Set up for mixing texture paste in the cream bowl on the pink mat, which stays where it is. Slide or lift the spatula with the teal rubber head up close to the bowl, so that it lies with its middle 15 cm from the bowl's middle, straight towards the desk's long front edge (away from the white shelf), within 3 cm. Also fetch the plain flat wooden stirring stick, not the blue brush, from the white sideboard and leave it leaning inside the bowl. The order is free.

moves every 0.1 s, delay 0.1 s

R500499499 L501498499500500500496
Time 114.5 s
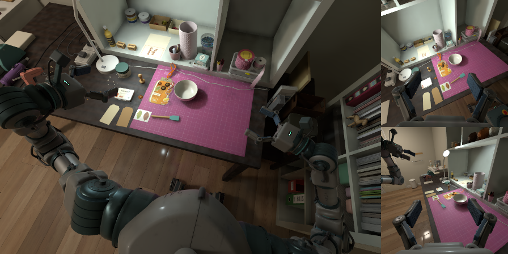C565 R556629315422507562562505578096e621676224 L439605336545549575577521440096e383650299 E516565

L502505501499502501500e500507497
L504516504498506501492e502516490
L507528509497510502500e500524480
L508537512496513502493e496524471
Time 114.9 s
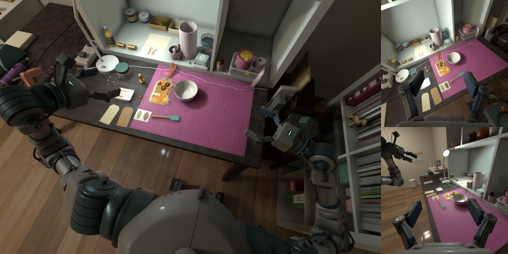C565 R556629315422507562562505578096e621676224 L440610338549551571573521435086e383653297 E516565

L509543514495515503500e499525473
L510546515494516503493
R501498499 L511548516494517503500
L511549516494517503493
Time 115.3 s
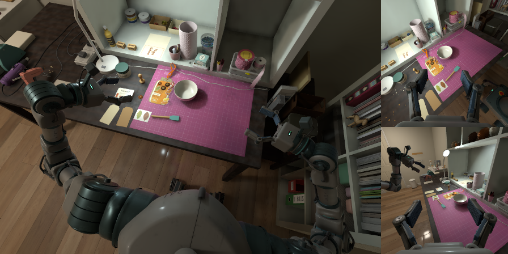C565 R556629315422507562562505578096e621676224 L445632346562560551552517416073e385667286 E516565

L511548516494517504500
L511547516495517504493
L511548515495516503500
L510548515494516503493e510506508
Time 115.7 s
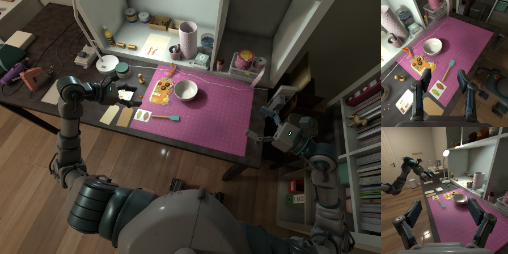C565 R556629315422507562562505578096e621676224 L449650352569566531531512406059e387670284 E516565

L510548516494517504500e512503514
L511547516494517504494e513501518
L512547514495516504500e515502519
L514546512496515504497e518504519
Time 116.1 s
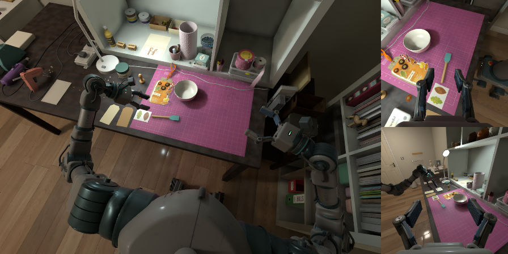C565 R556629315422507562562505578096e621676224 L454672360570571507506504400046e392672289 E516565

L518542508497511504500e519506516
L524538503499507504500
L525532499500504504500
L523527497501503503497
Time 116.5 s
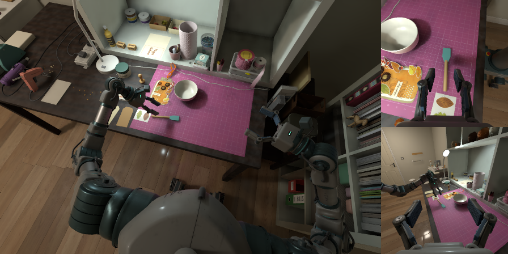C565 R556629315422507562562505578096e621676224 L464692363566575493490499401043e401676295 E516565

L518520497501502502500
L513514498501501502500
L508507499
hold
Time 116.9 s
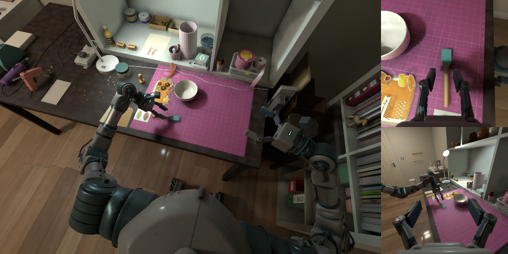C565 R556629315422507562562505578096e621676224 L469700362564577492488500401040e404679295 E516565

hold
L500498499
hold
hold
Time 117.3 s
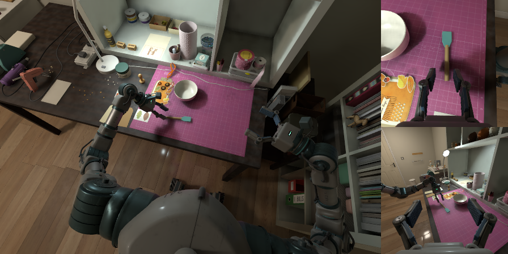C565 R556629315422507562562505578096e621676224 L470700362564577492488500401040e404679295 E516565

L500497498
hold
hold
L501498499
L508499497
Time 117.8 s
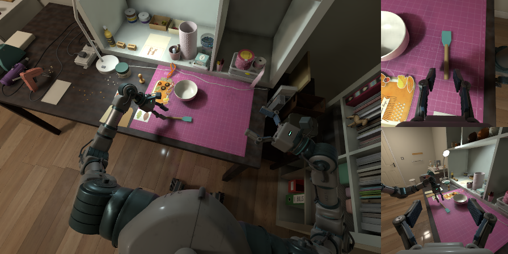C565 R556629315422507562562505578096e621676224 L470700362564577492488500401040e404679295 E516565

L517500496500500500497
L524500495500499500500e515508503
L527500494
L526500494500499500500
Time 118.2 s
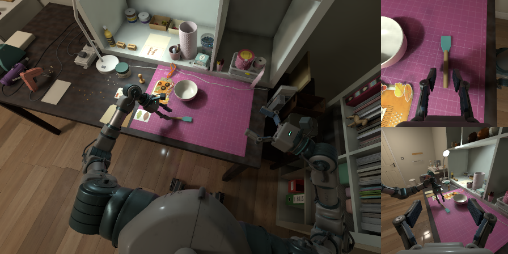C565 R556629315422507562562505578096e621676224 L478700360564577492488500401037e409681296 E516565

L522500495
L516500496
L512499497
L506498498
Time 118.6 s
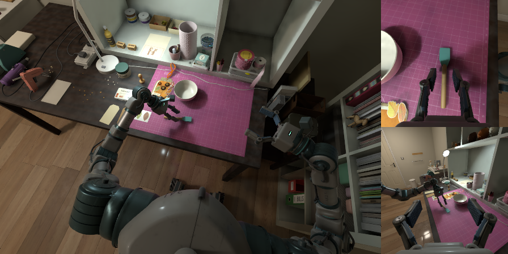C565 R556629315422507562562505578096e621676224 L486701359564577493489500401037e412683297 E516565

hold
hold
hold
hold
hold
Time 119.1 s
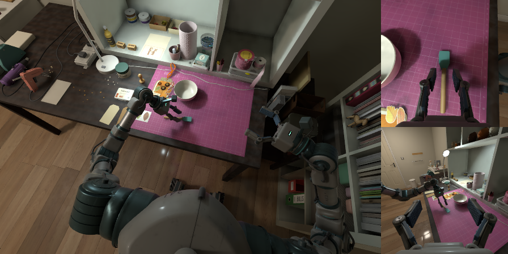C565 R556629315422507562562505578096e621676224 L487701359564577493489500401037e413683297 E516565

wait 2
L498504500500500500496
L498508500500500500493
L498508499
L499505499
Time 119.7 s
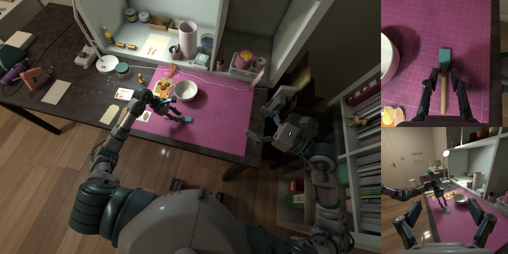C565 R556629315422507562562505578096e621676224 L486703359564577493489500401030e412683296 E516565

L499503500
hold
hold
L500498498500500500470
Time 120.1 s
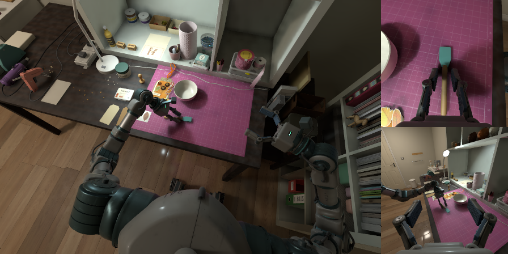C565 R556629315422507562562505578096e621676224 L486705359564577493489500401030e412683296 E516565

hold
hold
hold
hold
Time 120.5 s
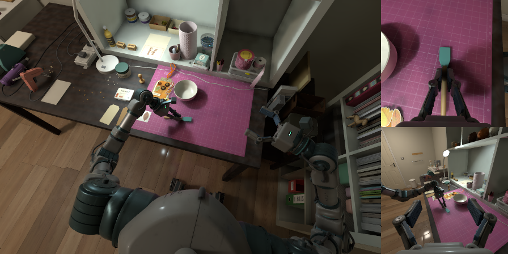C565 R556629315422507562562505578096e621676224 L486705359564577493489500401008e412683296 E516565

hold
hold
hold
L499492502
L499487506501500500500
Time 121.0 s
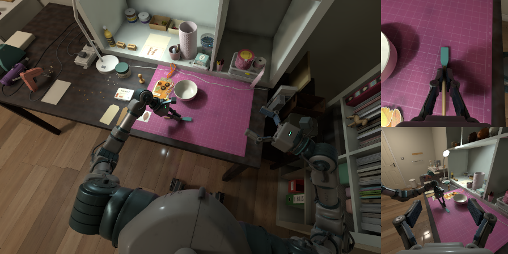C565 R556629315422507562562505578096e621676224 L486704359564577493489499401006e412683296 E516565

L500490510
L500498511e509499509
L500505507
L500507502
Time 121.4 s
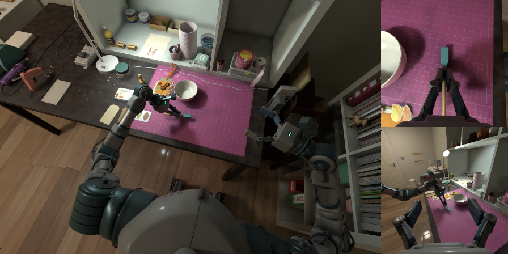C565 R556629315422507562562505578096e621676224 L486702363564577493489500401006e414682299 E516565

L500504499
hold
hold
hold
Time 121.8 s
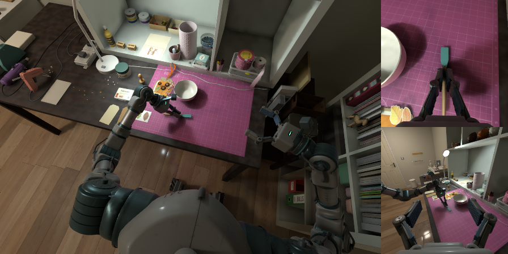C565 R556629315422507562562505578096e621676224 L486704363564577493489500401006e414683298 E516565

hold
L499498499500501500528
hold
hold
L500499499
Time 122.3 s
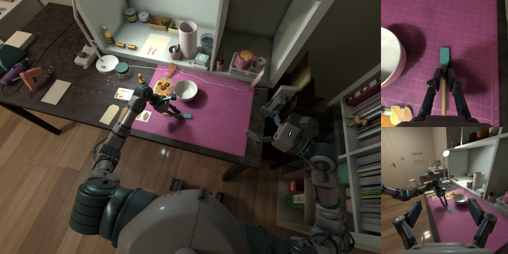C565 R556629315422507562562505578096e621676224 L486704363564577493488500401033e414682299 E516565

hold
hold
L500493499
L499483500
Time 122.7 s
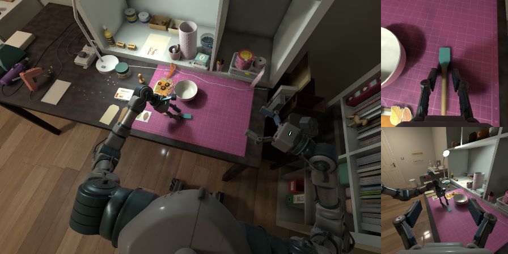C565 R556629315422507562562505578096e621676224 L486703363564577493488500401034e414682299 E516565

L497473500500498500503
L494467498500496500500
L492466496500493499500e493496500
L489469494500489498500e491499494
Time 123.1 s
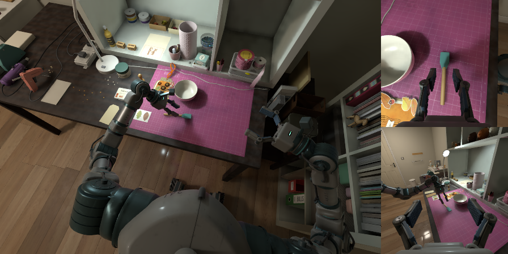C565 R556629315422507562562505578096e621676224 L484691363564576497494501400037e411680300 E516565

L487472492500486498500e488501489
L485474491501484499500
L485475491501484499500
L485475492500484498500
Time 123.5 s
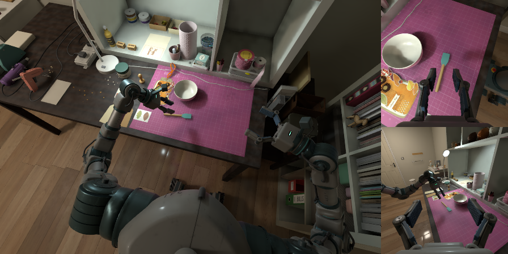C565 R556629315422507562562505578096e621676224 L478680359565575513517502402037e405680294 E516565

L486474492500484498500
L486475491500483499500
L485475491500483499500e494500492
L485475491500484498500e496500494
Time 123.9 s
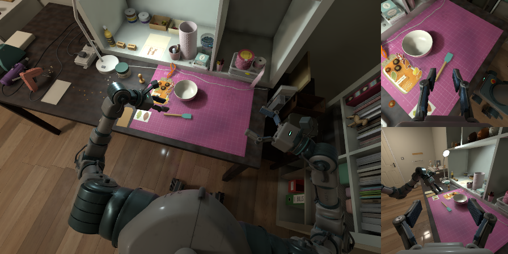C565 R556629315422507562562505578096e621676224 L472671356562574527539501408037e401679291 E516565

L486476491500485499503e495499497
L487478492500486499500
L489481493500488499500
L491484494500490499500
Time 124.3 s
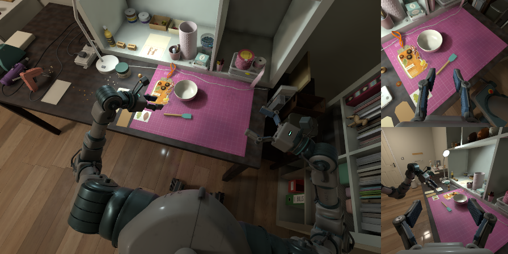C565 R556629315422507562562505578096e621676224 L466661353556572540558500419040e399679289 E516565

L493486495500492500500
L495490496500494500500
L496493498501496500500
hold
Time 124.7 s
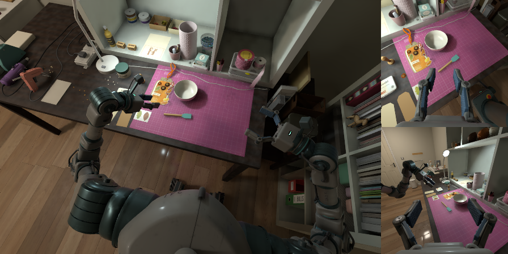C565 R556629315422507562562505578096e621676224 L463656351551572547568500426040e397677289 E516565

hold
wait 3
L501498498
hold
hold
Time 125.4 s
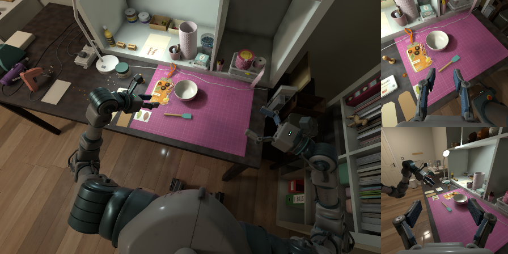C565 R556629315422507562562505578096e621676224 L463656351551572547568501427040e397677290 E516565

hold
E507496
E529483
E561465
E594446
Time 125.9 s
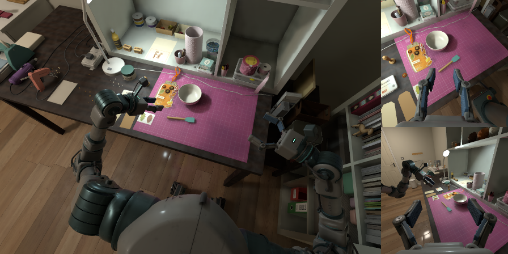C562 R564630309429507570570505571096e619677211 L475657354555572542560501420040e403678299 E522562

E621431
E636422
E638421
E625428
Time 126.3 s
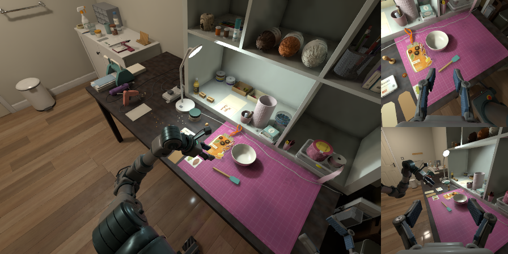C544 R593635263475507597597505525096e590683151 L541662348569572507510501401040e451683338 E554544

E600442
E565462
hold
hold
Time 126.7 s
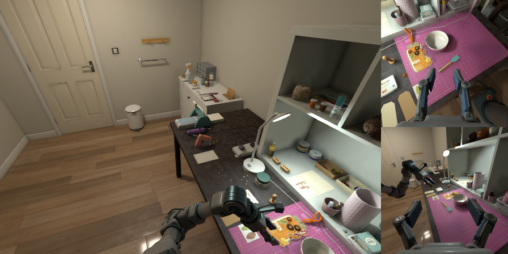C532 R599639229509507599599505491096e558687125 L578666326568572483476501403040e490687348 E574532

hold
hold
hold
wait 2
R498496499 L499495500e498493504
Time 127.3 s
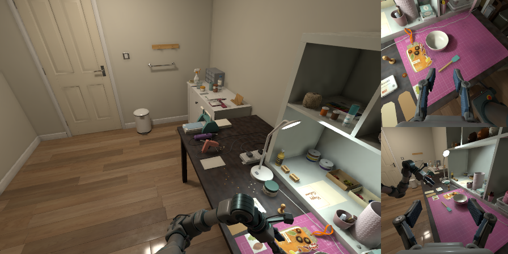C532 R599639228511507599599505489096e556687124 L580666325567572482474501403040e492688348 E574531

R498489499e500488497 L499489500e492481510
R498482499e500478495 L499482500e489470512
R498476499500500499500e501473495 L498476499e489464512
R499472499e503471496 L498471499e492461513
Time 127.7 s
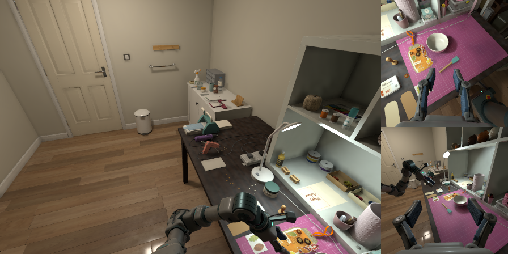C532 R601638229510507599599504489096e560684123 L583665326567572483474501403040e491682354 E574531

R500473499e503472497 L499473499e494464510
R500478499e500475498 L500477500e494470506
R499479499e499476498 L499478500e494471505
R499479500e499477498 L499478499e494472504
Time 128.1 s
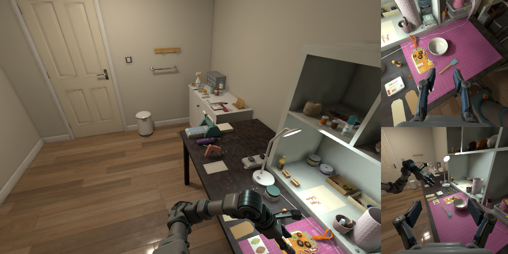C532 R605637230511507599599504489096e564682123 L587664327567572482474500403040e493676359 E574531

R499478500e499476499 L499479499e495472504
R499478499e500476498 L499478500e494471504
R499479499e500476498 L499478500e495470505
R499481499e499477497 L499480499e494470505
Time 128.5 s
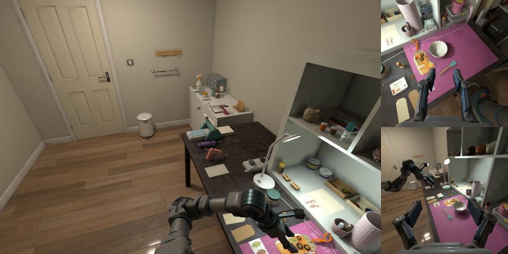C532 R608638231511507599599504489096e566682123 L589665328567572482474500403040e493675361 E574531

R500485499500500501500e497479497 L499485499e492473504
R500491499e497486497 L499492499e493480503
Re499494499 Le496490502
hold
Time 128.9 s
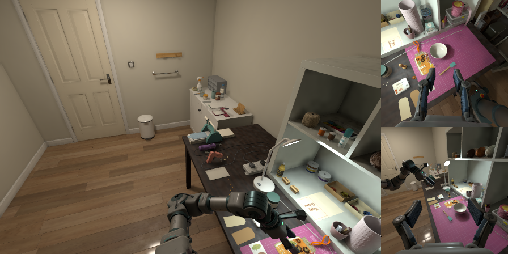C532 R610640231511507599599505489096e567680122 L591667328567572482474500403040e492670363 E574531

hold
hold
R498498499
E491503
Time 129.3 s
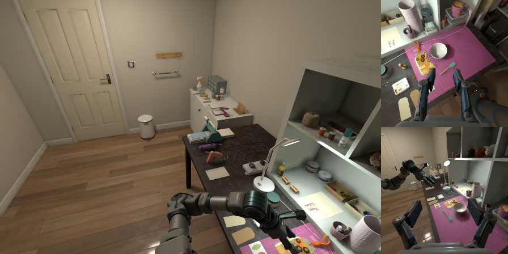C532 R610640231510507599599505489096e567680122 L591667328567572482474500403040e491670363 E574531

E469508
E438515
E405522
E378528
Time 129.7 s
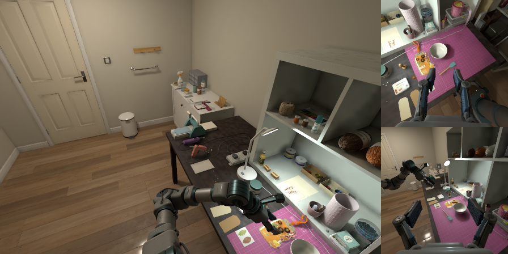C535 R607639254489507599599505510096e588679138 L568666345569572497495500400040e463669358 E562534

E358532
E349535
E350534
E362532
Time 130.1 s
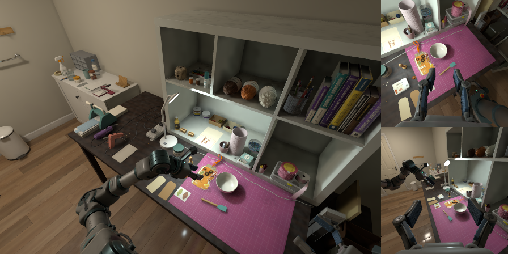C542 R580636306439507579580505560096e624677196 L499663363561572533548500412040e403666320 E531542

E384527
E414520
E449512
hold
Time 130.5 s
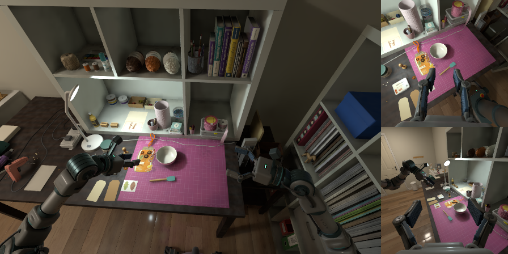C549 R534634335409507540540505591096e625674260 L436661346537572559584500446040e372664261 E502548

hold
hold
hold
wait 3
B498506500
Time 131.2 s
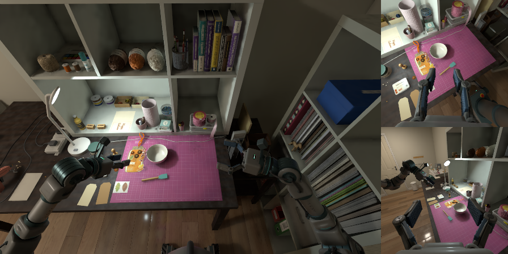C549 R531634336407507537537505593096e625674264 L432661344535572560586500449040e371664258 E500549

B495516500
B492527500
B490537500
B487546499
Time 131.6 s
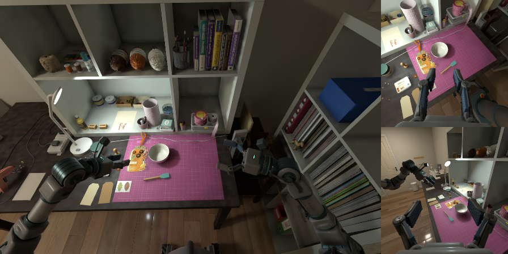C549 R529634335407506537537506593096e617674264 L429660344535572560586501449040e364664256 E500549

B484554499
B482559500
B482561500
B482562499
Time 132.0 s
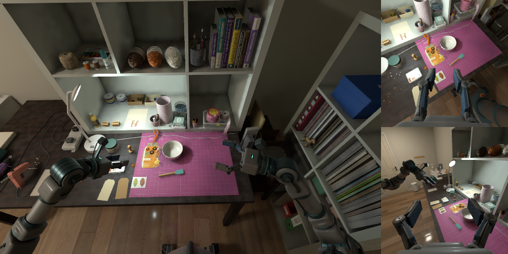C549 R529634335407507537537505593096e619674264 L430661344535572560586500449040e366664256 E500549

B481562499
B482560500
B484555500
B486548499
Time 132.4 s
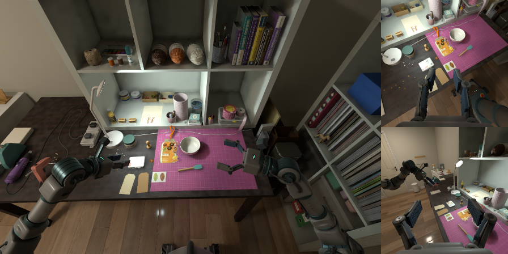C549 R531634336407507537537505593096e623674264 L432661344535572560586500449040e369664257 E500549

B488541499
B491531500
B494521500
B497510500
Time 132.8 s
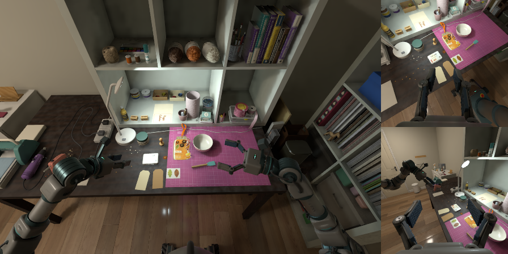C549 R533634336407507537538505593096e628674263 L434661344536572560586500449040e374664259 E500549

B499504501
B501505502
B503511503
B504518505
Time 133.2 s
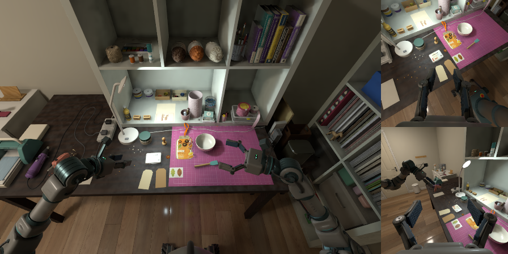C549 R532634336407506537538505593096e623674264 L433661344535572560586501449040e370664259 E500549

B504524507
B505529508
B506534510
B507538511
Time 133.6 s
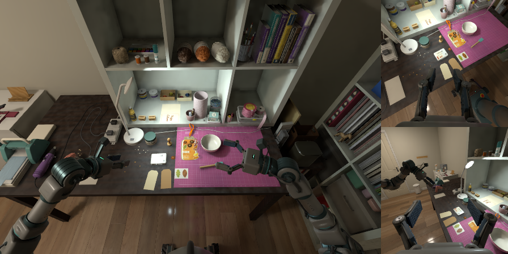C549 R529634336407507537537505593096e622674265 L430661344535572560586501449040e368664257 E500549

B508541512
B508545514
B509549515
B510554516
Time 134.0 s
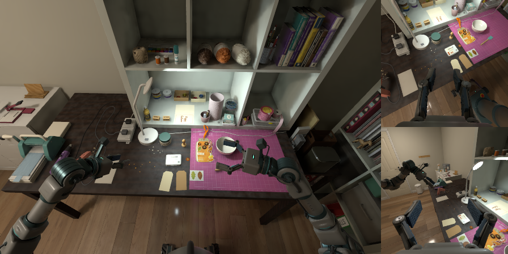C549 R530634336407507537537505593096e620674266 L431661344535572560586500449040e367664257 E500549

B510558517
B510562518
B511564519
B512567520
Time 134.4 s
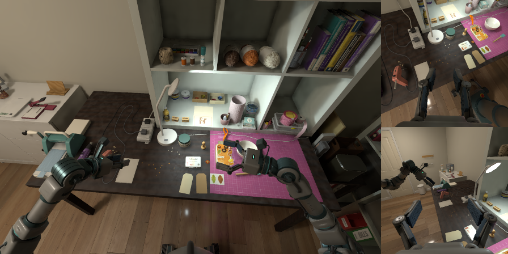C549 R530634336407507537537505593096e619674266 L431661344535572560586501449040e365664257 E500549

B512568521
B512570521
B513572521
B513573522
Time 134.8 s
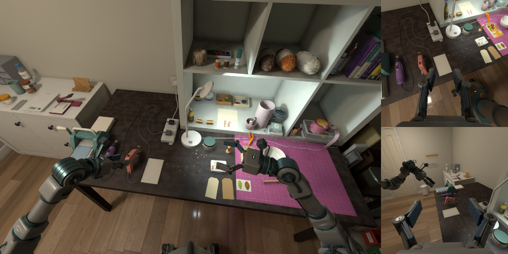C549 R530634336407507537537505593096e624674264 L431661344535572560586500449040e370664257 E500549

B512573522
B512573522
B513573522
B513573522
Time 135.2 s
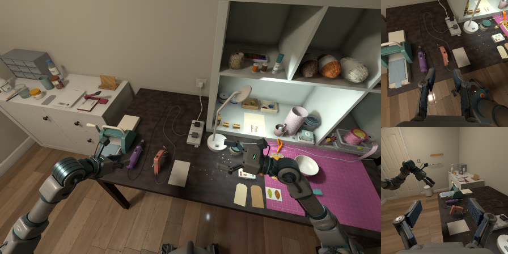C549 R531634336407507537537505593096e620674266 L432661344535572560586500449040e367664257 E500549

B512572521
B512570520
B512568520
B512565520
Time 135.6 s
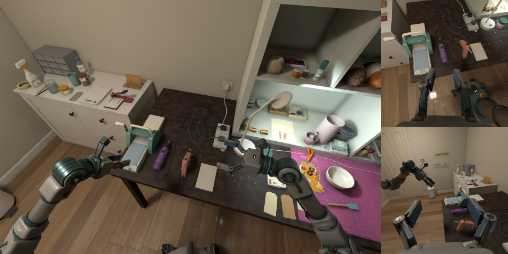C549 R531634336407507537537505593096e621674266 L432661344535572560586500449040e368664257 E500549

B511562519
B510560518
B510557517
B510554516
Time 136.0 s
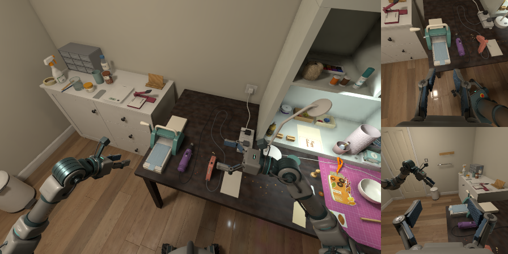C549 R531634335407507537537505593096e622674265 L432661344535572560586500449040e369664257 E500549

B509549515
B508545513
B507541512
B507536511
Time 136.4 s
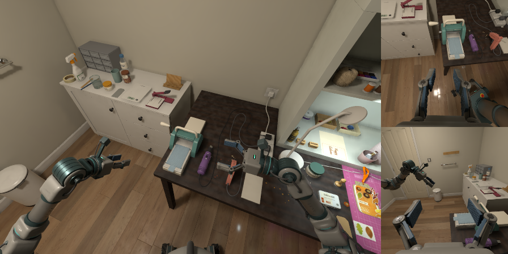C549 R532634335407507537537505593096e624674265 L433661344536572560586500449040e371664257 E500549

B506531509
B505526508
B504521506
B503516505
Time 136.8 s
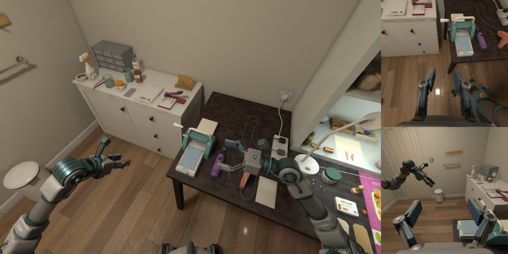C549 R532634336407507537537505593096e626674264 L433661344536572560586500449040e372664258 E500549

B502510503
B501505501
B502503501
B505506502
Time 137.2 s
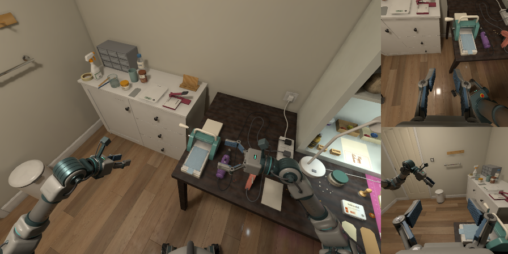C549 R532634336407507537537505593096e626674264 L434661344535572560586500449040e373664258 E500549

B510512503
B516520504
B522526506
B526531508
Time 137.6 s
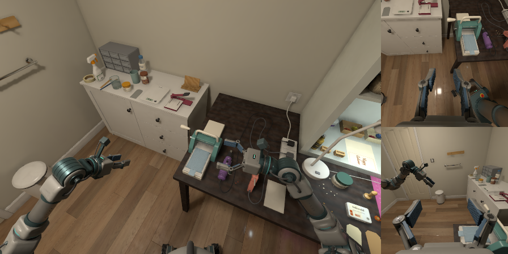C549 R530634336407506537537505593096e619674267 L431660344535572560586501449040e366664259 E500549

B530536509
B534540510
B538543511
B540546511
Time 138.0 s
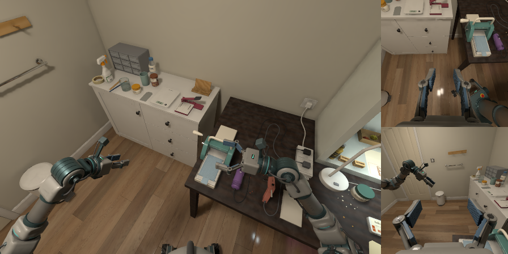C549 R530634336407507537537505593096e620674268 L431661344535572560586500449040e367664259 E500549

B542549512
B544552513
B546554513
B546555514
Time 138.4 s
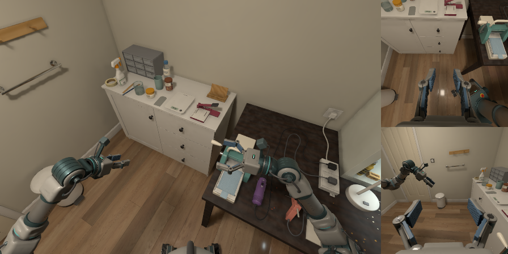C549 R530634336407507537537505593096e620674268 L431661344535572560586501449040e367664259 E500549

B546555514
B545553513
B544552513
B542549512
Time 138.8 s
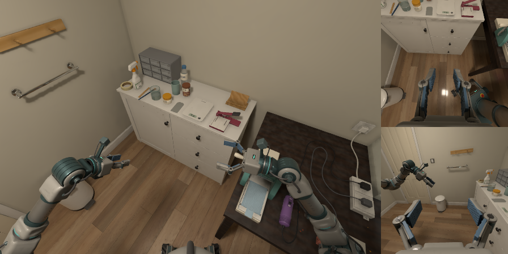C549 R531634335407507537537505593096e622674267 L432661344535572560586500449040e369664259 E500549

B539546511
B536543511
B533539510
B529534508
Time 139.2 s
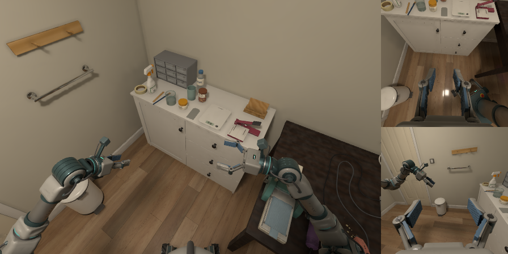C549 R531634335407507537537505593096e625674264 L432661344536572560586500449040e372664257 E500549

B525529507
B520523506
B515517505
B509511503
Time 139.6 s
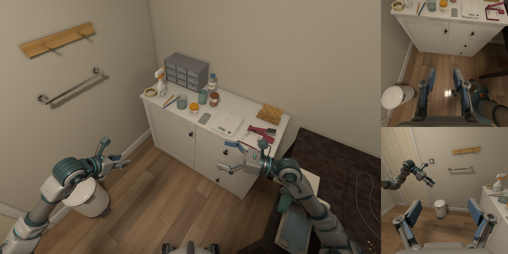C549 R532634335407507537537505593096e626674264 L433661344536572560586500449040e373664258 E500549

B505505501
B505502500
B513502500
B524504500
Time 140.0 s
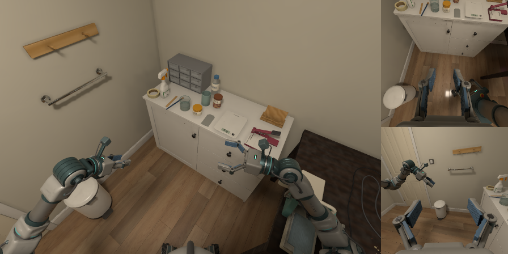C549 R532634336407507537537505593096e627674264 L434661344535572560586500449040e373664259 E500549

B534506499
B544508499
B552510499
B558511499
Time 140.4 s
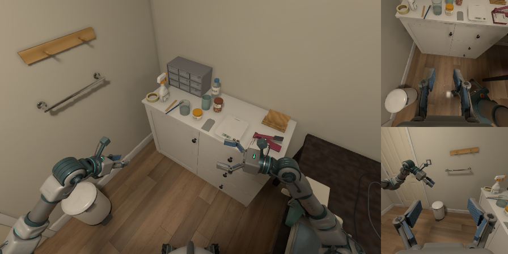C549 R531634336407507537538505593096e623674268 L432661345535572560586501449040e370664262 E500549

B563511499
B565511500
B566511500
B565511499
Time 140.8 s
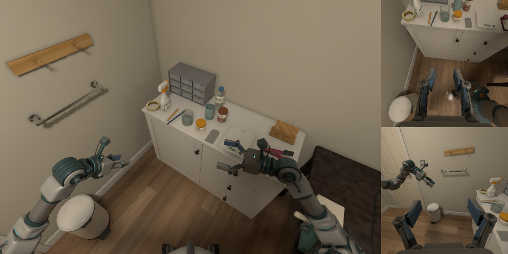C549 R531634336407507537538505593096e624674268 L432661344535572560586500449040e371664261 E500549

B561511499
B555510499
B548509499
B540507500
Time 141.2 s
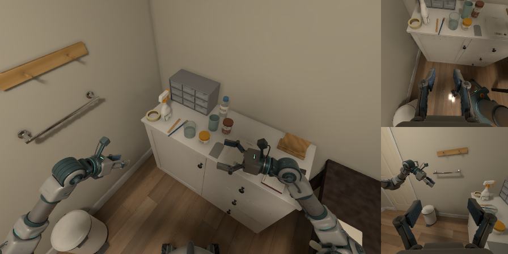C549 R531634335407507537537505593096e624674265 L432661344535572560586500449040e371664259 E500549

B531505500
B519503500
B508502500
hold
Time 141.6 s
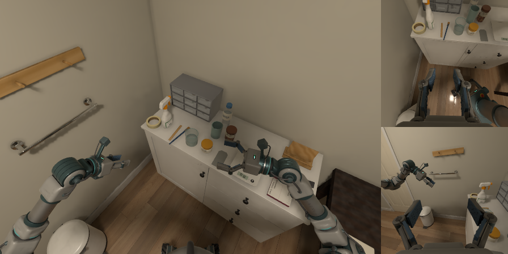C549 R531634335407507537537505593096e625674262 L433661343535572560586500449040e372664256 E500549

hold
hold
hold
hold
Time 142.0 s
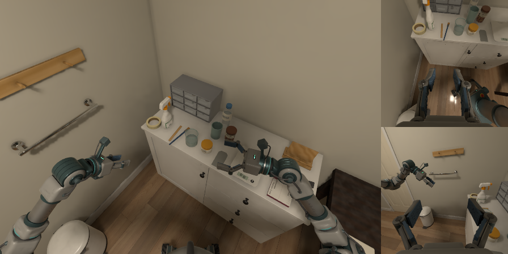C549 R531634336407507537537505593096e625674264 L432661344535572560586500449040e371664258 E500549

hold
hold
B503502500
B512507501
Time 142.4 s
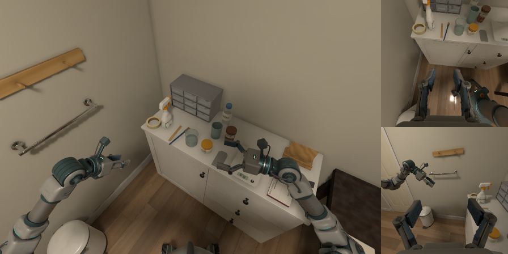C549 R531634336407507537537505593096e624674265 L432661344535572560586500449040e371664258 E500549

B524515501
B535523502
B543528502
B547530502
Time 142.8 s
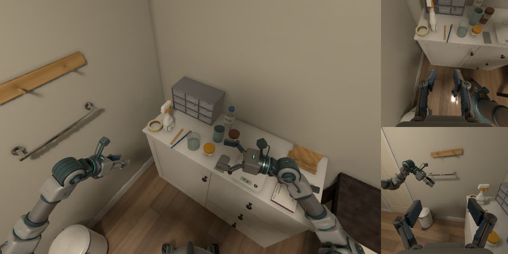C549 R529634336407506537537505593096e619674269 L430661345535572560586501449040e366664261 E500549

B545528502
B538523502
B527516502
B514507501
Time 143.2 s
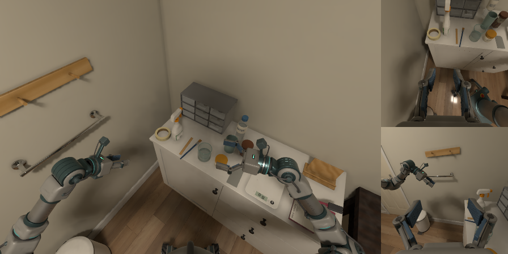C549 R531634335407507537537505593096e626674263 L433662344536572560586500449040e373664256 E500549

hold
hold
hold
hold
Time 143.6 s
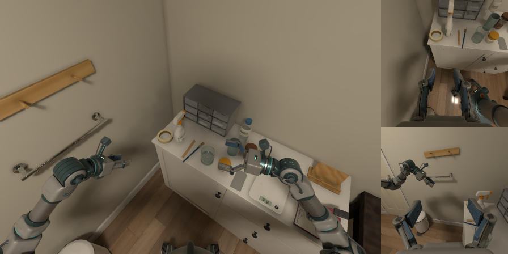C549 R532634335407507537537505593096e626674264 L433661344535572560586501449040e372664259 E500549

hold
hold
hold
hold
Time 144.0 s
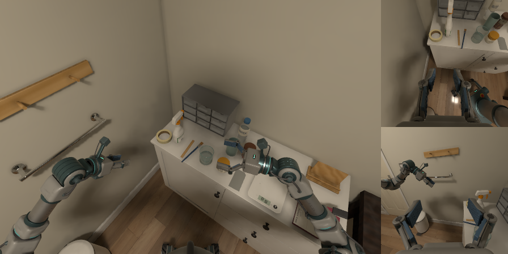C549 R531634336407507537537505593096e624674264 L432661344535572560586500449040e371664257 E500549

hold
L509504506
L518511513
L527518519499500500500
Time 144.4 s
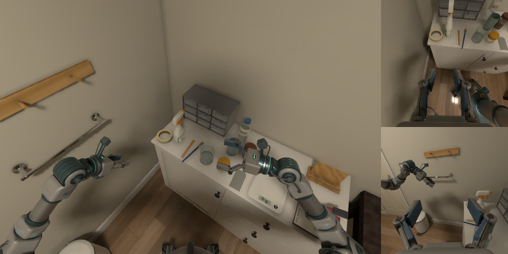C549 R531634336407507537537505593096e625674265 L434663346535572560586500449040e374666261 E500549

L533522523499500501497
L537524526
L539525528
L539525528500500500500
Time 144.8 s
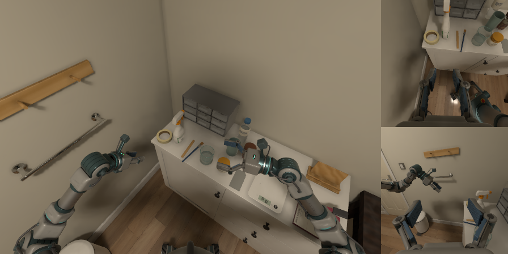C549 R531634336407507537538505593096e625674264 L448673357535573559586500449037e386675274 E500549

L538526527
L538526528499500501500
L538526528
L538526528500501500497
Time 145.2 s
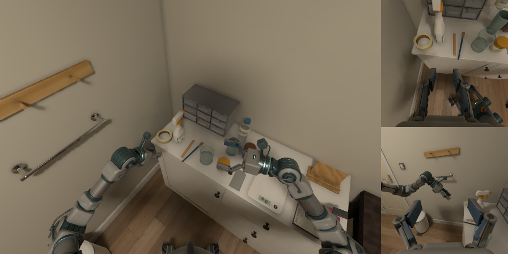C549 R531634335407507537538505593096e624674264 L464685370534574557586500449037e401681285 E500549

L538526527500501500500
L537525527
L537525528
L536527528500500501500
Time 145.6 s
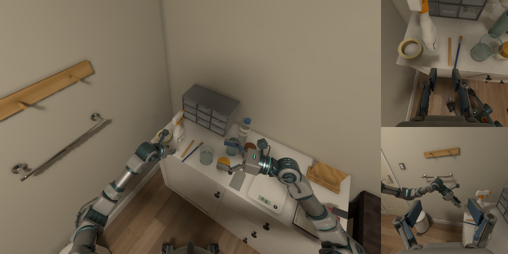C549 R531634335407507537538505593096e624674264 L480697382535575556585500448034e416683294 E500549

L535528528500500501497
L529529528500500500500
L522529526500500500500
L515527522
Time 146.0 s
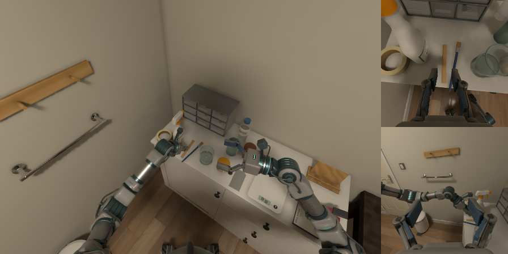C549 R531634335407507537538505593096e624674264 L494710395534576555585500448031e432681301 E500549

L511522519500500500500
L508517514
L506511509500499500500
L502505504
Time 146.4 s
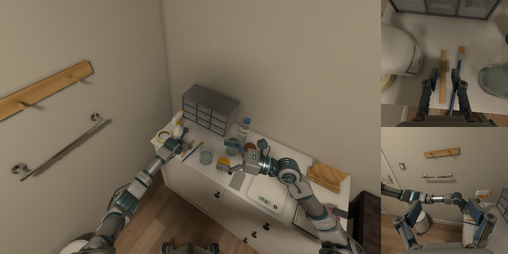C549 R530634335407507537537505593096e624674264 L499720403534577555585500448031e440678304 E500549

hold
hold
hold
hold
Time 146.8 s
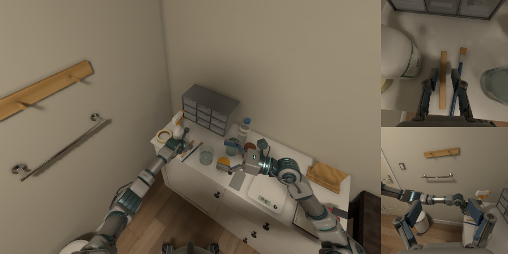C549 R530634335407507537537505593096e624674264 L499720404533577555586500449031e440678305 E500549

hold
hold
L498498499
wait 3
L498500499
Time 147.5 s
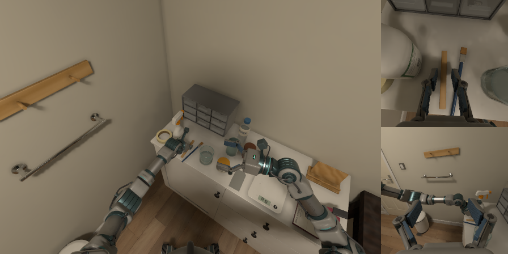C549 R530634335407507537537505593096e624674264 L499720404533577555586500449031e440678305 E500549

L497502499
L497503499
L497503499
L498503499
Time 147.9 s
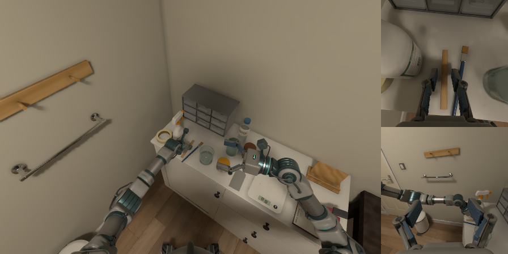C549 R530634335407507537537505593096e624674264 L498722404533577555586500449031e440678305 E500549

L498504499
L499504499
L499503499
L499503499
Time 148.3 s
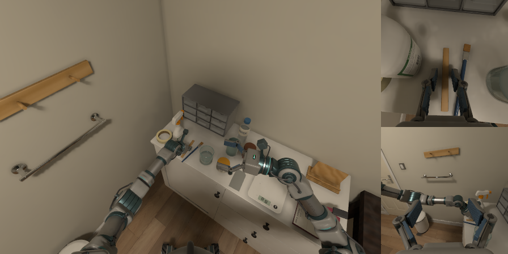C549 R530634335407507537537505593096e624674264 L498725405533577555586500449031e441679304 E500549

L499503498
L500503498
L499498499
hold
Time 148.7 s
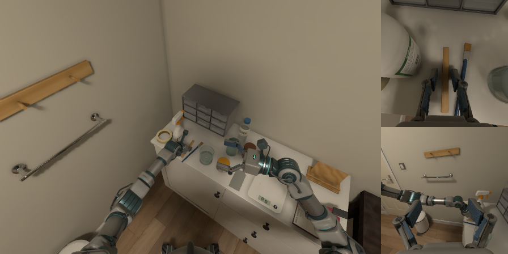C549 R531634335407507537537505593096e624674264 L498725405533576555586500449031e441679305 E500549

hold
hold
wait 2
L499498499500500500485
hold
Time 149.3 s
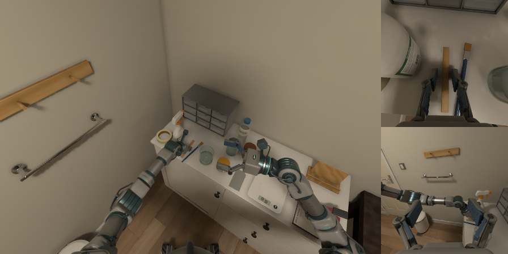C549 R531634335407507537537505593096e624674264 L498725405533577555586500449031e441679304 E500549

hold
hold
L499498498500500500484
hold
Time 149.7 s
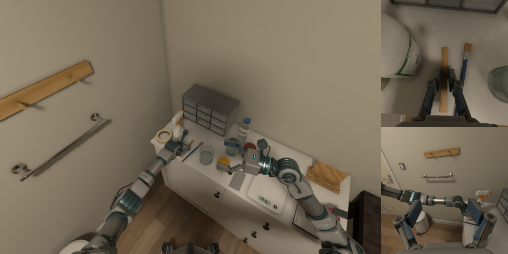C549 R531634335407507537537505593096e624674264 L498725405533577555586500449016e441679304 E500549

L499498499
hold
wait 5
L500498498
hold
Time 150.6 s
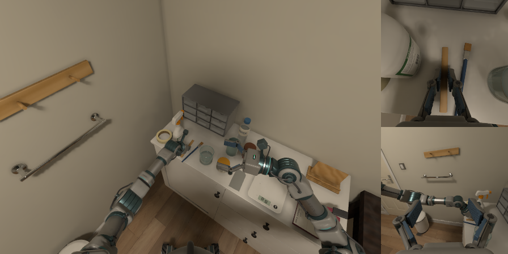C549 R530634335407507537537505593096e624674264 L498725405533577555586500449015e441679304 E500549

hold
L499486498
L498473497
L497461496
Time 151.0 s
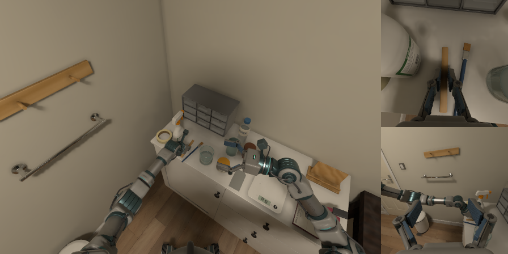C549 R530634335407507537537505593096e624674264 L498722404533577555586500449015e439678304 E500549

L496455495
L492455491
L486460486500501500500
L479469479
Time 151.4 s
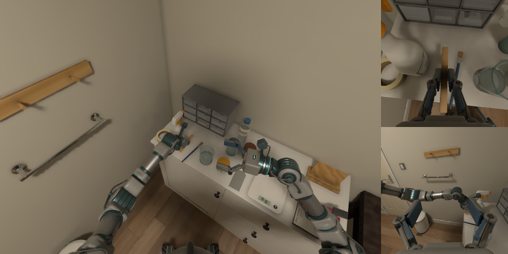C549 R530634335407507537537505593096e624674264 L496706402533577555586500449015e434676305 E500549

L472478473
L465486468500500499500
L461491464e462511474
L460494462500501499500e462510471
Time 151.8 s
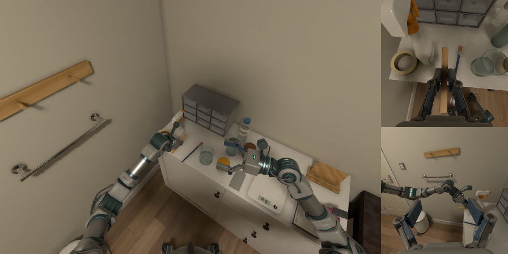C549 R530634335407507537537505593096e624674264 L483695389534576556585501448015e415680297 E500549

L460494463
L459495463500501500500
L459495463
L459494462500501499500
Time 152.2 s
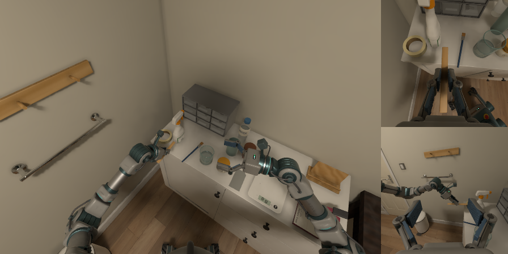C549 R531634335407507537537505593096e624674264 L466693373534575557585501447015e398681283 E500549

L460494463
L462494465
L465495467500501500500
L470496472
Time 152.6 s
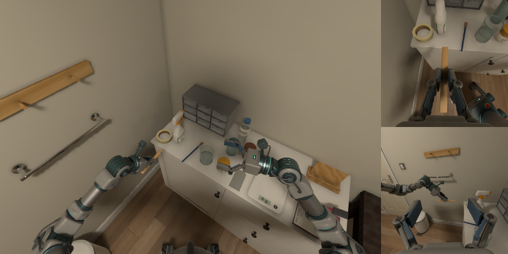C549 R531634335407507537537505593096e624674264 L450691358535574557584501446015e381675266 E500549

L475496477
L481497482
L487497487
L493498493
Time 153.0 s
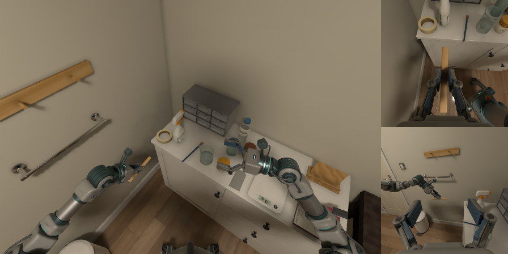C549 R531634336407507537537505593096e625674264 L440690350536574557584501446015e373668256 E500549

hold
hold
hold
hold
hold
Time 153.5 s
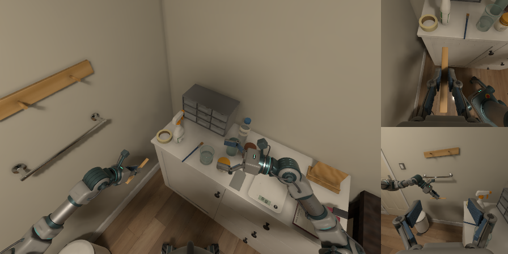C549 R531634336407507537537505593096e625674264 L439690349536575556584501446015e373667256 E500549

L501499499
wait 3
B499499499
B494497497
B488493493
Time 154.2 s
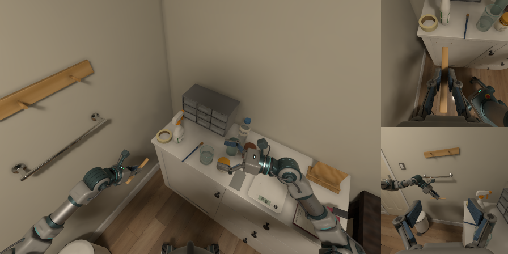C549 R531634336407507537537505593096e625674264 L439690349536575556584500446015e373667256 E500549

L502497497501500500500 B481489489
B475486486
B469483482
B463480479
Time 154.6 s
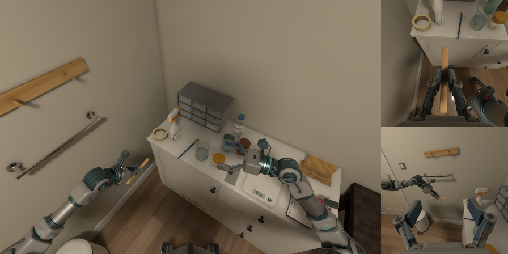C549 R532634335407507537537505593096e628674260 L441690348536574557584500446015e376667255 E500549

B457477476
B453475473
B449473471
B445471469
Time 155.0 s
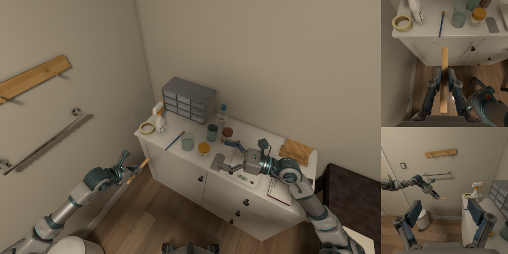C549 R532634335407507537537505593096e626674263 L440690348536574557584501446015e374667255 E500549

B442470467
B439468466
B437467465
B436467464
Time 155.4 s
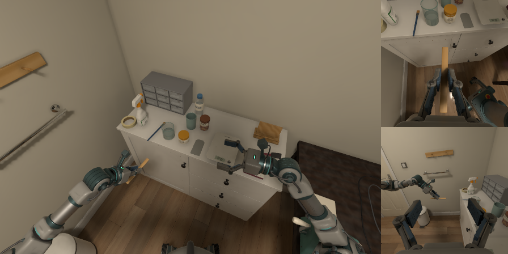C549 R531634335407507537537505593096e627674259 L440690348536574557584501446015e375667254 E500549

B436467463
B437467463
B438467464
B439468466
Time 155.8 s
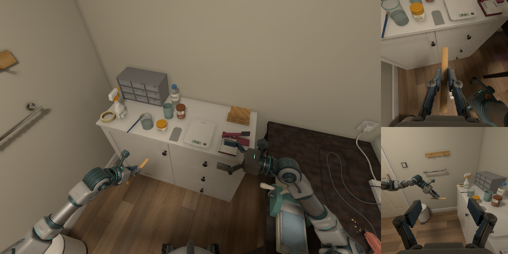C549 R531634336407507537537505593096e626674259 L439690349536574557584501446015e374667254 E500549

B441469467
B445471469
B448473471
B452475473
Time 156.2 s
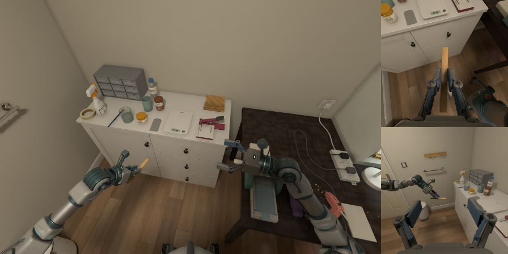C549 R531634336407507537537505593096e623674265 L439690349536574557584501446015e372667256 E500549

B457477475
B463480478
B469483482
B475486485
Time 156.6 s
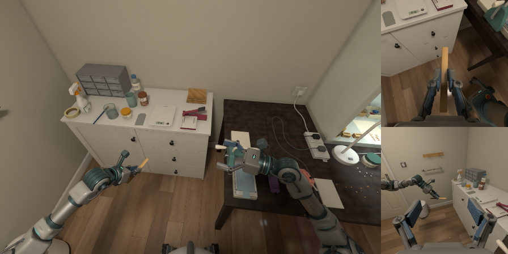C549 R530634336407507537537505593096e624674263 L439690349536574557584501446015e372667256 E500549

B480489489
B486492493
B493496496
B499498498
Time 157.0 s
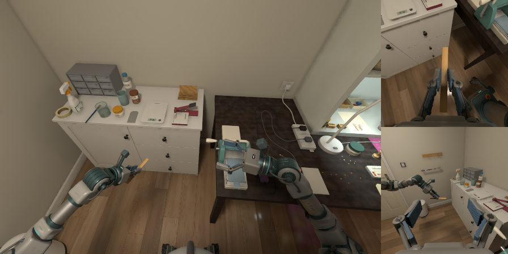C549 R530634336407507537537505593096e623674265 L439690349536574557584501446015e371667256 E500549

B502496498
B504492497
B506488496
B508484494
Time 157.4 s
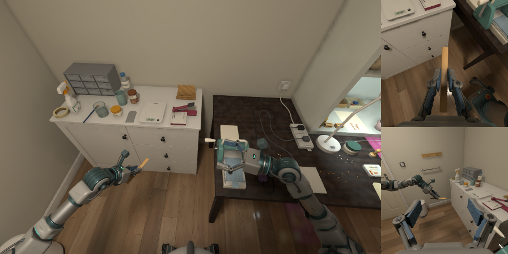C549 R532634336407507537538505593096e627674264 L440690349536574557584500446015e375667256 E500549

B509480492
B511476490
B513473488
B514469487
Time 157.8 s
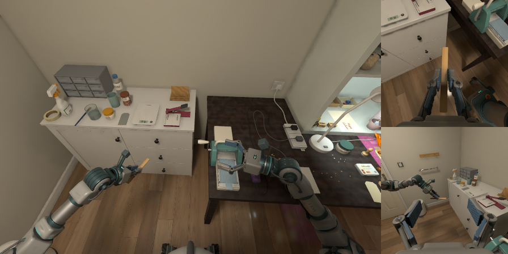C549 R532634336407507537537505593096e628674264 L441690349536574557584501446015e376668258 E500549

B515466486
L501498499 B517462484
B518459482
B520455481
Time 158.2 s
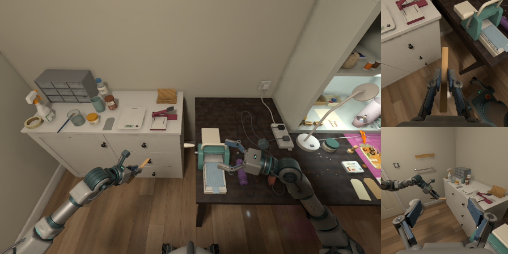C549 R532634336407507537537505593096e629674264 L441690349536574557584501446015e377667258 E500549

B521452480
B522449479
B523447478
B525445477
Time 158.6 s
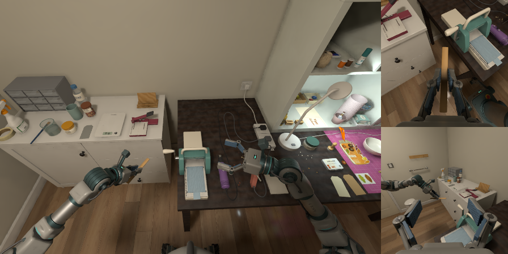C549 R532634336407507537538505593096e629674264 L441690349536574557584501446015e378667258 E500549

B525442476
B526439475
B527438474
B528436474
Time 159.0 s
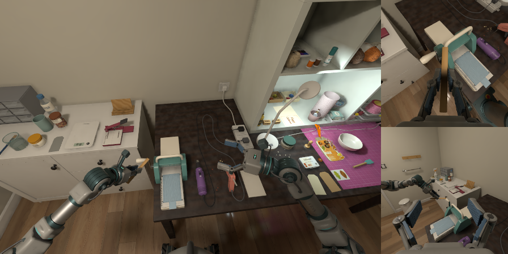C549 R532634336407507537538505593096e630674264 L441690349536574557584500446015e378667259 E500549

B528434473
B529433472
B529433472
B529432472
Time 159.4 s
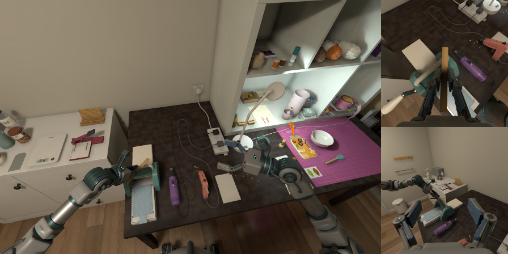C549 R532634336407507537537505593096e630674264 L440690349536574557584501446015e378667259 E500549

B530431471
B530431471
B530430471
B530430471
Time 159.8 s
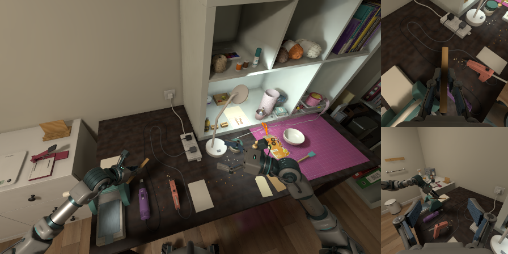C549 R531634335407507537537505593096e630674264 L440690349536574557584501446015e378667259 E500549

B530431471
B529432472
B529433472
B529433472
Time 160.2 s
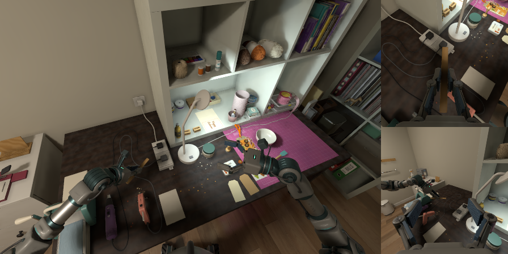C549 R531634335407507537537505593096e629674264 L440690348536574557584501446015e377667258 E500549

B528435473
B527436474
B527438474
B526440475
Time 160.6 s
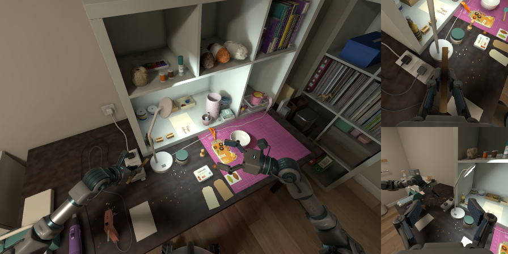C549 R531634335407507537537505593096e625674264 L439690348536574557584501446015e373667255 E500549

B525442476
B524444477
B523447478
B522450479
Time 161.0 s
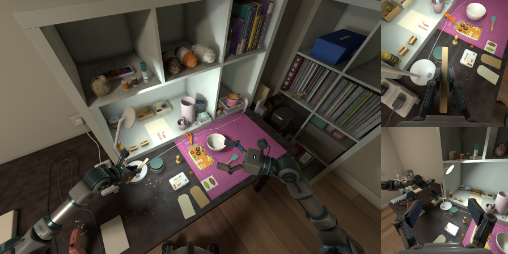C549 R531634335407507537537505593096e627674264 L439690349536574557584501446015e375667258 E500549

B521453480
B520456481
B518459483
B517462485
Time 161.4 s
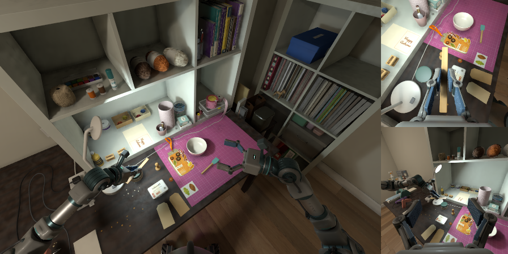C549 R531634335407507537537505593096e626674264 L439690349536574557584501446015e374667257 E500549

B515466486
B514470487
B512473488
B510476490
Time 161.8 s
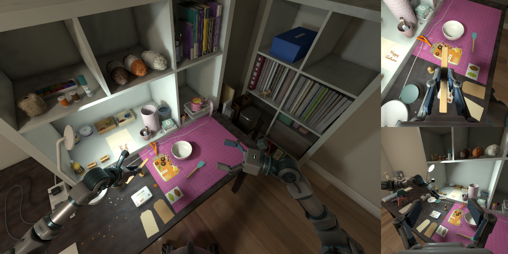C549 R530634336407507537537505593096e625674264 L439690349536574557584501446015e373667257 E500549

B509480492
B507485494
B505489495
B503492496
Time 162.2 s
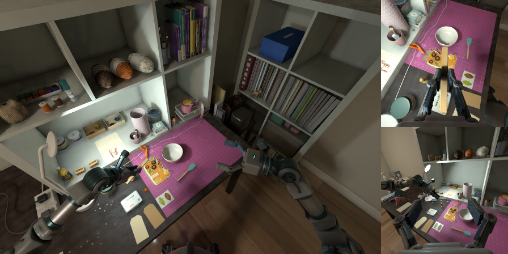C549 R530634335407507537537505593096e623674264 L438690348536574557584501446015e371667256 E500549

hold
hold
hold
hold
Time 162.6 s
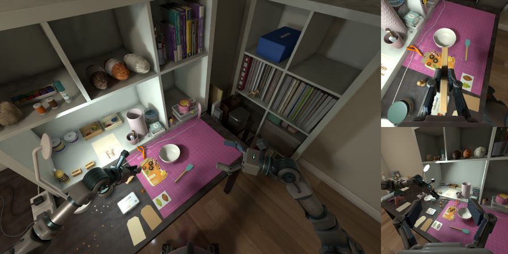C549 R530634336407507537537505593096e623674265 L439690349536574557584501446015e371667255 E500549

hold
hold
L506502508498500501500
L512507517495500503500
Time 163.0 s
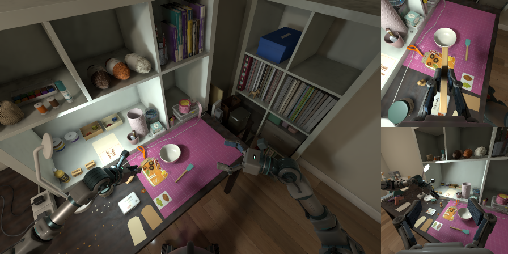C549 R531634336407507537537505593096e625674264 L440690349536574556584501446015e374668258 E500549

L518511527493499504500
L523513533492499505500
L526515537491500506500
L527515538491500507500
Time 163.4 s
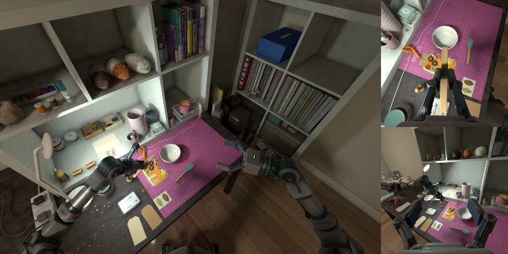C549 R531634336407507537538505593096e625674264 L447695360532581549584499446015e384674272 E500549

L527515539490499507500
L527516539490499507500
L526517538491499507500
L524518536491499507500
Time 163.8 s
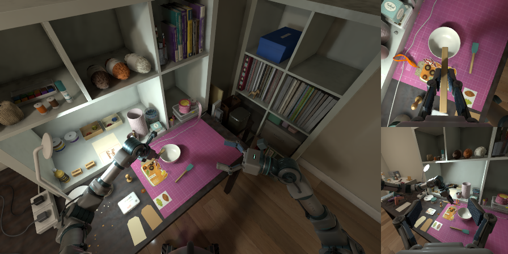C549 R531634335407507537538505593096e624674264 L459704379522592534585499447015e408674298 E500549

L519522528492500506500
L513527519494500505500
L506529511495499504500
L502527505496499503500
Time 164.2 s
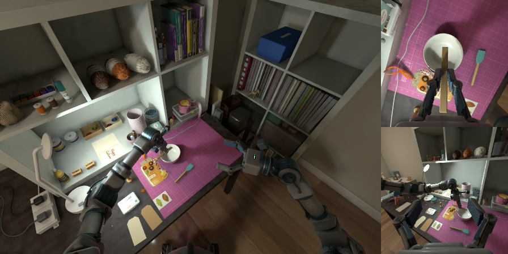C549 R531634335407507537538505593096e624674263 L467715390514597522585500447015e423669308 E500549

L500523501497500502500
L499516500498500501500
L499507500
L499501499
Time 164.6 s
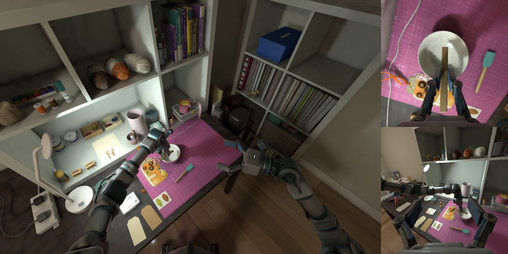C549 R531634335407507537537505593096e624674263 L468724392511598517585500447015e428669309 E500549

hold
hold
hold
L499499499
L499501499
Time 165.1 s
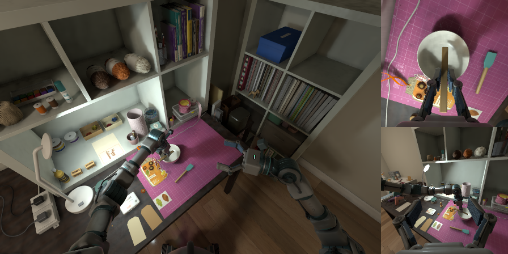C549 R531634335407507537537505593096e624674264 L468724392511598518585500447015e428670309 E500549

L498505499
L497508499500500501500
L497509499
L498507499500500500500
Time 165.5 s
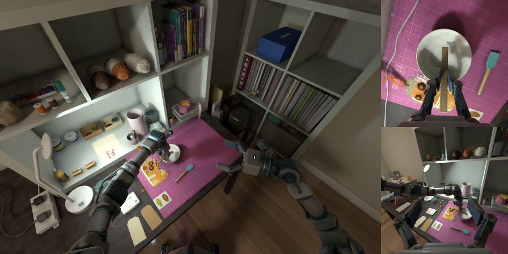C549 R531634335407507537537505593096e624674264 L467726392511598517585500447015e428670309 E500549

L498506498
L498503498
hold
hold
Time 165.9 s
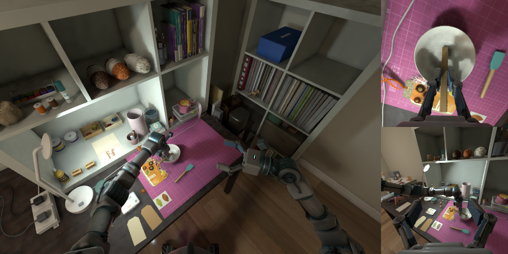C549 R531634335407507537537505593096e624674264 L467730392510598517585500447015e429671309 E500549

hold
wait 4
L499498499500500500517
hold
hold
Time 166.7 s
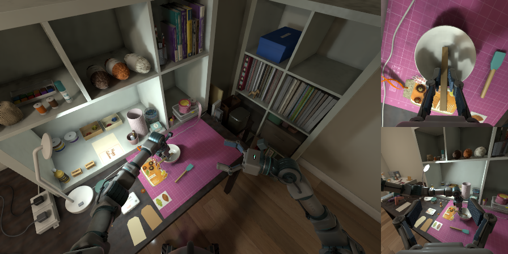C549 R531634335407507537537505593096e624674264 L466730392510598517585500448032e429670309 E500549

hold
L499492498
L498481498
L496470495501500499505e490499498
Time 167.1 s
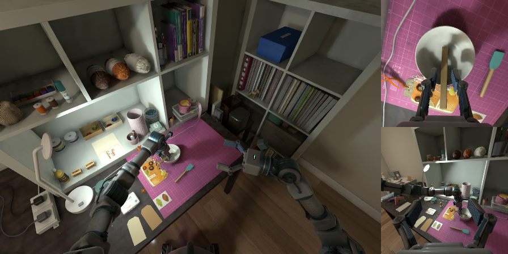C549 R531634335407507537537505593096e624674263 L466728392510598517585500448032e428670309 E500549

L493463490504500497500
L488463482507500495510
L483465474511500493500
L481469470513500491504
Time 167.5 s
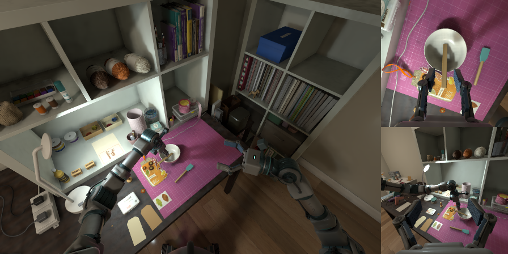C549 R531634335407507537537505593096e624674263 L462711385516595528585501448042e412673301 E500549

L481471470514500490500
L483474473512500491500
L486478477510500493500
L490483482508501495504
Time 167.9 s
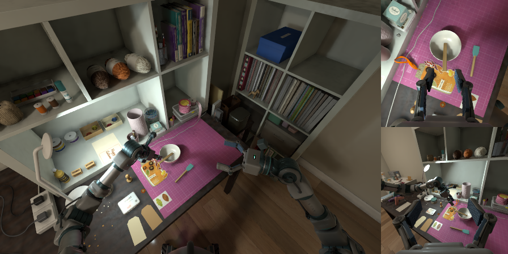C549 R531634335407507537537505593096e624674264 L455700374527585545585500448046e396676286 E500549

L493487486506501496500
L495491491503500497500e494503488
Le500503495
hold
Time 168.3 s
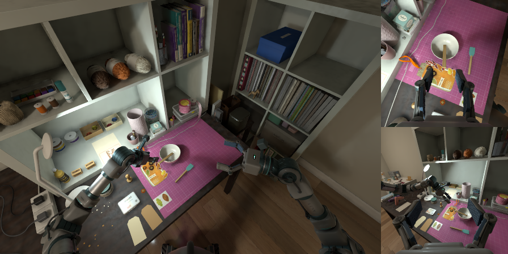C549 R531634335407507537537505593096e624674264 L453696370531581550585500447050e392677281 E500549

hold
hold
hold
hold
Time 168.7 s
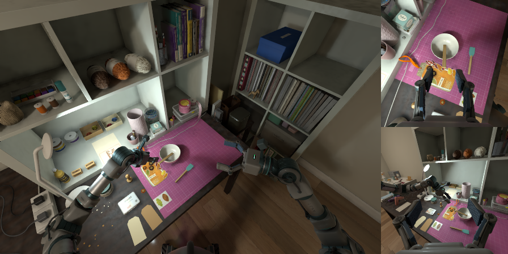C549 R531634335407507537537505593096e624674264 L453697370531581550585500447050e392677281 E500549

hold
hold
hold
hold
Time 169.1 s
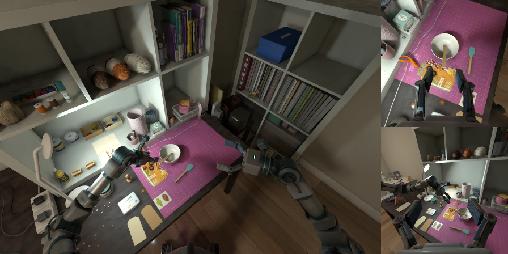C549 R531634335407507537537505593096e624674264 L453697370531581550585500447050e392677281 E500549

done
